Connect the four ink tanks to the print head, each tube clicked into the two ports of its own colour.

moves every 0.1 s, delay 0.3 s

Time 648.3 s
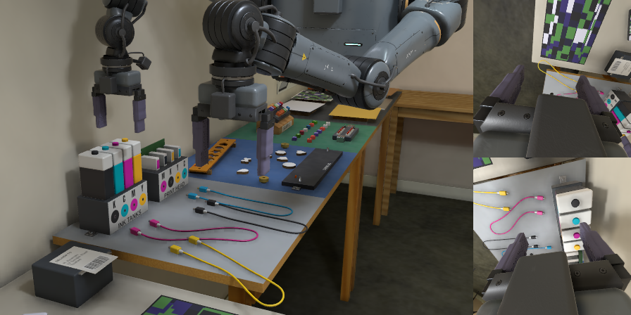C517 R435580540500600500408500539094e440455593 L500570443500600500408500539094e561545502

hold
B500500498
B498502494
B496503487
B495505480
B493507474
B491508468
B490510462
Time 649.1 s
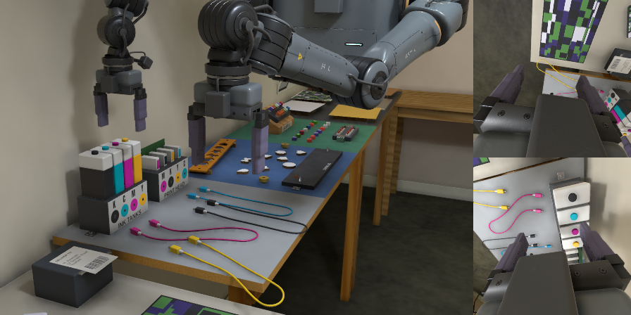C517 R435580545500600500409500542094e441455596 L497570445500600500409500542094e561545503

B489512456
B487513450
B486514445
B485515441
B484517437
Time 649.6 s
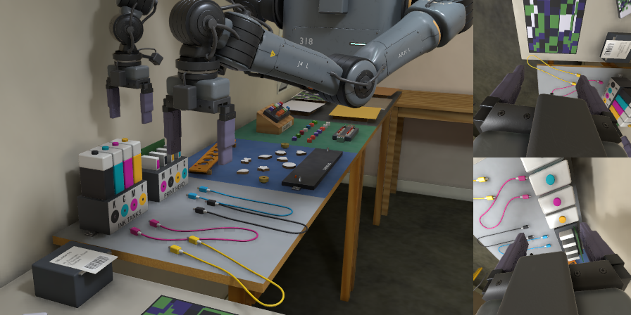C517 R437580566500600500416500554094e450455615 L485570458500600500416500554094e556545506

B483518432
B482519428
B481520425
B480520423
B480521421
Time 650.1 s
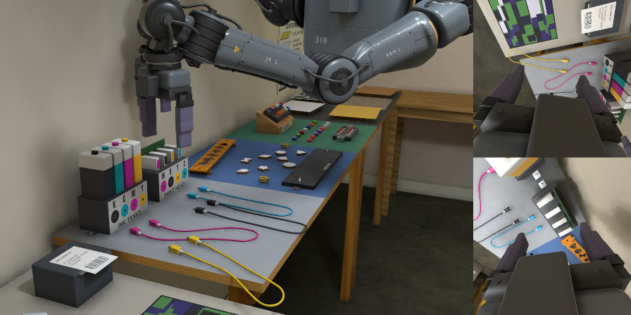C517 R446580597500600500430500571094e471455645 L469570482500600500429500571094e548545514

B480522419
B479522417
B479522416
B479522417
B479522418
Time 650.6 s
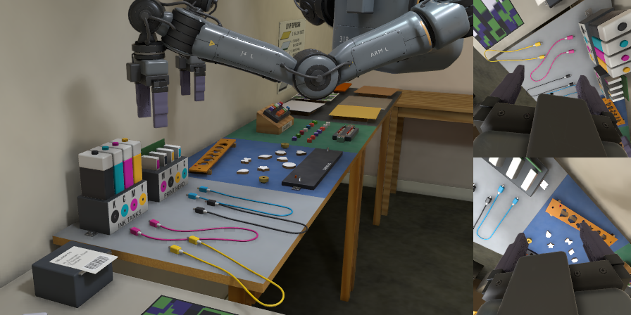C517 R472580640500600500457500590094e506455675 L456570524500600500457500590094e542545527

B479522418
B480522419
B480521421
B481520423
B482520426
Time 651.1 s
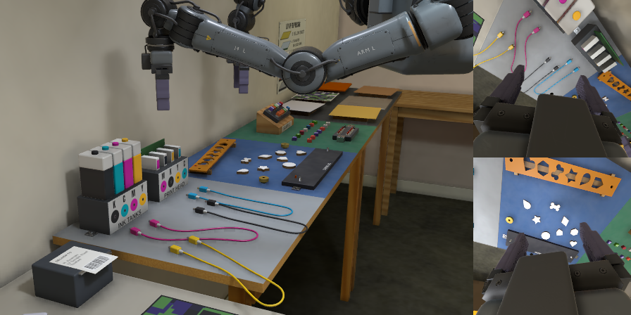C517 R509580672500600500487500599094e553455693 L457570566500600500487500599094e540545542

B482519430
B483518434
B484516437
B485515441
B486514446
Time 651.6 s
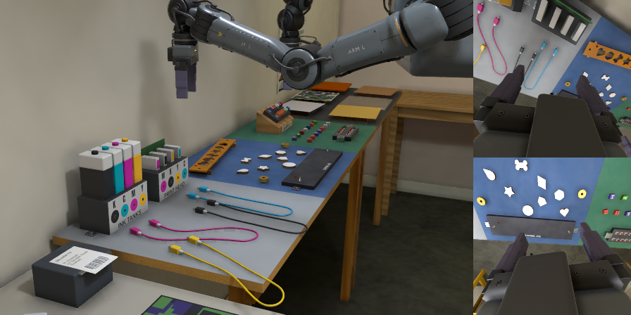C517 R549580688500600500516500599094e598455696 L469570601500600500516500599094e542545555

B488512452
B489511458
B490509464
B492508470
B494506475
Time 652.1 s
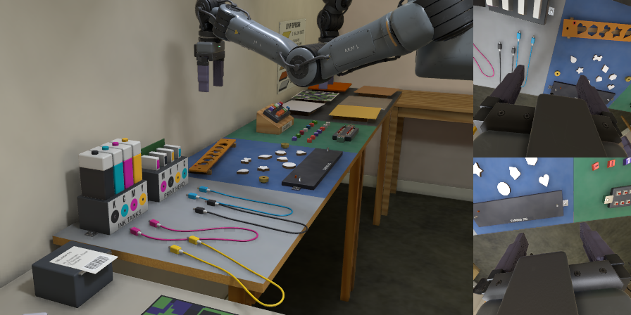C517 R578580693500600500535500594094e631455690 L483570623500600500535500594094e546545565

B495505482
B497503488
hold
hold
hold
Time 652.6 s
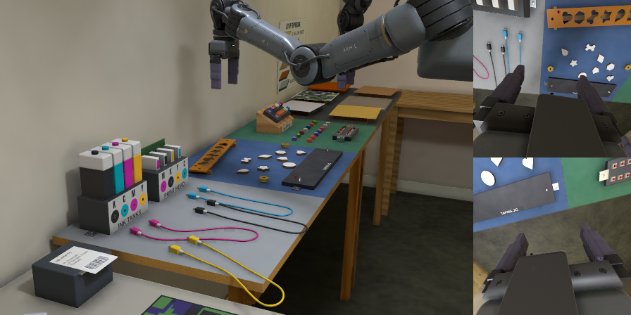C517 R595580693500600500545500589094e647455684 L493570634500600500545500589094e549545569

hold
hold
L496506491501501501460
L491513480501501502460
L486521468502501503460
L482525461503502504500e505534477
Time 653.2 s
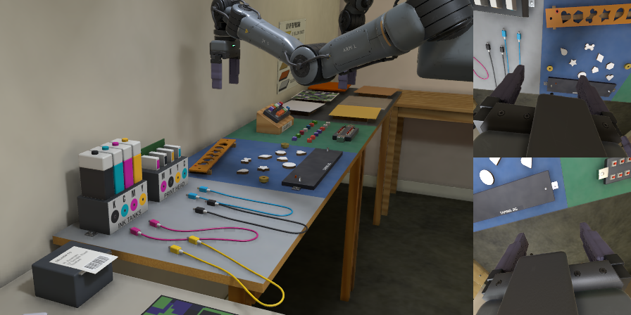C517 R595580693500600500545500589094e648455684 L493570635500600500545500589094e549545569

L481528457502503504460e507532478
L481528457502503504460e507528478
L480528456503502504470e507525478
L480527457503502504500
L480528457502503505500
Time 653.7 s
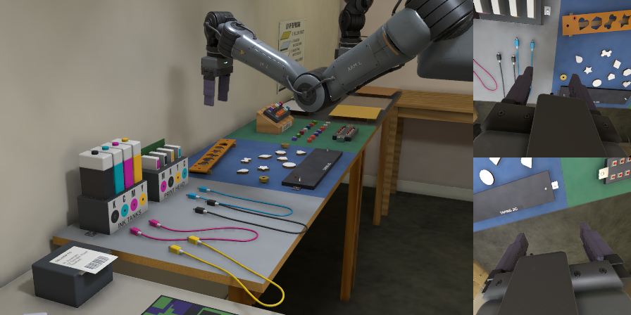C517 R596580693500600500545500589094e648455684 L486581617494600504549499587058e551561559

L481527457502503505500
L481527457503502504500
L481527457503502504500
L480528457503503505500
L481528457503503505500
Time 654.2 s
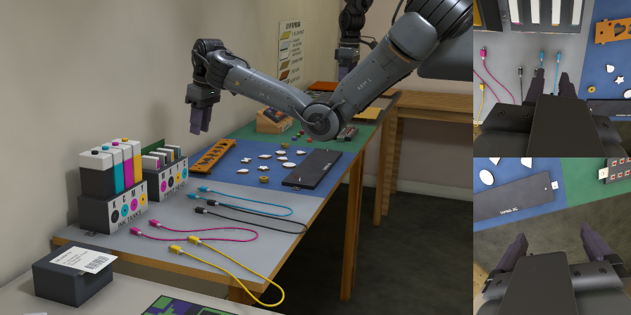C517 R596580693500600500545500589094e648455684 L475597593486598510553499585028e554574545

L481527457503502504500
L481527457502502504500
L480527457502503505500
L481527458503503505500
L483525461503502504500
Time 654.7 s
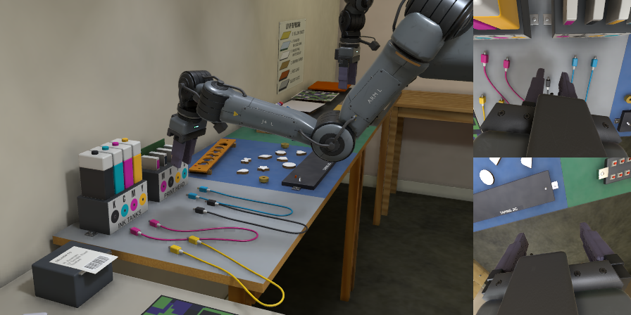C517 R596580693500600500545500589094e648455684 L465612569478596517557499582028e557581532

L485521466502502503500
L489515475501501503500
L493510484501500502500
L497505493
hold
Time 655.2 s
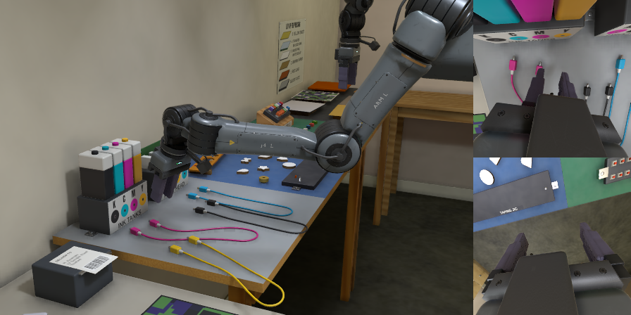C517 R596580693500600500545500589094e648455684 L455626547472593522561500579028e555583520

hold
hold
L500509499500501500500
L500517499500502500500
L500520499500502500500
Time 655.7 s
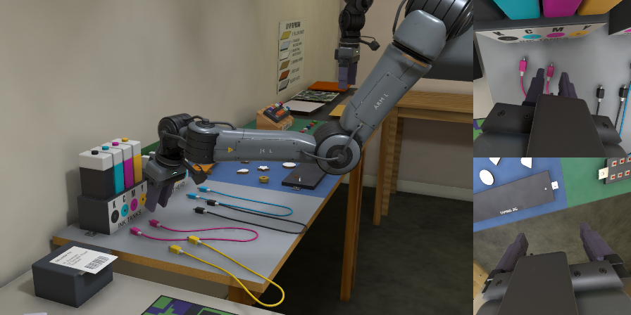C517 R596580693500600500545500589094e648455684 L453628543470593523561500579028e555583517

L500519500500502500493
L500516500
L500512500
L500506500
hold
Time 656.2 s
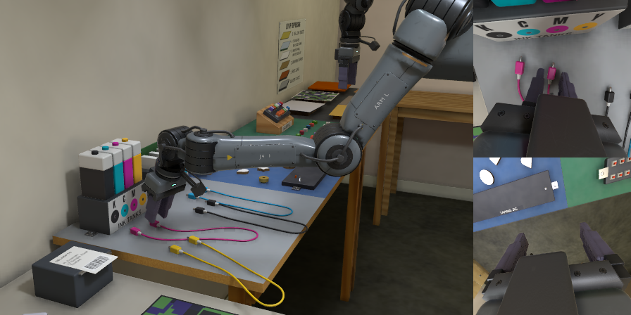C517 R596580693500600500545500589094e648455684 L453636542471593524564500577028e555583514

hold
L500500500500500500479
hold
hold
hold
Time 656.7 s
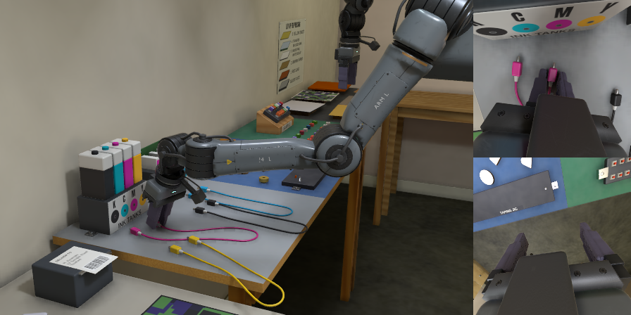C517 R596580693500600500545500589094e648455684 L453640542471593524564500577021e554583513

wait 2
L500491501500496500500
L500482504500492500500
L504479517500490500500
L509482532500489500500
L513490544500491500500
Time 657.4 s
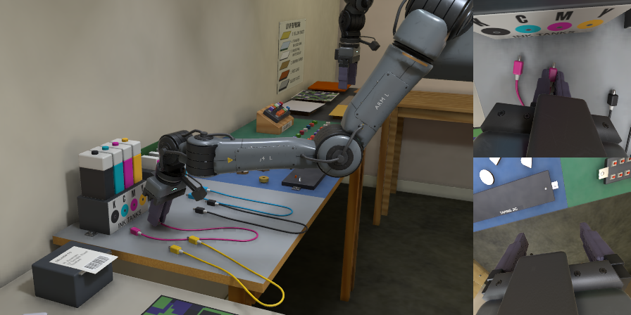C517 R596580693500600500545500589094e648455684 L453637543470593523561500580013e555583514

L515498548500493500500
L515500549500494500500
L514501548500494500500
L509501543500495500500
L504501535501496501500
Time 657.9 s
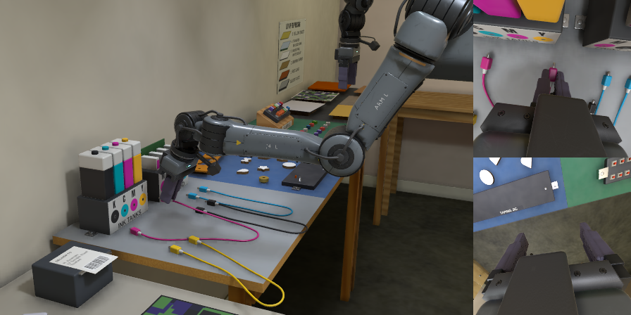C517 R596580693500600500545500589094e648455684 L459631563467593517546500589013e559585519

L497500524
L492500513500499500500
L493500505
hold
hold
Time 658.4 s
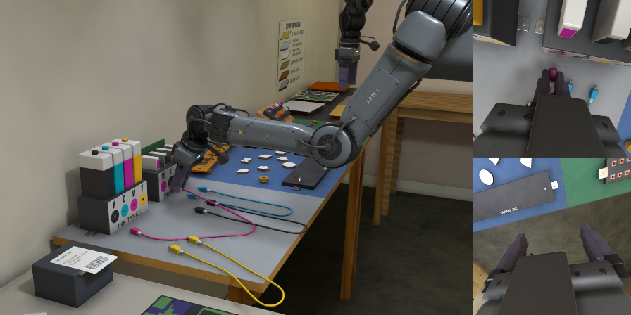C517 R596580693500600500545500589094e648455684 L461631582465593515540500592013e557583525

hold
hold
hold
L497500501
L493500503
L491498504
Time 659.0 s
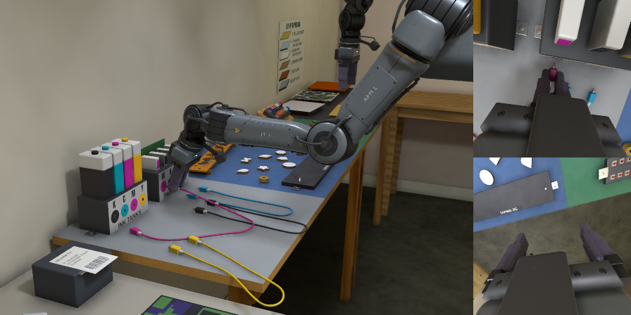C517 R596580693500600500545500589094e648455684 L460631583465593515539500592013e555581526

L491497504501500501500
L489494506502500503500
L484491508504499505500
L480488510505499506500
L477485512505499508500
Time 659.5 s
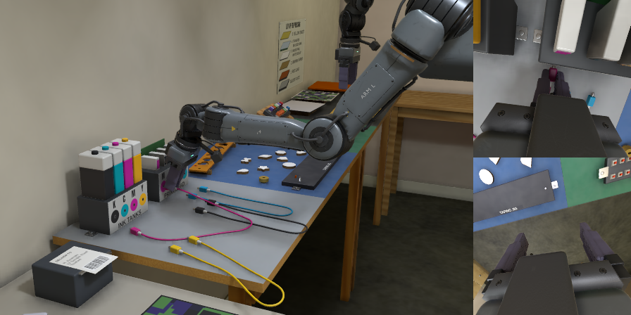C517 R596580693500600500545500589094e648455684 L457631584466593515539500592013e552579527

L477483512505500508500
L476482512
hold
hold
L484488508503500506500
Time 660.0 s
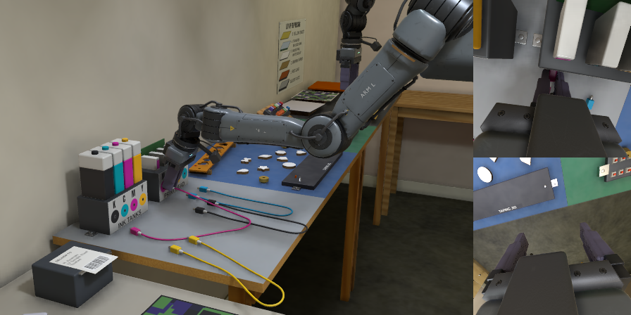C517 R597580692501600500545500589094e648455684 L456631584465592516539498592013e551578529

L492494503500500503500
L498498501499500501500
L502501499499500499500
L503502499499501499500
hold
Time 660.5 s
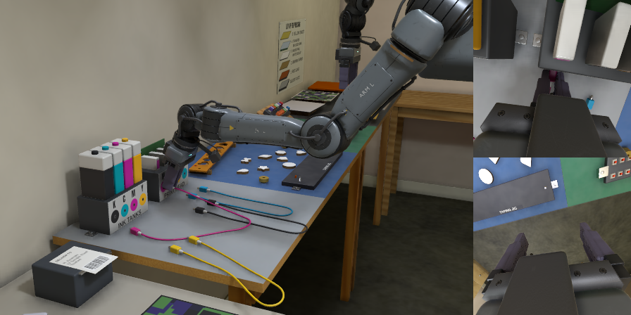C517 R596580693500600500545500589094e648455684 L456631584465593515539500592013e551578528

L503502499499500499500
hold
L502502499499500499510
L501501499500500499500
L500500500500500500515
L500500500500500500500
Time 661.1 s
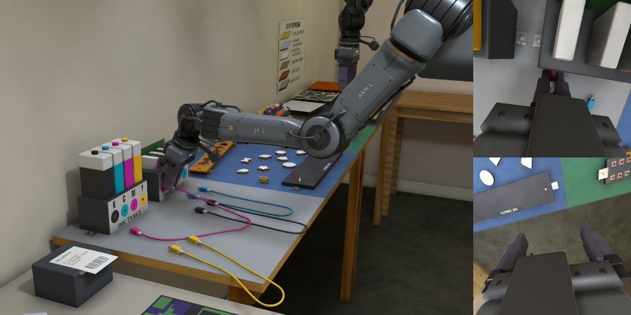C517 R595580693500600500545500589094e648455684 L456631584465593515539500592013e551579528

hold
hold
L501498500
L503490498
L505482494
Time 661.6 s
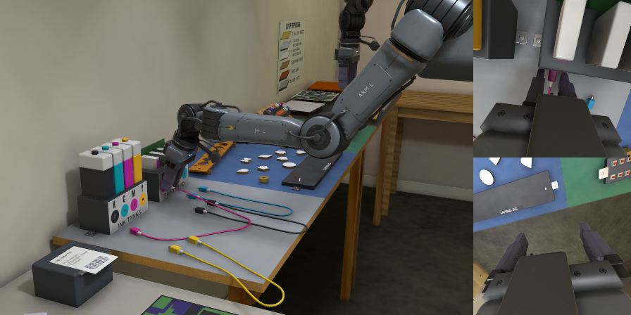C517 R596580693500600500545500589094e648455684 L456631584466593515539500592028e551579528

L501483480500503500500
L495488465500505500500
L489497455500506500500
L486502452500507500500
L485505452500507500500
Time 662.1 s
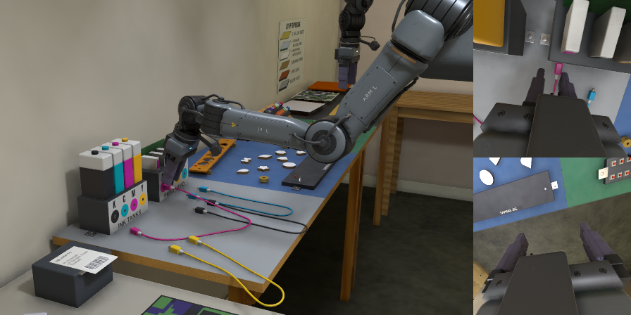C517 R596580693500600500545500589094e648455684 L456625578466593516542500591028e553581526

L485505452500507500500
L485505452500507500500
L486505453500507500500
L487505457500506500500
L489504465500505500500
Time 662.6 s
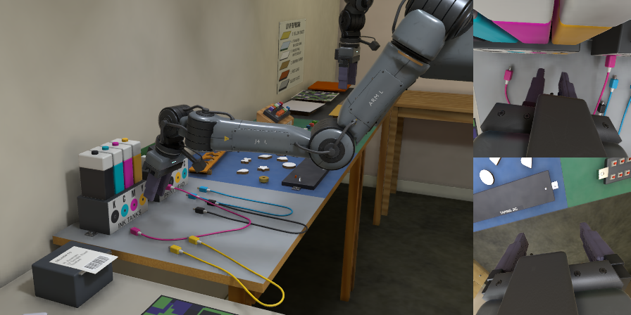C517 R596580693500600500545500589094e648455684 L450626554468593520552500585028e553581520

L492502474499504500500
L495501483499503500500
L497501492
hold
hold
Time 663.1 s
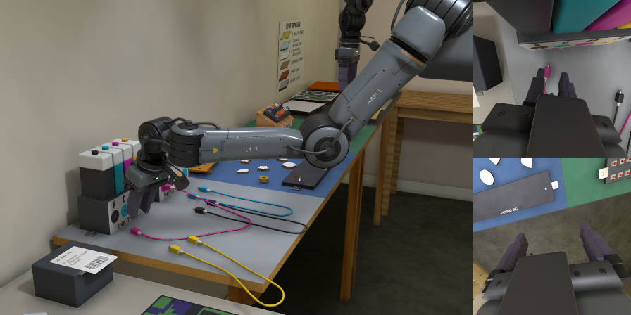C517 R596580693500600500545500589094e648455684 L443628532470593523562500579028e547578513

hold
L501508500
L501516500500501500500
L501521499500502500500
L500520500500501500493
L500516500
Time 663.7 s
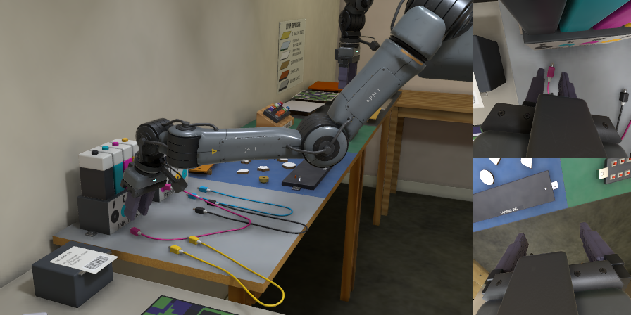C517 R595580693500600500545500589094e648455684 L443630531471593523562500578028e546577512

L500511500500501500500
L500506499
hold
hold
L500500501500500500479
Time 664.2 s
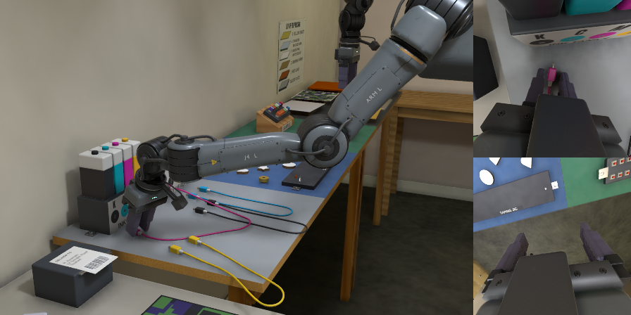C517 R596580693500600500545500589094e648455684 L443639531471593524564500577025e546577510

hold
hold
hold
hold
hold
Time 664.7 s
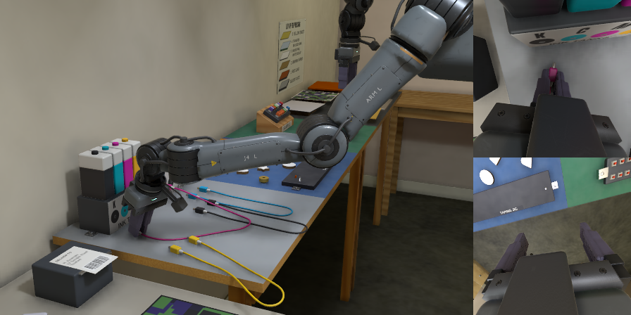C517 R596580693500600500545500589094e648455684 L443640531471593524564500577013e546577509

L502493499500497500500
L505485499500493500500
L509481505500490500500
L511481514500488500500
L510487527500488500500
L508496535500488500500
L503500532500491500500
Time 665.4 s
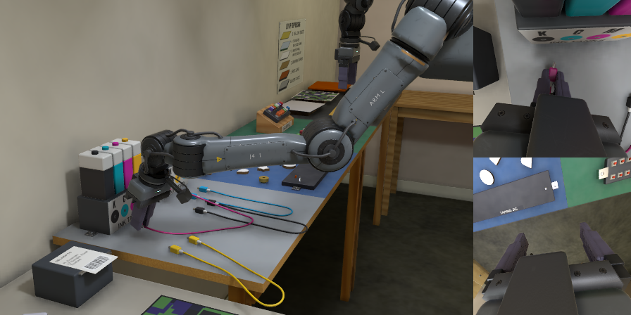C517 R595580693500600500545500589094e648455684 L445634531469593521557500582013e550580512

L498501526500494500500
L492500517500497500500
L491501509
L494500503
hold
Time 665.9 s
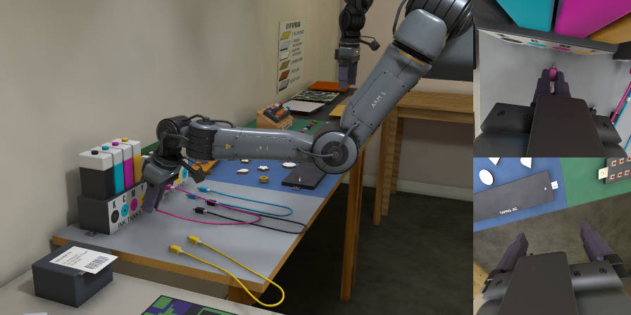C517 R596580693500600500545500589094e648455684 L448631547466593515540500591013e553582516

hold
L497500502500499500500
L494500503
L492498504501500501500
L492498504
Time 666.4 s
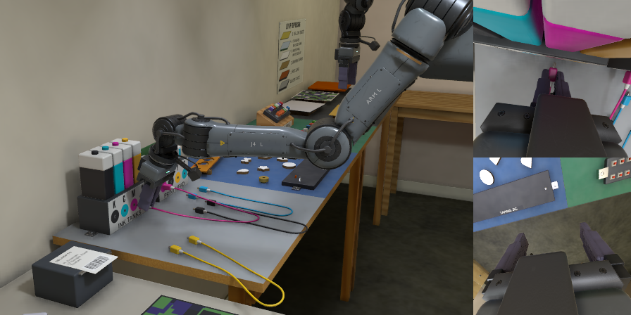C517 R596580693500600500545500589094e648455684 L445631549466593515540500592013e551580517

L489495506502500503500
L484491508503500505500
L481487510503500507500
L477484511504500508500
L477483511504500508500
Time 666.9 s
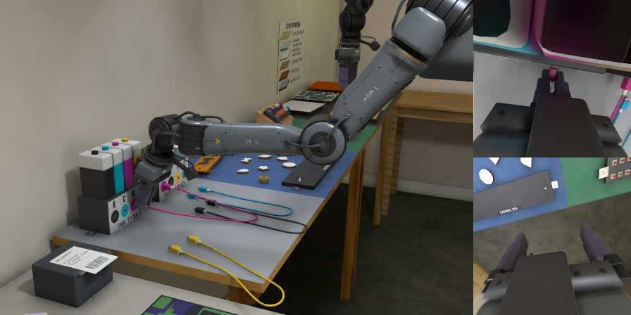C517 R596580692500600500545500589094e648455684 L443631551466593515539500592013e548578518

L476482512504500509500
hold
L476482512
L476482512505500509500
hold
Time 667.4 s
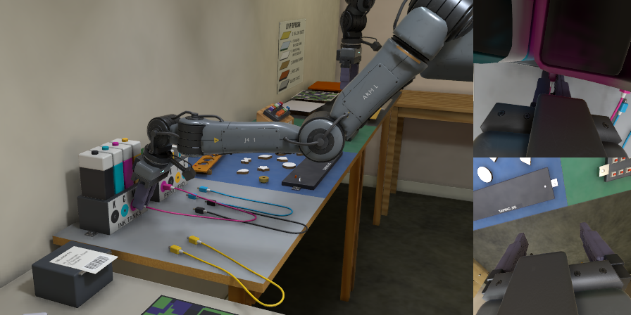C517 R597580692501600500545500589094e648455684 L442631551465592515539500592013e546576519

hold
L484488508503500506500
L492494504501500503500
L498498502500500500500
L502502500499501498500
L503503500
L503503500
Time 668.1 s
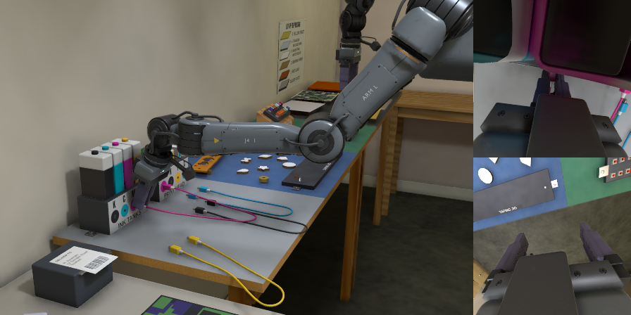C517 R596580693500600500546500589094e648455684 L442631551465592515539500592013e547577518

hold
hold
L502501500500500499510
L500500501500500500515
hold
hold
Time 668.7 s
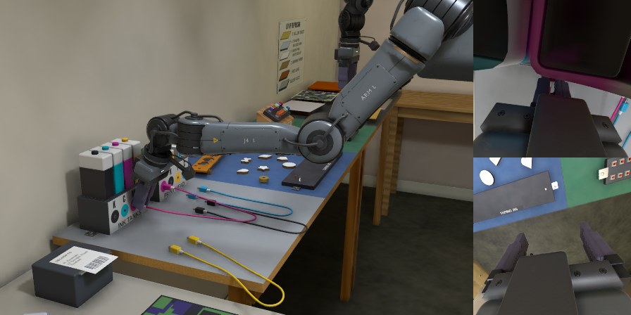C517 R595580693500600500545500589094e648455684 L442631551466593515539500592013e547578518

hold
L500499499
L503492498
L508484499
L519483503500501500500
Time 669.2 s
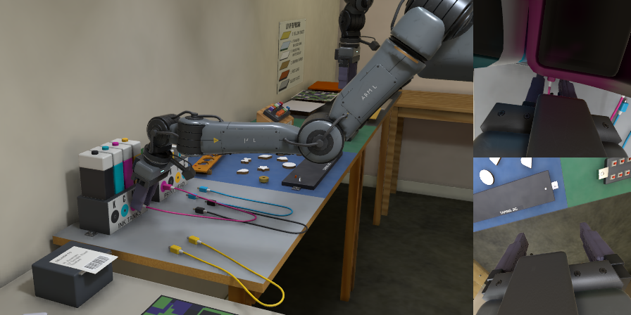C517 R596580693500600500545500589094e648455684 L442631551465593515539500592028e547578518

L531487508
L539496512500502500500
L542503516500503500500
L543507517500503500500
L542507516500503499500
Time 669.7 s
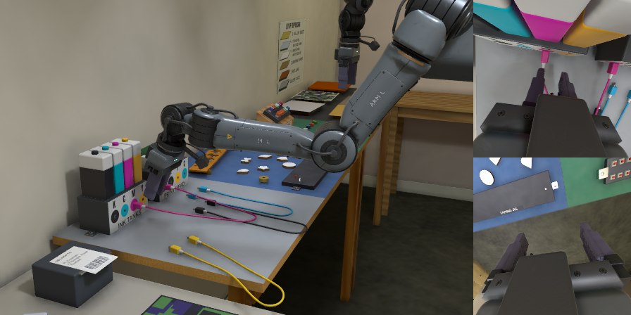C517 R596580693500600500545500589094e648455684 L452624553465593515540500591028e555583519

L536506515500503499500
L529505512500502500500
L521504509
L514503506500501500500
L507501503
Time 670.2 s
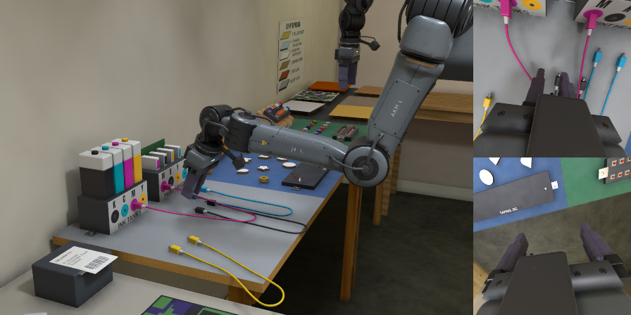C517 R596580693500600500545500589094e648455684 L474627562467593517545500589028e573591519

hold
hold
hold
hold
L500508499
L500517499
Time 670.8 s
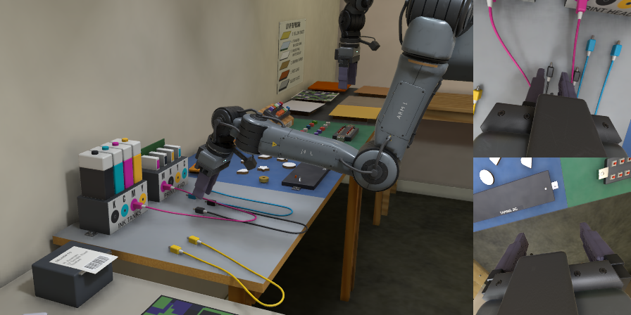C517 R596580693500600500545500589094e648455684 L479628564466593517546500589028e578593517

L500521499
L500520499500499500493
L500516499
L500512499
L500506500
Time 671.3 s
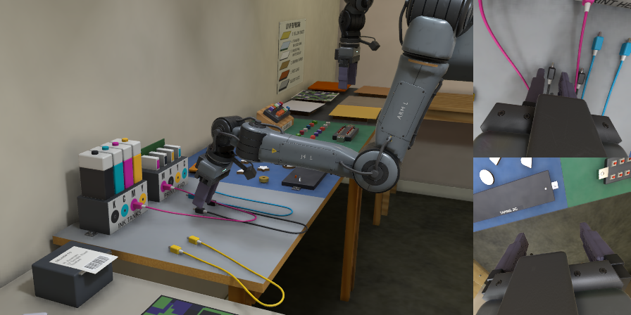C517 R596580693500600500545500589094e648455684 L479635564467593517546500589028e578593515

hold
hold
L500500501500500500479
hold
L500500500
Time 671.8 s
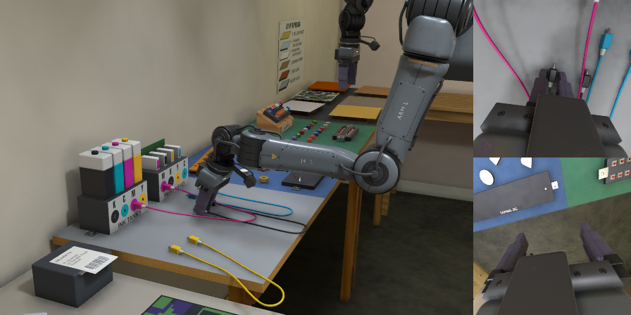C517 R596580693500600500545500589094e648455684 L479640563466593517545500589021e578593513

hold
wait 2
L500490500
L499479499500499500500
L493470494500498500500
L485467487500497500500
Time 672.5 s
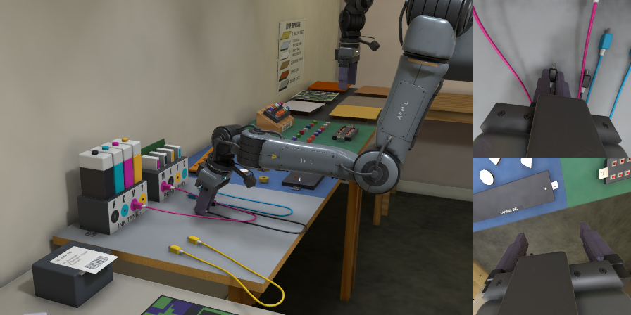C517 R596580693500600500545500589094e648455684 L479640563466593517545500589013e578593513

L474477478500497500500
L467492471
L463499467500499500500
L462500466500499500500
L463500467
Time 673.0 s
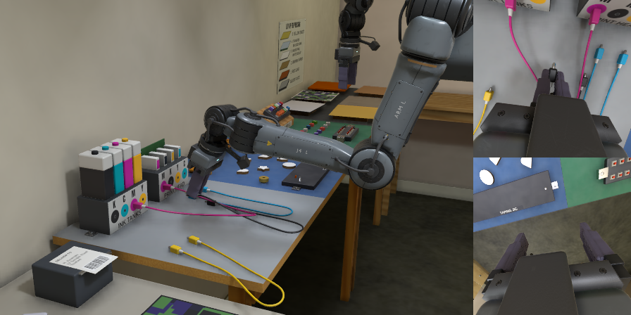C517 R596580693500600500545500589094e648455684 L475627559466593516543500590013e574591518

L464500467499499500500
L465501468
L467502472500499501500
L472506482500499501500
L478510491500499500500
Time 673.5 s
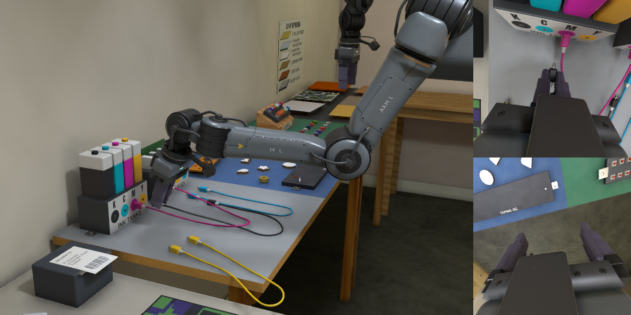C517 R596580693500600500545500589094e648455684 L453626539466593515541500591013e559585517

L485511498
L490510501
hold
L499501501
hold
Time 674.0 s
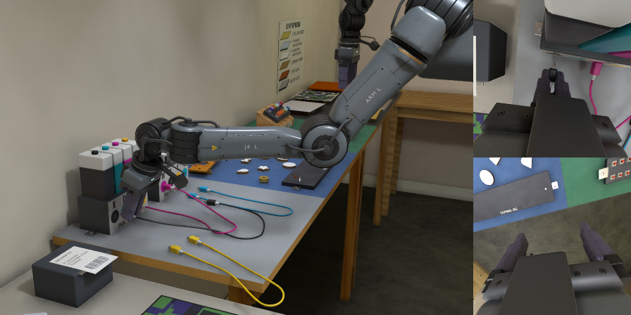C517 R595580693500600500545500589094e648455684 L439630531466593515540500592013e546577513

hold
L497500502
L494500503
L492498503500500501500
L491497503501500502500
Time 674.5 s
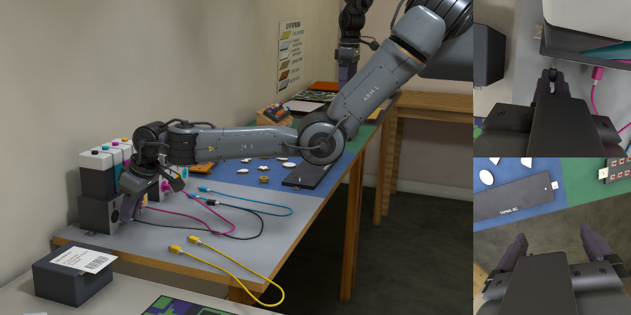C517 R596580693500600500545500589094e648455684 L437631531466593515539500592013e545576512

L488495505502500503500
L483491508502500505500
L480488510502500507500
L475485512503500509500
L474483512504500509500
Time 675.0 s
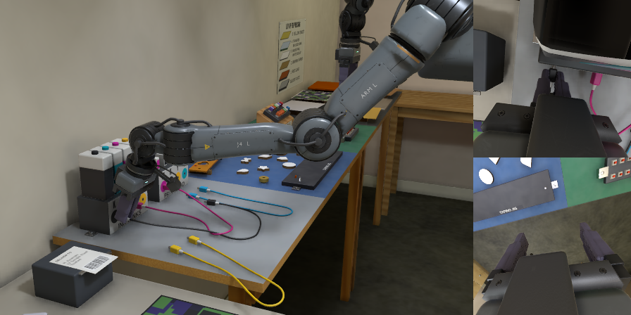C517 R596580693500600500545500589094e648455684 L435632532465593515540500592013e542574513

L475482512504500509500
hold
hold
hold
L484488508503500506500
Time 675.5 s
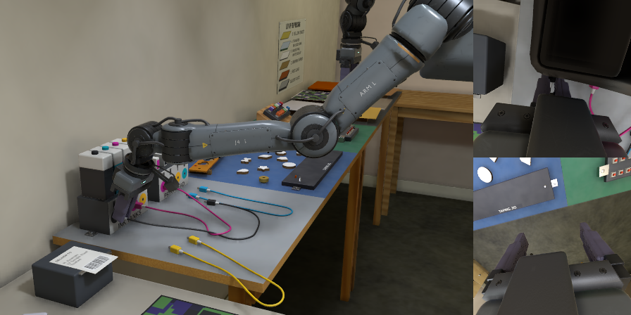C517 R597580692501600500545500589094e648455684 L434632533464592515539500592013e540572513

L492494504501500503500
L498499501500500500500
L502502500500500498500
L503503500
L503503500
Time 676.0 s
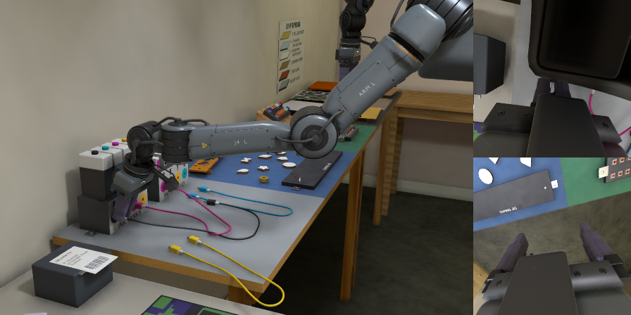C517 R596580693500600500546500589094e648455684 L434632533465593515539500592013e541573513

hold
hold
L502502500500501499510
L500501501500501500515
hold
L500500500
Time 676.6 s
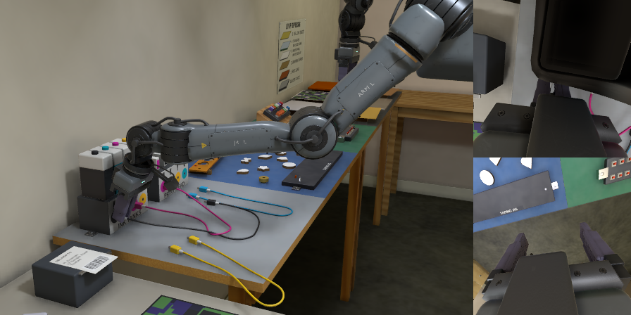C517 R595580693500600500545500589094e648455684 L434632533465593515539500592013e541573513

hold
hold
L500500500
L501498500
L504489499
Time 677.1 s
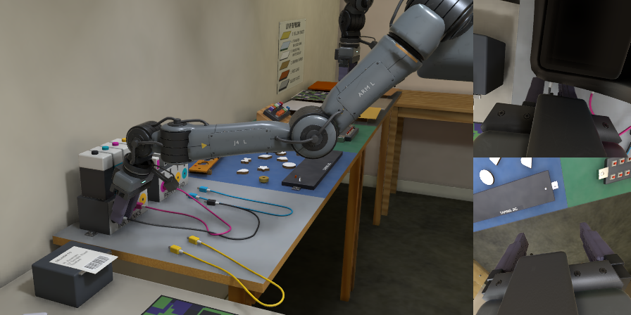C517 R596580693500600500545500589094e648455684 L434632533466593515540500592028e541573513

L508481501
L517482515
L525488531
L529497542500501500500
L528502545500502500500
L528504546
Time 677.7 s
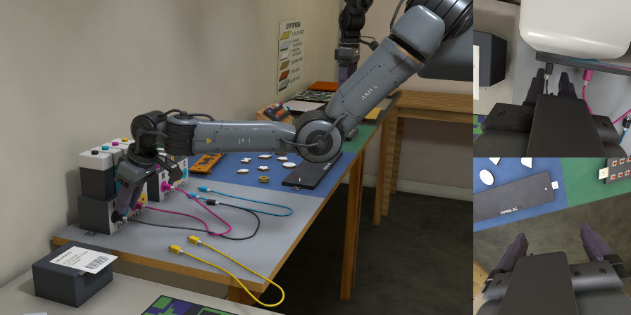C517 R595580693500600500545500589094e648455684 L437625535465593515540500592028e545576515

L528504546500501500500
L528503546500502500500
L528503546
L528503546500501500500
L528504546500502499500
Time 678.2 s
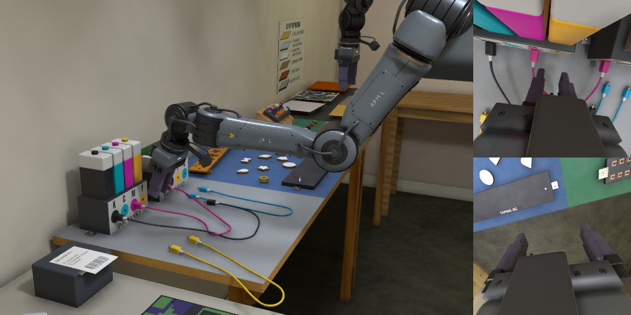C517 R596580693500600500545500589094e648455684 L453625559465593516541500591028e556583521

L528504546
L527503545500501500500
L525503541500501500500
L521502535501501500500
L515502525501501500500
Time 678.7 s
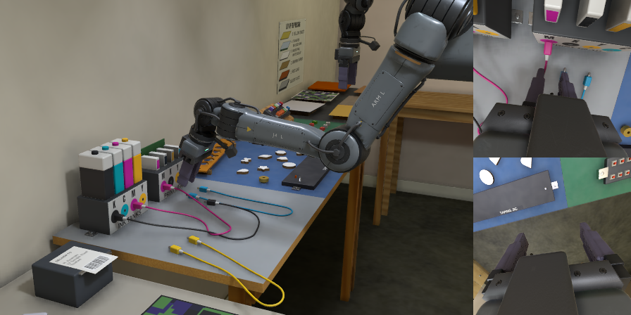C517 R596580693500600500545500589094e648455684 L469627585467593516544500590028e562585526

L510502516500501500500
L505501508
hold
hold
hold
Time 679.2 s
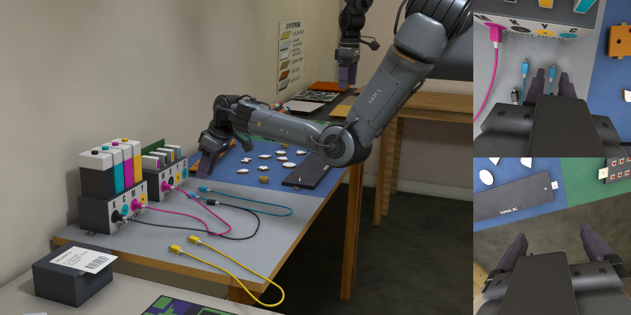C517 R596580693500600500545500589094e648455684 L479628602467593517546500589028e562585530

L500508500
L500516499500499500500
L501520498e498500495
L500520498500499500493
L499517498
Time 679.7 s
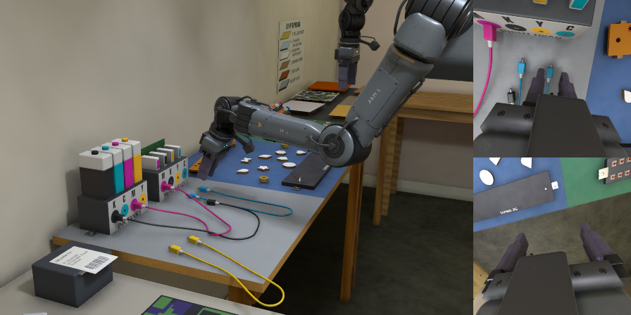C517 R595580693500600500545500589094e648455684 L479631603467593517546500589028e563585530

L500512500
hold
L500501500
hold
L500500500500500500479
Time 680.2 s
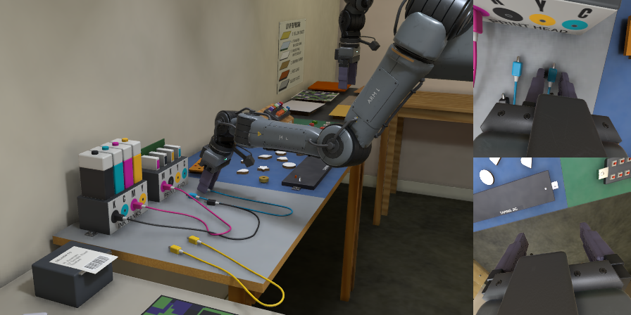C517 R596580693500600500545500589094e648455684 L479640602466593517544500590021e562585529

hold
hold
hold
hold
hold
L500493500
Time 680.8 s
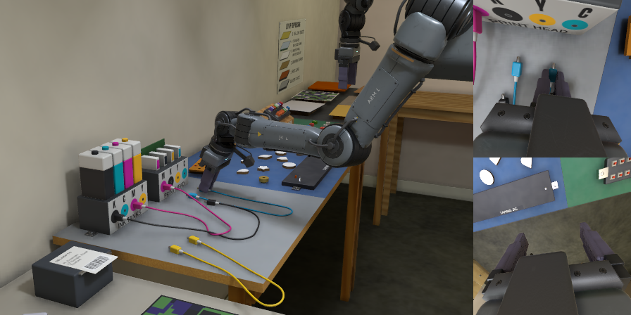C517 R596580693500600500545500589094e648455684 L479640602466593517544500590013e562585529

L499485501500499500500
L495480507500497500500
L491480514500496500500
L487487517500497500500
L485496516500498500500
L487500512
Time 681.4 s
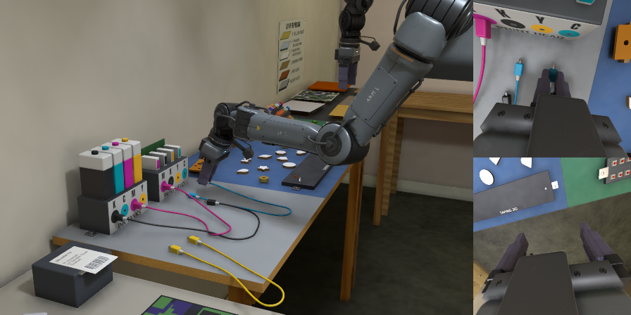C517 R596580693500600500545500589094e648455684 L478633604466593516542500591013e561584530

L490500507
hold
L499500501
hold
hold
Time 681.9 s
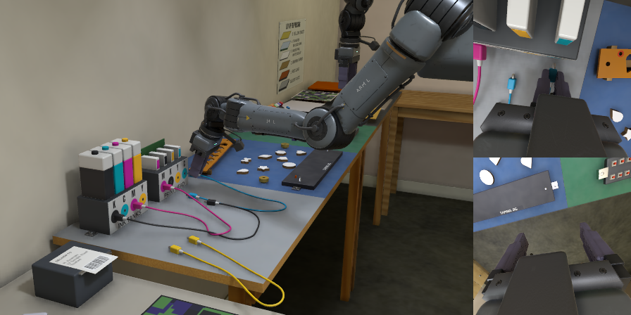C517 R596580693500600500545500589094e648455684 L471631610465593515540500592013e554577538

hold
L497500501
L493500502
L491499503
L491498504501499501500
L488495506502499503500
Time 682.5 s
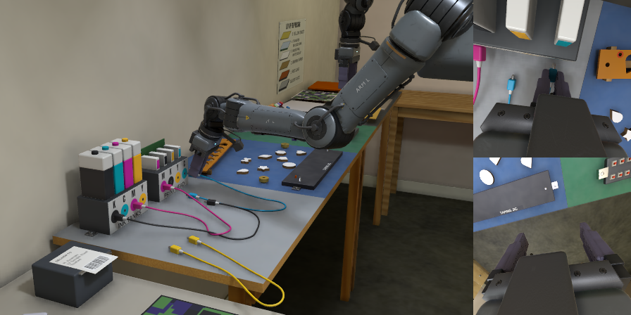C517 R596580693500600500545500589094e648455684 L471631611465593515540500592013e554577538

L484491508504499505500
L479487510505499506500
L475484511506499507500
L473483512506499508500
L475482512
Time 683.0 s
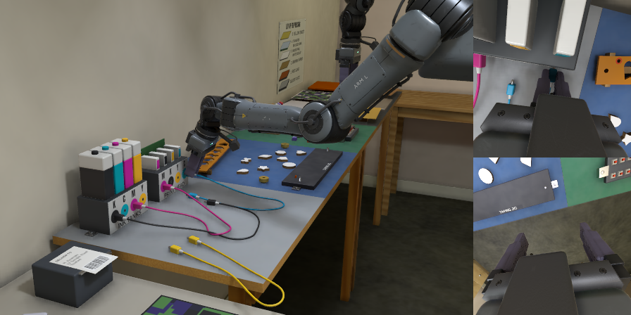C517 R596580692500600500545500589094e648455684 L468631612465593515539499592013e552574541

L474482512
hold
hold
L483488507503500506500
L491494503500501503500
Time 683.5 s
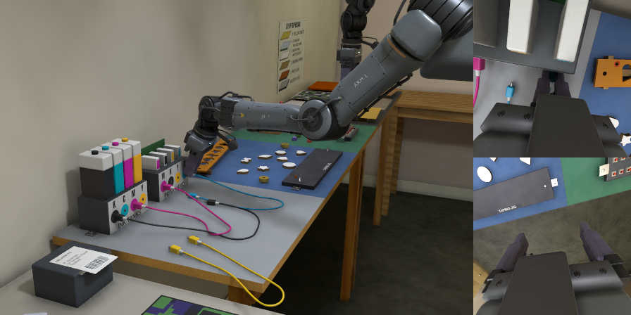C517 R597580692501600500545500589094e648455684 L467631612466592516538498592013e550572542

L497498501499501501500
L502502499499500500500
L503502499499500500500
hold
hold
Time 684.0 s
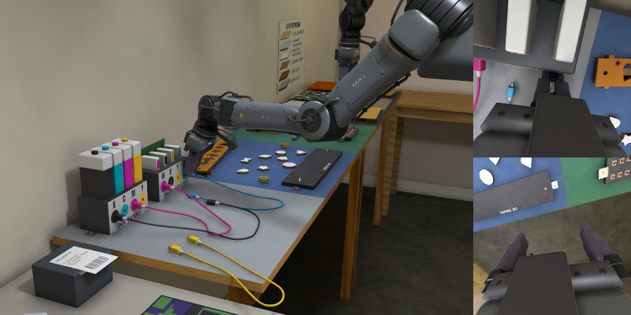C517 R596580693500600500545500589094e648455684 L467631612466593515539499592013e551573541

L501501500500500499510
L500500500500500500515
hold
L500500500
L499500500
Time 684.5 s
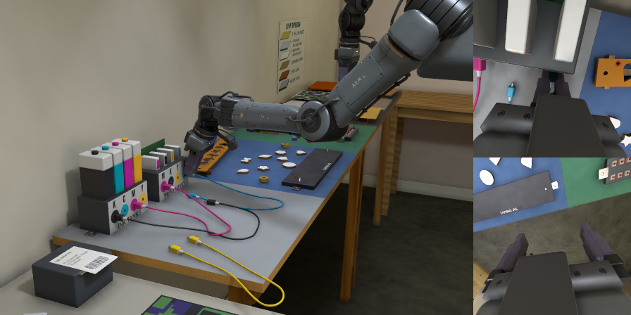C517 R595580693500600500545500589094e648455684 L467631612466593515539500592013e551574541

L500498500
L503489498
L507481493
L508486477500502500500
L508495461500504500500
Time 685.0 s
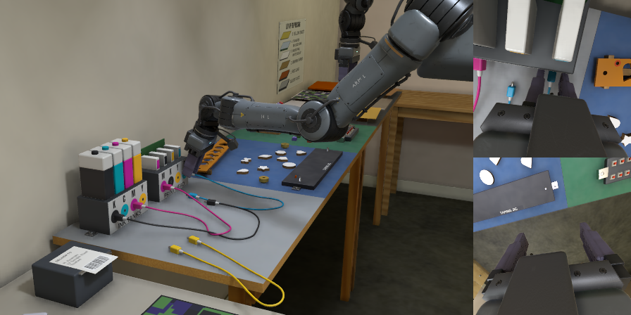C517 R596580693500600500545500589094e648455684 L468630612465593515539500592028e551574541

L507504455500504500500
L505508461500503500500
L503508472500502500500
L502505482
L501502491499501500500
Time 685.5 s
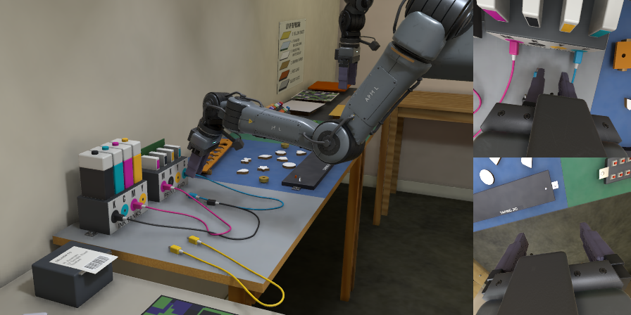C517 R596580693500600500545500589094e648455684 L472627595466593517543500590028e559583530

L500501497
hold
hold
L500508500
L500516500
L501520500501499500500
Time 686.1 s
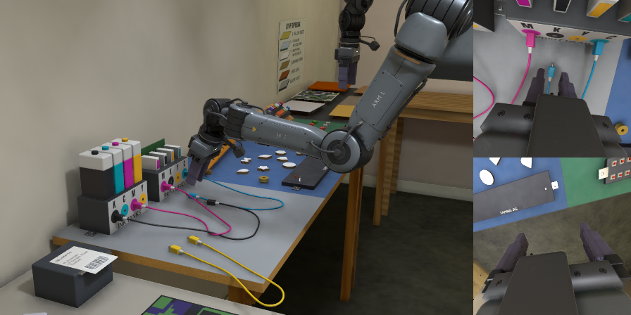C517 R596580693500600500545500589094e648455684 L472628589466593517545500589028e563586525

L501520500501499500493
L500517500
L499511500
L500505500
hold
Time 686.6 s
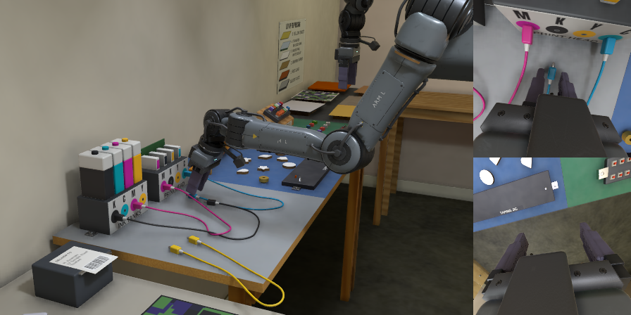C517 R596580693500600500545500589094e648455684 L473636589466593517544500590028e563586524

hold
L499500500500500500479
hold
L500500500
hold
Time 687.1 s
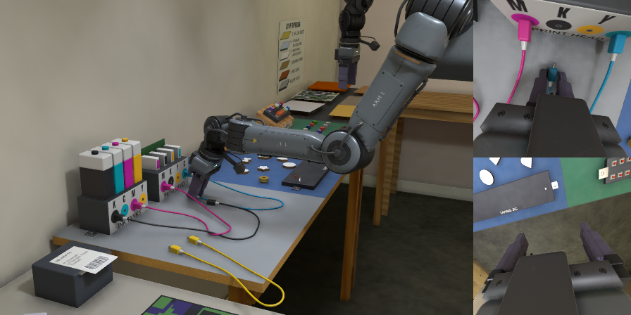C517 R596580693500600500545500589094e648455684 L473640588466593517544500590021e563586524

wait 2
L500489500500499500500
L499477499
L494469490500498500500
L488468479
L481479466499498499500
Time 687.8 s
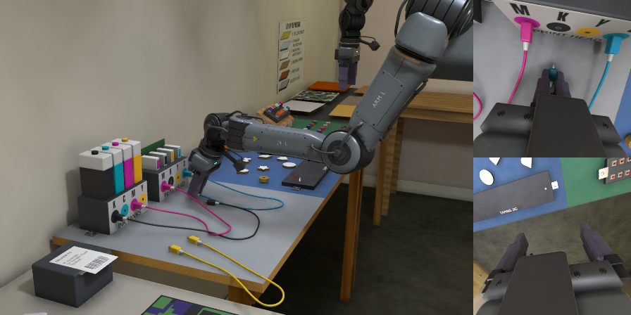C517 R596580693500600500545500589094e648455684 L472636588466592517544500590013e563586524

L477493458
L475500454500499500500
L475501453
L475501454500499500500
L475501454
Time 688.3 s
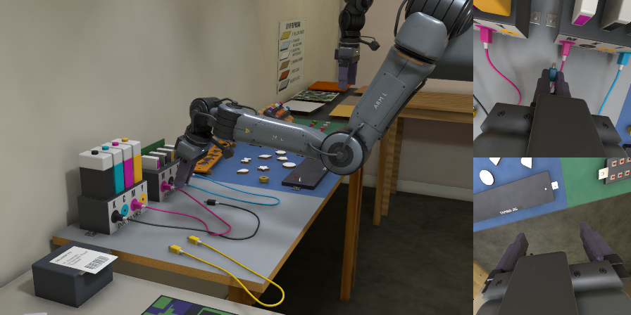C517 R595580693500600500545500589094e648455684 L464626572466593515541500591013e562586523

L475500455
L476501458500499501500
L479505469
L481509482
L485512494
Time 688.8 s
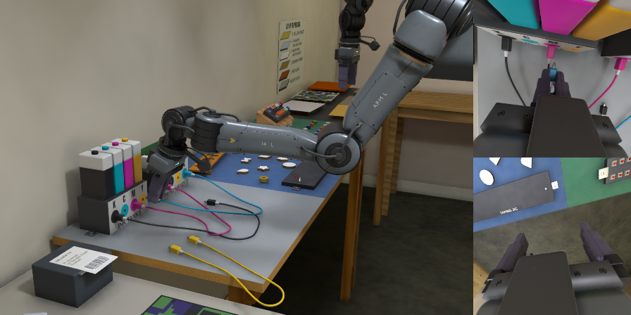C517 R596580693500600500545500589094e648455684 L451626549466593516540499592013e556584519

L489511500
L495507502
hold
hold
hold
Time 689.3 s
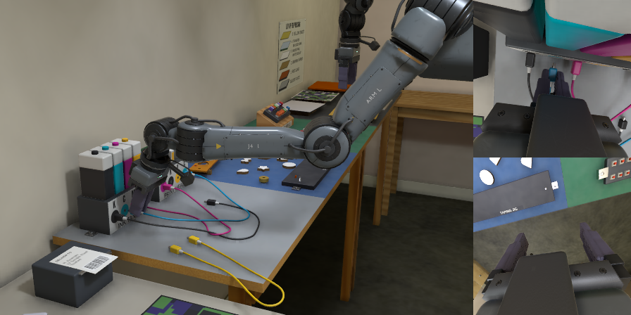C517 R596580693500600500545500589094e648455684 L442631540465593515539500592013e549579515

L497500502
L494500503
L492498504
L491497504500500501500
L488494506501500503500
L484491508503500506500
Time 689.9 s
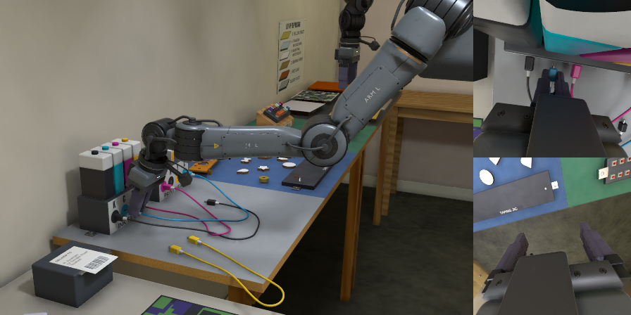C517 R596580693500600500545500589094e648455684 L440632541465593515539500592013e547578515

L480487510503500507500
L476484511504500508500
L477482511504500509500
L475482512
L475481512
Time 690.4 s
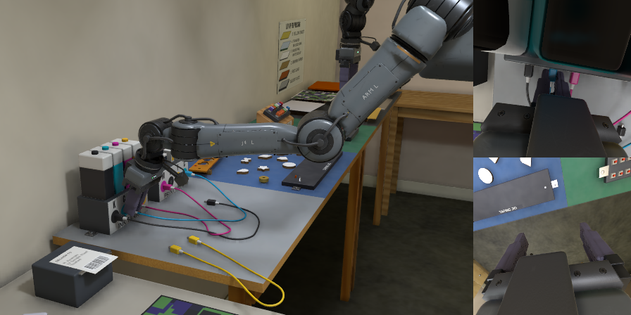C517 R596580692500600500545500589094e648455684 L438631542464592515539500592013e544575516

hold
hold
L484488508503500506500
L492494504501500502500
L498498501500500500500
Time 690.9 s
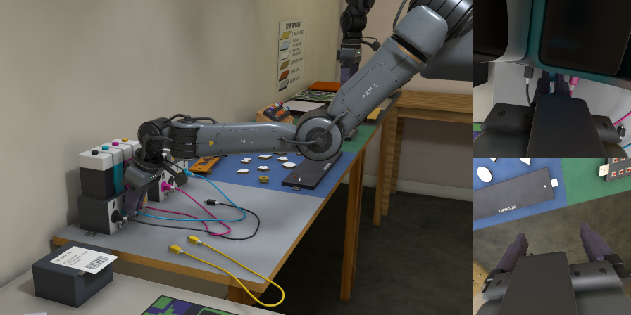C517 R597580692501600500545500589094e648455684 L438631542464592515539500592013e544575516

L503502500499500498500
L503503500
L503503500
hold
hold
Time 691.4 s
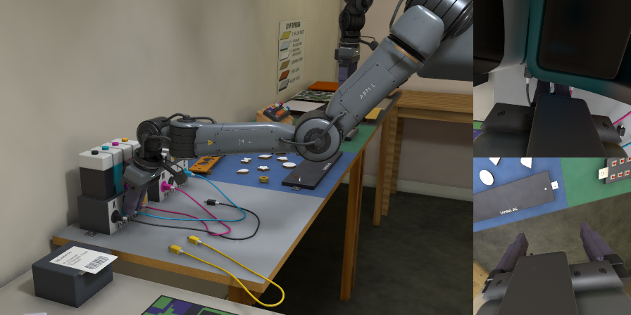C517 R596580693500600500546500589094e648455684 L438631542466593514539500592013e544576516

L502502500500500499510
L501501501500500500515
L500500501
hold
hold
L501498499
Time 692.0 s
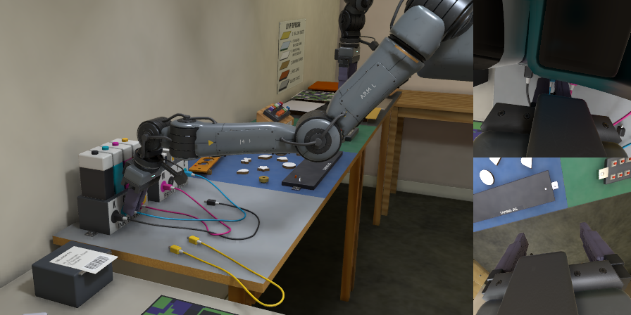C517 R596580693500600500545500589094e648455684 L438632542465593514539500592021e545576516

L504490498
L509481500
L522482510501499500500
L535490522501498500500
L542499530500497500500
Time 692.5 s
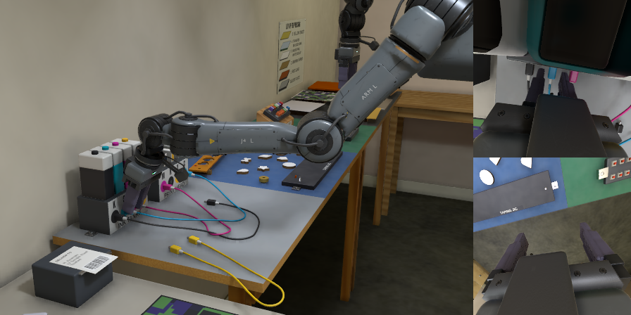C517 R596580693500600500545500589094e648455684 L439628541465593514539500592028e545576516

L542503533500496500500
L542505534500496499500
L542506534500497499500
L541505533500497500500
L540505532500496500500
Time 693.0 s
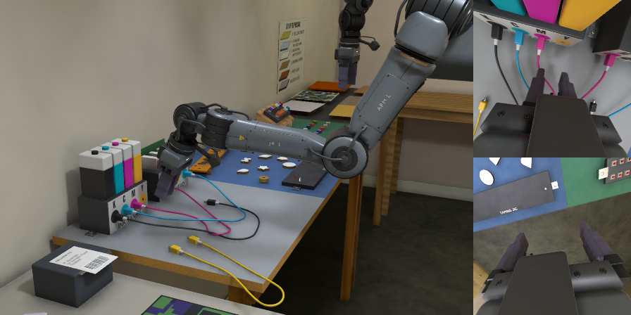C517 R596580693500600500545500589094e648455684 L459625555464593513534500594028e561586519

L537505529500497500500
L532504526500498500500
L524503519500498500500
L515502512
L507501506
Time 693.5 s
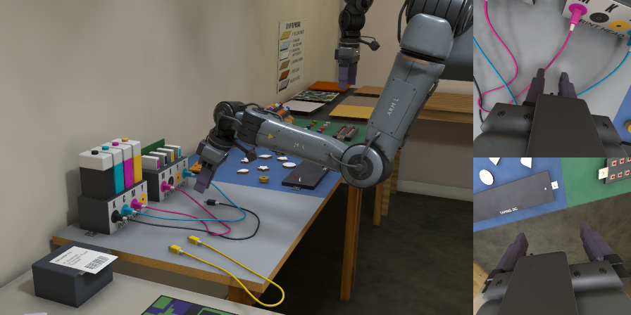C517 R596580693500600500545500589094e648455684 L480628573464593511528500596028e572591515

L502500502500500499500
hold
hold
L500508500
L500517500
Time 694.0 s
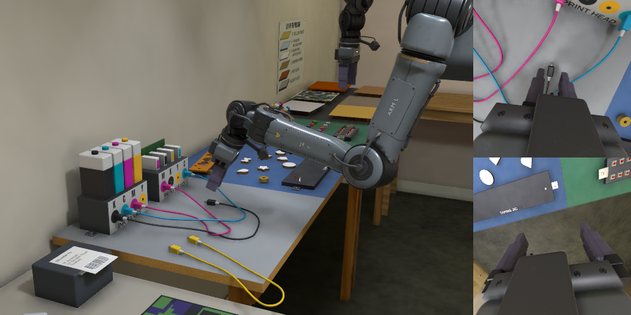C517 R596580693500600500545500589094e648455684 L486628578464593510527500596028e573591513

L500521499
L500520499500500500493
L500517500
L501512500
L500506500
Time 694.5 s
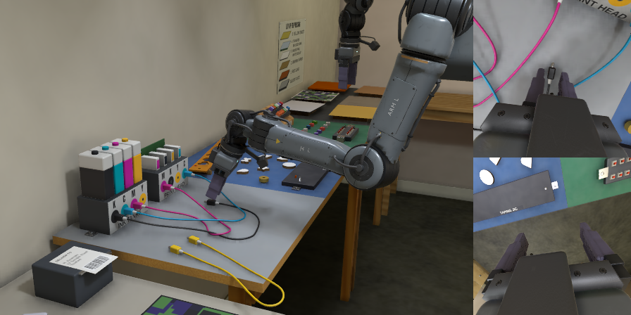C517 R596580693500600500545500589094e648455684 L486635577464593510526500596028e573591512

hold
hold
L500499500500500500479
hold
L500500500
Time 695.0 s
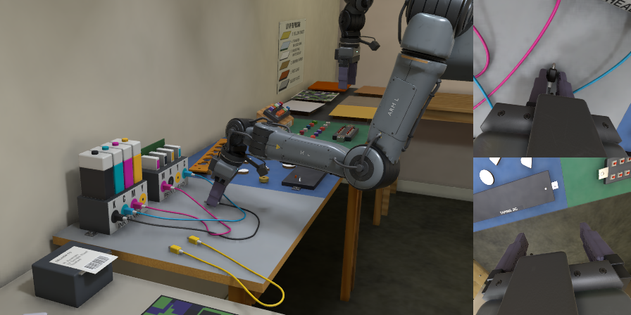C517 R596580693500600500545500589094e648455684 L486640578464593510527500596021e574592512

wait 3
L500488500500501500500
L498476501500503500500
L489469508500506500500
L478468516500507500500
L466480524500506500500
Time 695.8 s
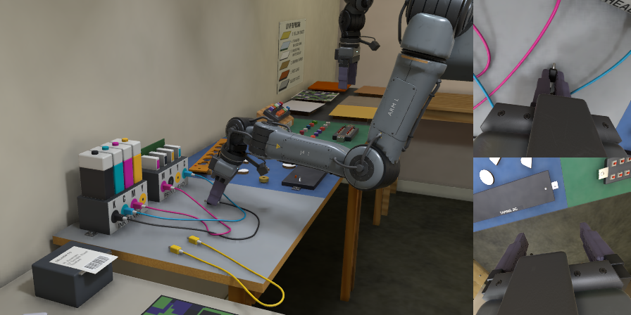C517 R596580693500600500545500589094e648455684 L486638577464593510527500596013e574592512

L461495527500505500500
L466504522
L474509516501502501500
L482513510e483489507
L488512505500500500500
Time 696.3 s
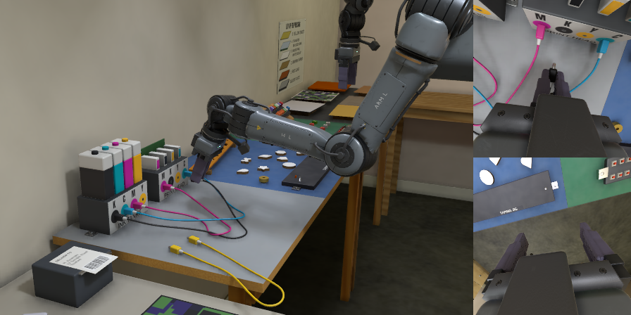C517 R595580693500600500545500589094e648455684 L472626587466593514538500593013e563586525

L494507501
hold
hold
hold
L497500501
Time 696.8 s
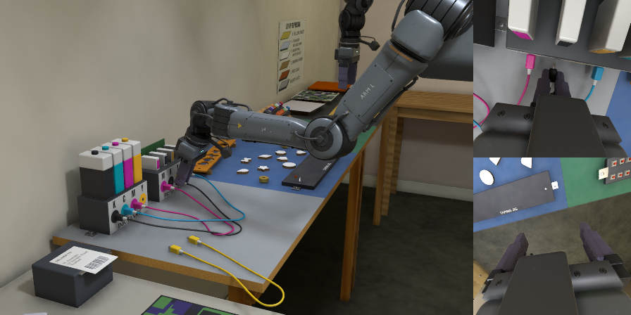C517 R595580693500600500545500589094e648455684 L463631592466593515539500592013e554580529

L494500503
L491499504501500501500
L491497505
L489494506502500503500
L483490508504499505500
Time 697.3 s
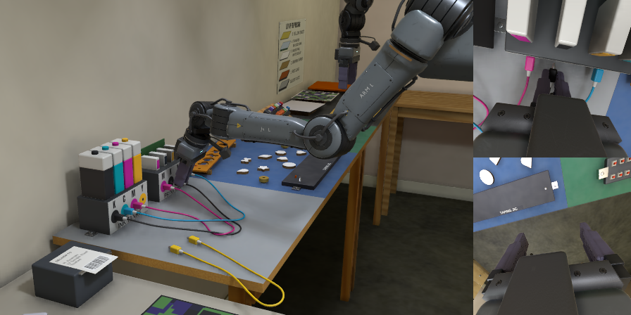C517 R596580693500600500545500589094e648455684 L462631592466593515539500592013e553579530

L479486510505499506500
L475483512506499508500
L474482513
L475481513506500509500
hold
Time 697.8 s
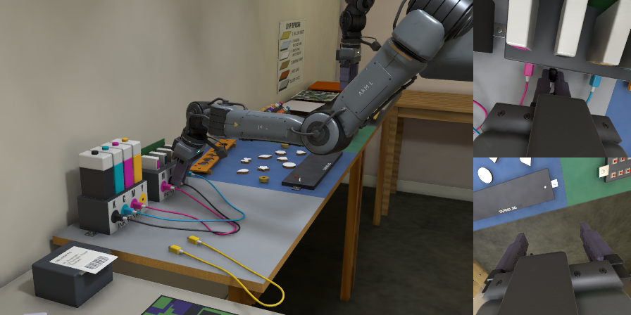C517 R597580692500600500545500589094e648455684 L460631593465593516538499592013e551577532

L475481513
hold
hold
L483487508503499506500
L491494504500500503500
L497498501498500501500
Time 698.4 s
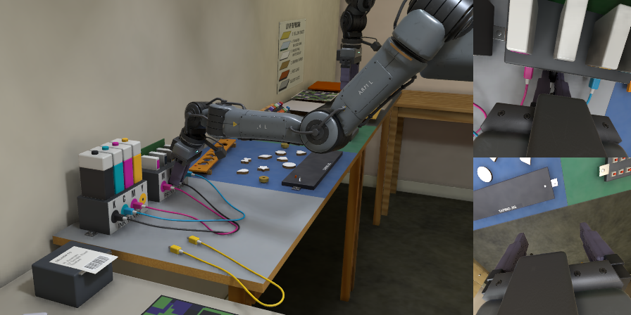C517 R597580692501600500545500589094e648455684 L459631594465592517539498592013e550576532

L502502499498500499500
L503503499
hold
hold
L501502500500500499510
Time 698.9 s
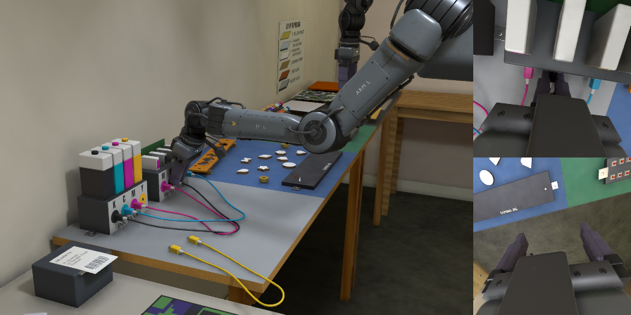C517 R595580693500600500546500589094e648455684 L459631594465593515539500592013e551577532

L500500501500500500515
hold
hold
L500500500
L500498499
L503491498
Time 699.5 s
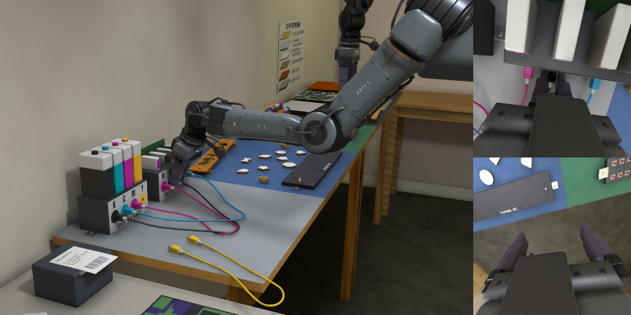C517 R596580693500600500545500589094e648455684 L459631594465592515539500592024e551577531

L506483495
L510482481500502500500
L512486466500504500500
L512495456500505499500
L511501453500505499500
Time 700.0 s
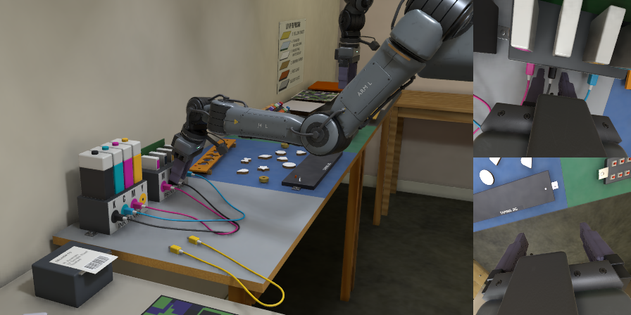C517 R596580693500600500545500589094e648455684 L461627593465593515539500592028e552579531

L511504452500505500500
L511505451500505500500
L510504452500505500500
L510504453499505500500
L511504453499505500500
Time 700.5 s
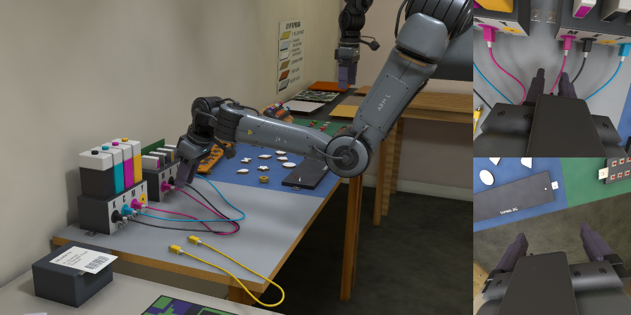C517 R596580693500600500545500589094e648455684 L467625570467593518547500588028e566588522

L511504452500505500500
L510504452500505500500
L510504454500505500500
L509503459500504500500
L507502465499503499500
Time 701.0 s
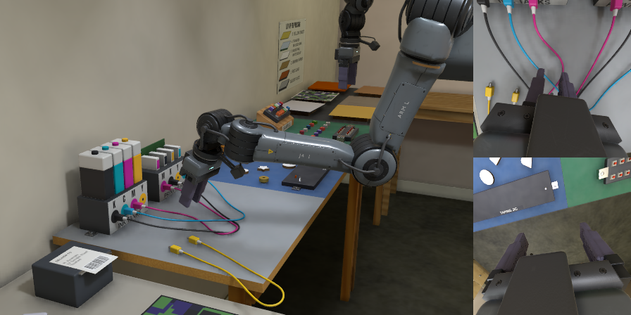C517 R596580693500600500545500589094e648455684 L473626546468593521555500584028e577591524

L505502474499503499500
L503501483
L502501492
hold
L500500500500500500500
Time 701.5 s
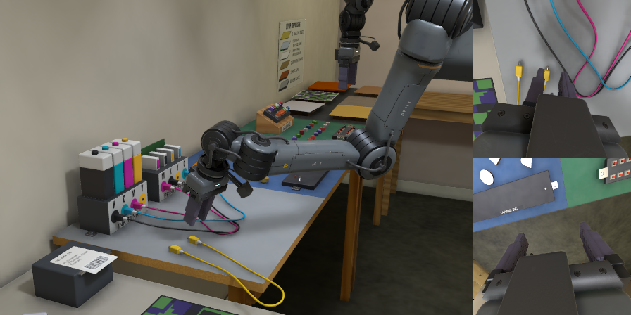C517 R596580693500600500545500589094e648455684 L478628522471593523562500578028e576590531

hold
hold
L500508500
L500516500500499500500
L501520499
L500520499500499500493
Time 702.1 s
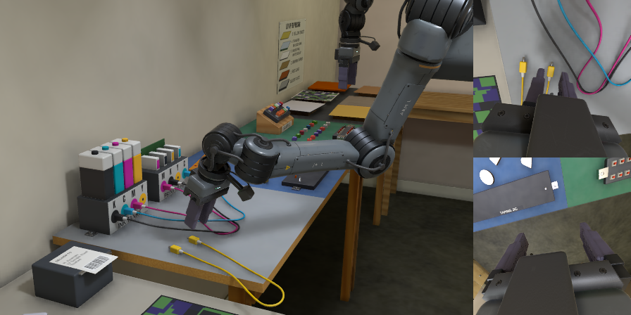C517 R596580693500600500545500589094e648455684 L479629520471593524562500578028e576589532

L500517500
L500511500
L500506500
hold
hold
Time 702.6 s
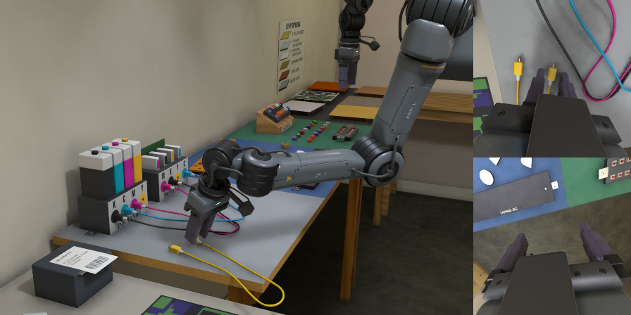C517 R596580693500600500545500589094e648455684 L479638520471593523561500579028e579592524

L500499500500500500479
hold
hold
hold
hold
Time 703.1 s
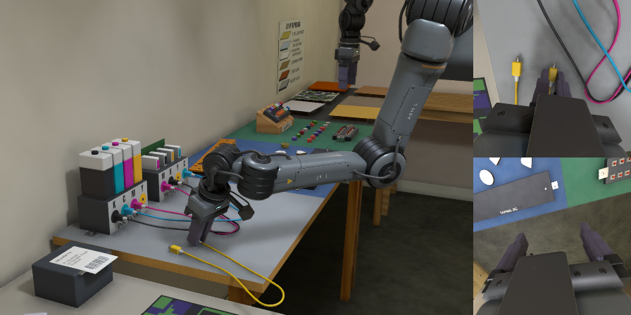C517 R596580693500600500545500589094e648455684 L479640520471593523561500579014e580592523

hold
L500489500500497500500
L499477502500494500500
L498469512500492500500
L497468524500491500500
L496479538500493500500
L496493548500496500500
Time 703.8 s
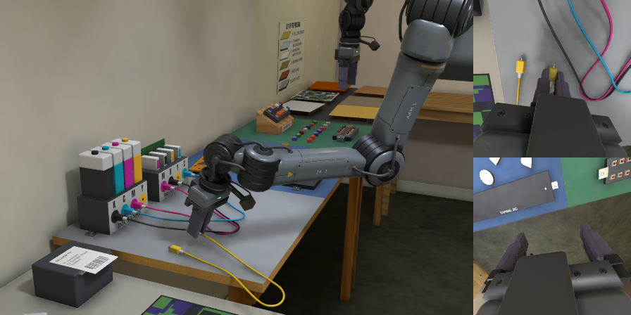C517 R596580693500600500545500589094e648455684 L479633521469593521556500583013e580592525

L496500552500497500500
L496501553500497500500
L496500553
L496500553501498501500
L495500555501498501500
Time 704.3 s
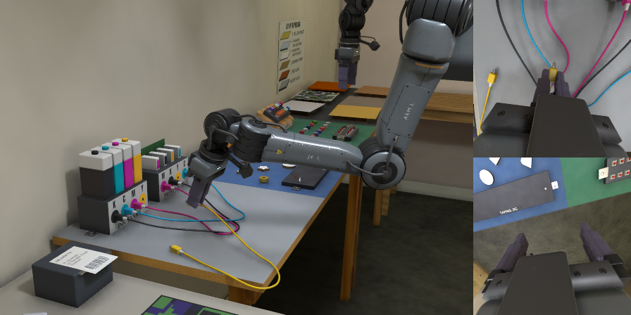C517 R596580693500600500545500589094e648455684 L476626544467593517547500588013e580593522

L495500555501498500500
L495499553501497500500
L496500552
L496500550500498500500
L496500548500498500500
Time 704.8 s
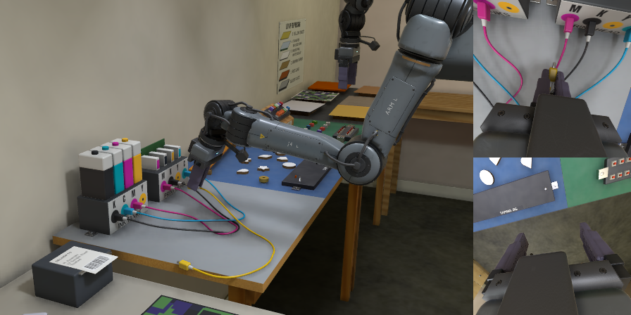C517 R596580693500600500545500589094e648455684 L474626574466593516543500590013e570590519

L493504538500498500500
L491509526
L490512515
L491511508
L495506502
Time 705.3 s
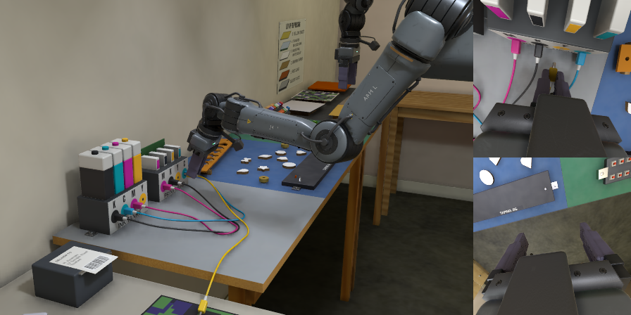C517 R596580693500600500545500589094e648455684 L471627597466593514539500592013e558582529

L499502500
hold
hold
L497500501
L494500502
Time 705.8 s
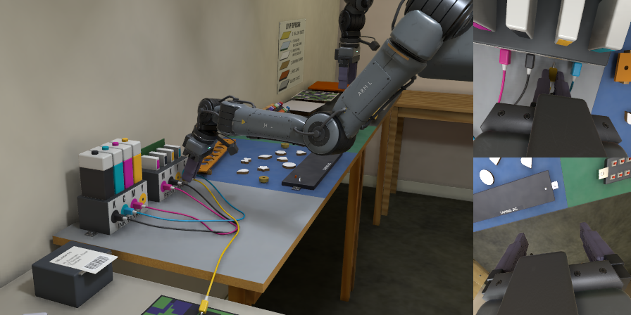C517 R596580693500600500545500589094e648455684 L467631601466593515539500592013e554579533

L492498504501500501500
L491497504
L488494505503499502500
L484490508504499504500
L480486510505499506500
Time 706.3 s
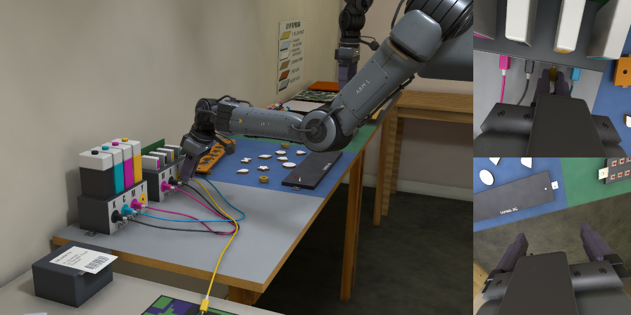C517 R596580693500600500545500589094e648455684 L465631602465593515539500592013e552577534

L476483512506499508500e491494499
L477482512
L475481512505499508500
L475481512506499509500
L475481512506499509500
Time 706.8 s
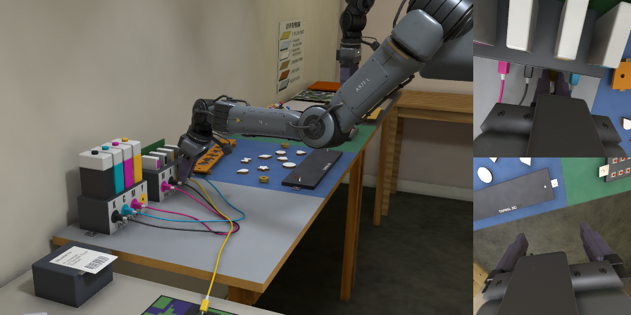C517 R597580692501600500545500589094e648455684 L464632603466592517539498592013e550575536

hold
hold
L483487508503499506500
L491493504500500503500
L497498501498500501500
L501501499498501500500
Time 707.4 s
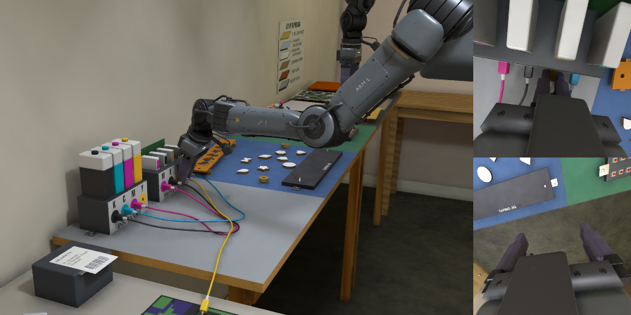C517 R597580692501600500545500589094e648455684 L464632603465592517539498592013e550575536

L502502499499501499500
hold
hold
L501501500500500500510
L499500500500500500515
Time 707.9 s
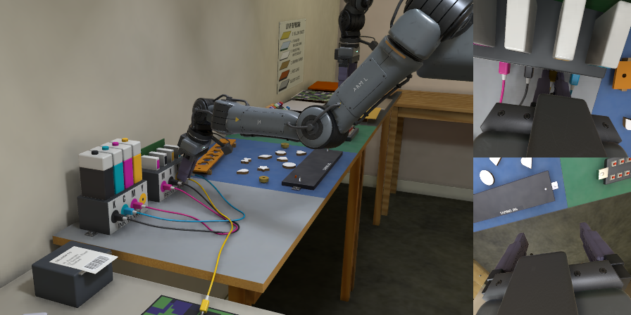C517 R595580693500600500545500589094e648455684 L464632603466593515539500592013e550576535

hold
hold
hold
L501498501
L504489499
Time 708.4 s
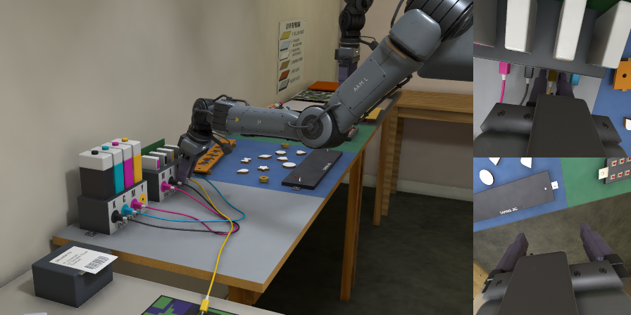C517 R596580693500600500545500589094e648455684 L463632602465593515539500592027e550576535

L507481494500498500500
L508481479501493498500
L509486464502488497500
L508494456502485496500
L507500455502483495500
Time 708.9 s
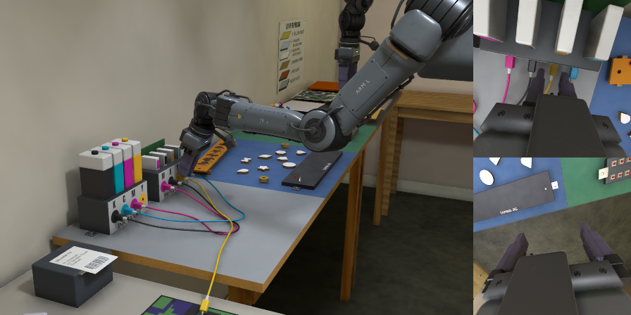C517 R596580693500600500545500589094e648455684 L466626600465593514537500593028e552577534

L506502454502483495500
L507502454502483496500
L507502454502483496500
L507502454502483495500
L506502454502482495500
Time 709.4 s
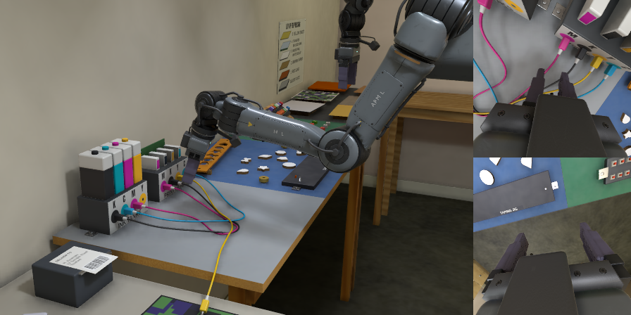C517 R595580693500600500545500589094e648455684 L470624576470595509508493599028e561585524

L507502455501482495500
L507501455501483495500
L507501454502483496500
L507502454502483496500
L507502454502483495500
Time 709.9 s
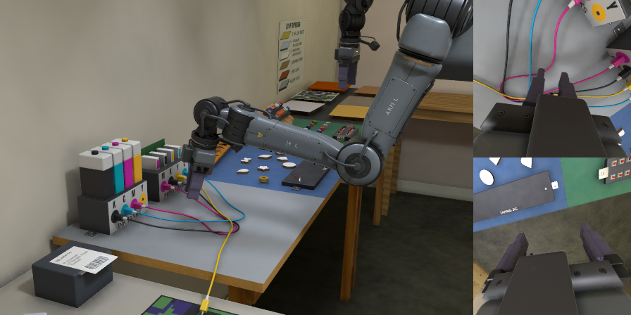C517 R596580693500600500545500589094e648455684 L474625551476597503474490596028e569590517

L506502455502483495500
L507503455502483495500
L507504455502483495500
L507505455501483496500
L507506455501483496500
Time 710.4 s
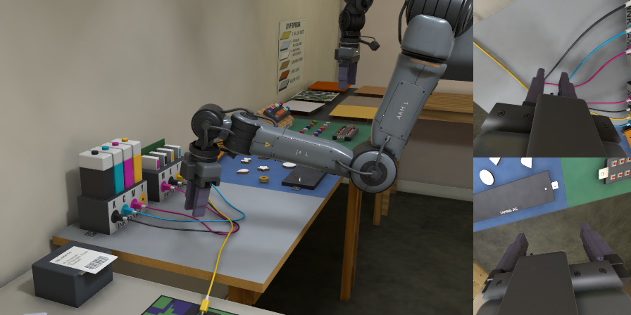C517 R595580693500600500545500589094e648455684 L478626528483599502446489584028e574592512

L507508454502483495500
L507509455502483495500
L507509456502483496500
L507511455502483496500
L507512456502483495500
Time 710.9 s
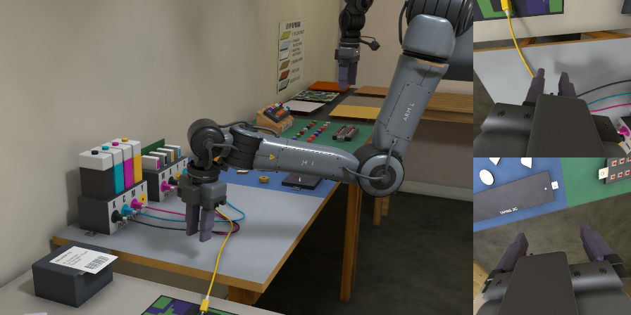C517 R596580693500600500545500589094e648455684 L482629500492600502419493559028e575592508

L506511460501485496500
L505509466501487497500
L504507475501491497500
L502504484500494498500
L501502493
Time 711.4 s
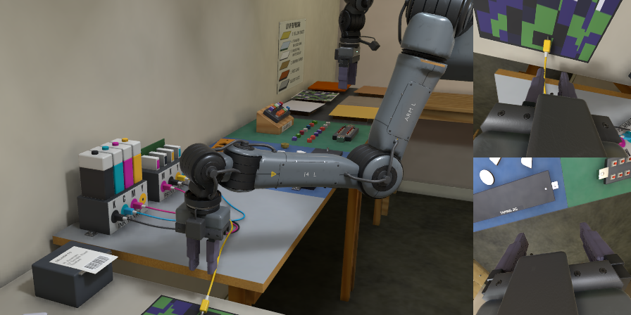C517 R596580693500600500545500589094e648455684 L486635477499600505405498531028e572591503

L501501498500499500500
hold
hold
L499504500503500502500
L500510500507500503500
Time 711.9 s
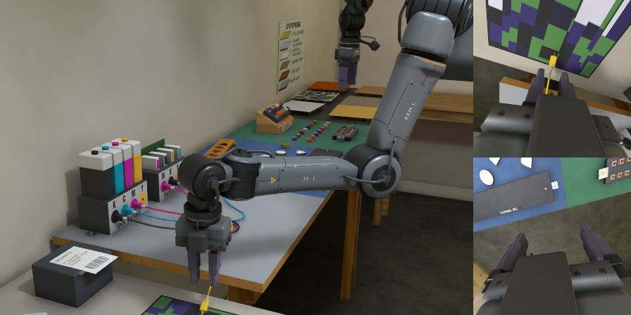C517 R596580693500600500545500589094e648455684 L487637471501600506403500523028e570590500

L500515501509500504500
L499516500509500505500
L500516501508500504500
L500515501506500503493
L500514500
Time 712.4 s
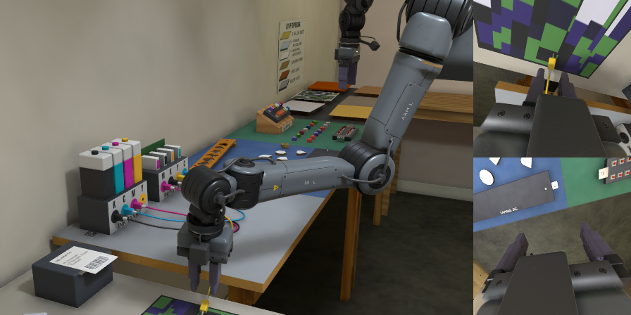C517 R596580693500600500545500589094e648455684 L487642471496599516403492522028e568590505

L500512499
L500507499
L500502500
hold
L500500500500499500479
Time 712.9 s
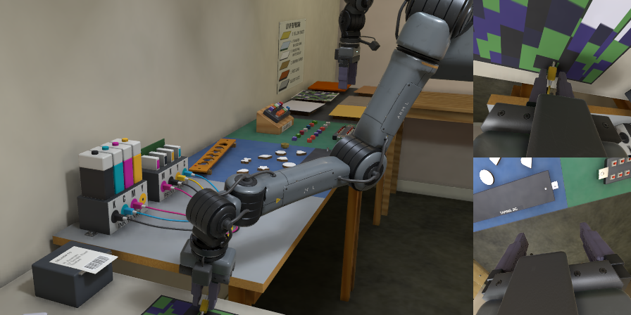C517 R596580693500600500545500589094e648455684 L487649471493597523403487522021e565589509

hold
hold
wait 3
L500492501497503501500
L500484502494506501500
L501476503491509501500
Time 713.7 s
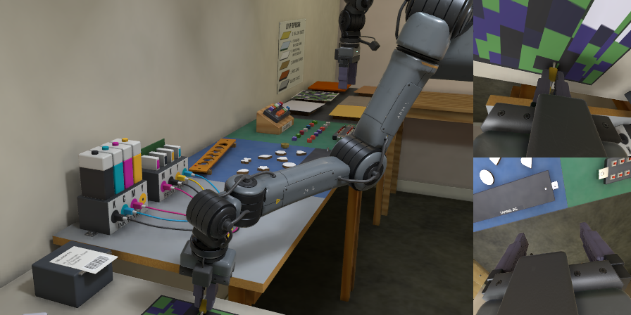C517 R596580693500600500545500589094e648455684 L487650471492597523403487521013e565589509

L500469503489511502500
L500466504488512502500
L499466505488512502500
L496471510489513503500
L494478517492515503500
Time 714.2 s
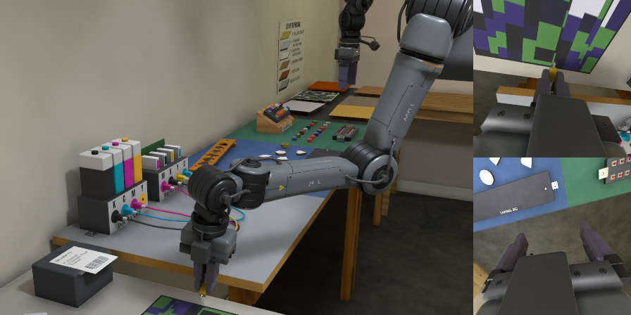C517 R596580693500600500545500589094e648455684 L487639472492599511407489535013e572591507

L491487524495516503500
L488493530497517503500
L486498534498517504500
L486500535498517504500
L486501535499517503500
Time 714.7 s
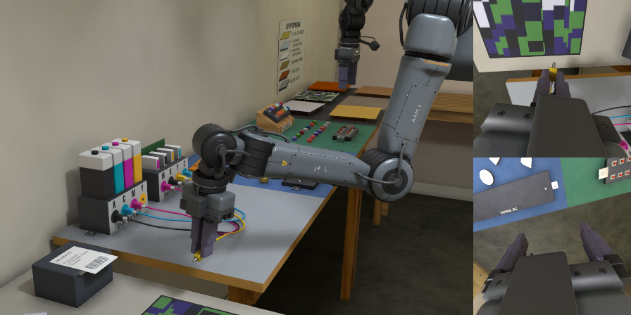C517 R596580693500600500545500589094e648455684 L484625480487599495420493560013e577592501

L486501535499517503500
L486501536499517504500
L486501535499517504500
L486500535498517503500
L486500535498518503500
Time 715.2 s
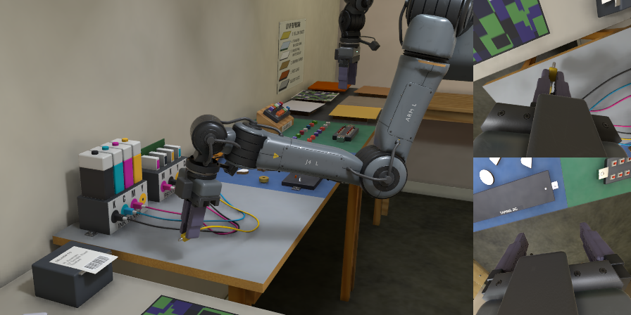C517 R595580693500600500545500589094e648455684 L477625499480598497444491583013e576592506

L486500535499518504500
L487501536499517504500
L487501536498517504500
L486501535498517503500
L486500535499517503500
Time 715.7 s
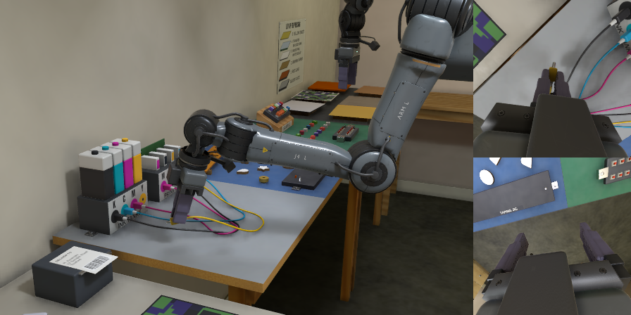C517 R595580693500600500545500589094e648455684 L469625518473596502476491597013e572591512

L487500536499517504500
L487500536498517504500
L487501535498517504500
L487500533498517504500
L488501531498515503500e484492504
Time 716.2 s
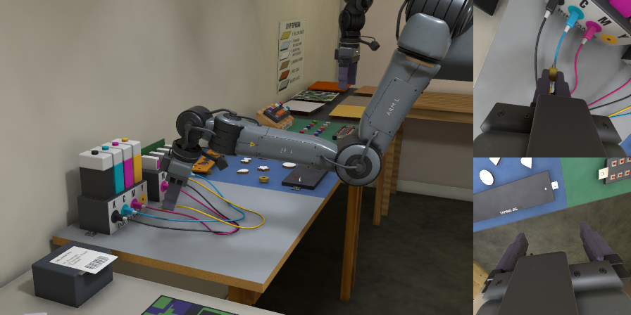C517 R595580693500600500545500589094e648455684 L461626538468595508508494599013e566589517

L487506525499511502500
L485510518500507502500
L488512512
L490511506500501500500
hold
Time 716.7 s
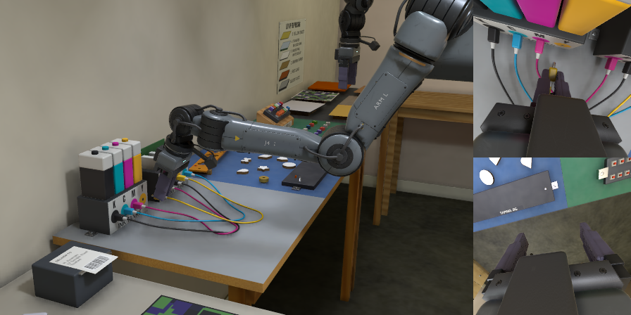C517 R595580693500600500545500589094e648455684 L454627555466593514536500593013e557584519

L498501500
hold
hold
L497500502
L494500503
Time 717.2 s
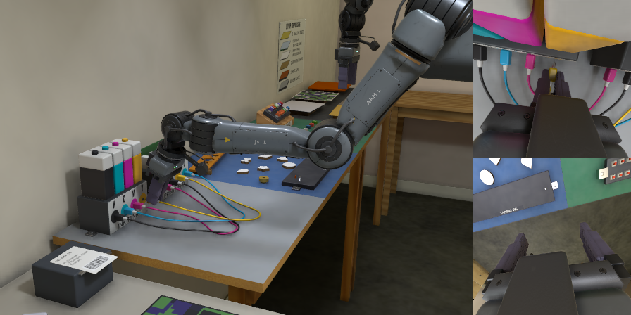C517 R595580693500600500545500589094e648455684 L449631559466593515539500592013e553581520

L492498504500500501500
L491497504501500502500
L488494506502500504500
L482490508503499506500
L476486511504499507500
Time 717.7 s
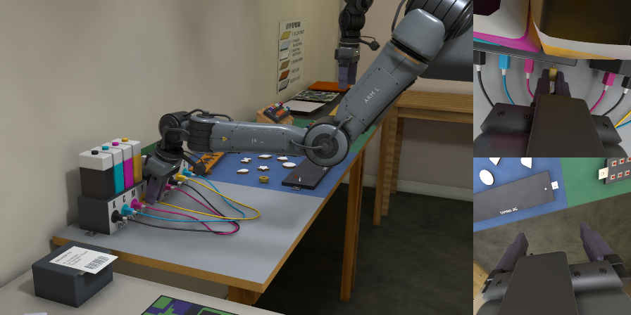C517 R596580693500600500545500589094e648455684 L448632560466593515539500592013e551580521

L475484512505500508500
L475482512505500509500
L474481512
hold
hold
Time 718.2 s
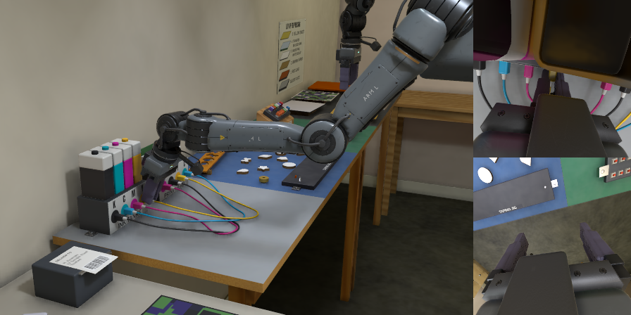C517 R597580692501600500545500589094e648455684 L446631560465592516539499592013e549578522

L483488508502500506500
L492494504500500502500
L498499501500500500500
L502502499499500499500
L503503499499500499500
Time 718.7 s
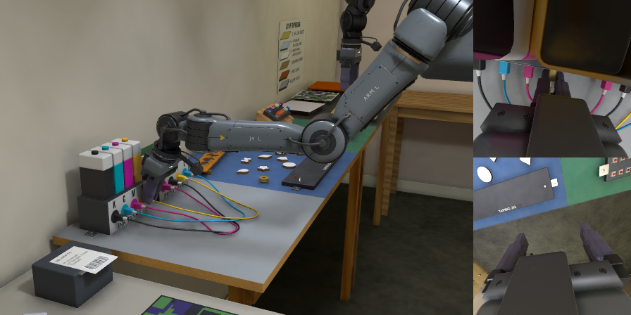C517 R597580692501600500545500589094e648455684 L446631560465592516539499592013e549578522

hold
hold
L501502500500500499510
L500501501500500500515
L500500501
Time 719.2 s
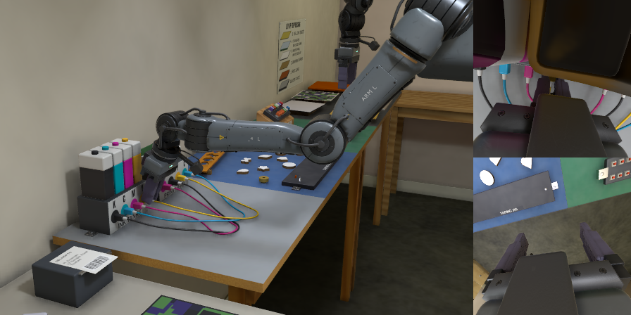C517 R595580693500600500546500589094e648455684 L446631560465593515539500592013e550579521

hold
hold
L500500500
hold
L500499500
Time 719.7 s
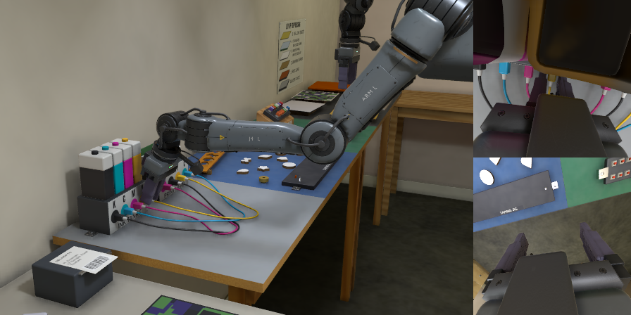C517 R596580693500600500545500589094e648455684 L446631560465593515539500592027e550579521

L503492499
L506483497
L512473495
L517466492500500500532
L522464490
L524466489500500499500
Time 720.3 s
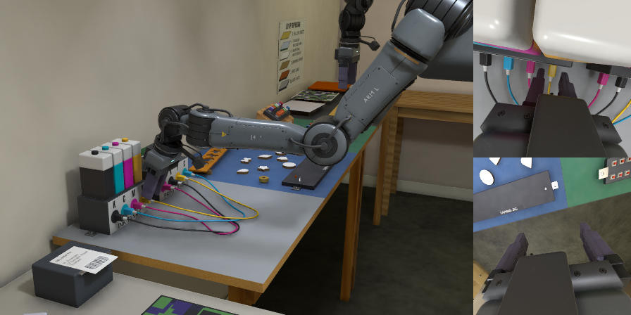C517 R596580693500600500545500589094e648455684 L448626559465593515539500592028e551580521

L523471490
L519476492
L514483494
L509489496
L504495498
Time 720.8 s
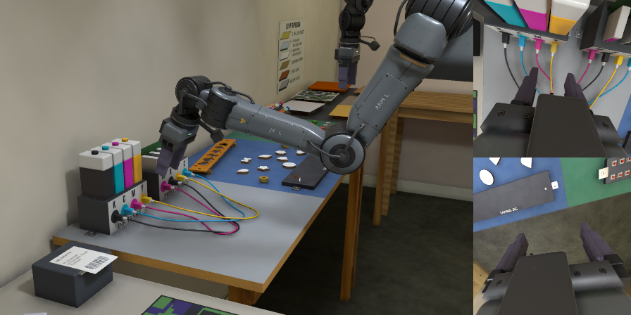C517 R596580693500600500545500589094e648455684 L459608554465593515539500592056e560585524

hold
L500500500
hold
hold
hold
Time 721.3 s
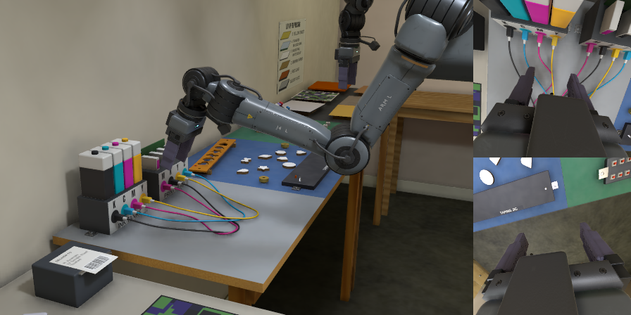C517 R596580693500600500545500589094e648455684 L463604553466593515539500592060e563586526

hold
hold
hold
hold
hold
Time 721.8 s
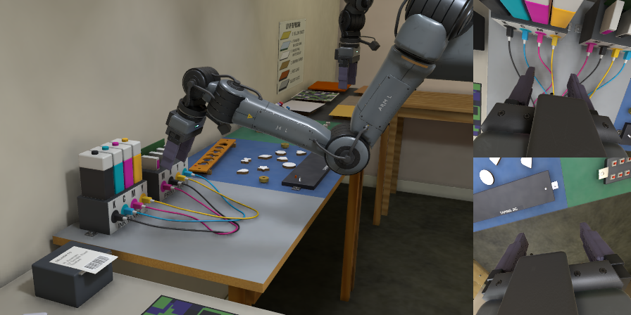C517 R596580693500600500545500589094e648455684 L463604553466593515539500592060e563586526

done
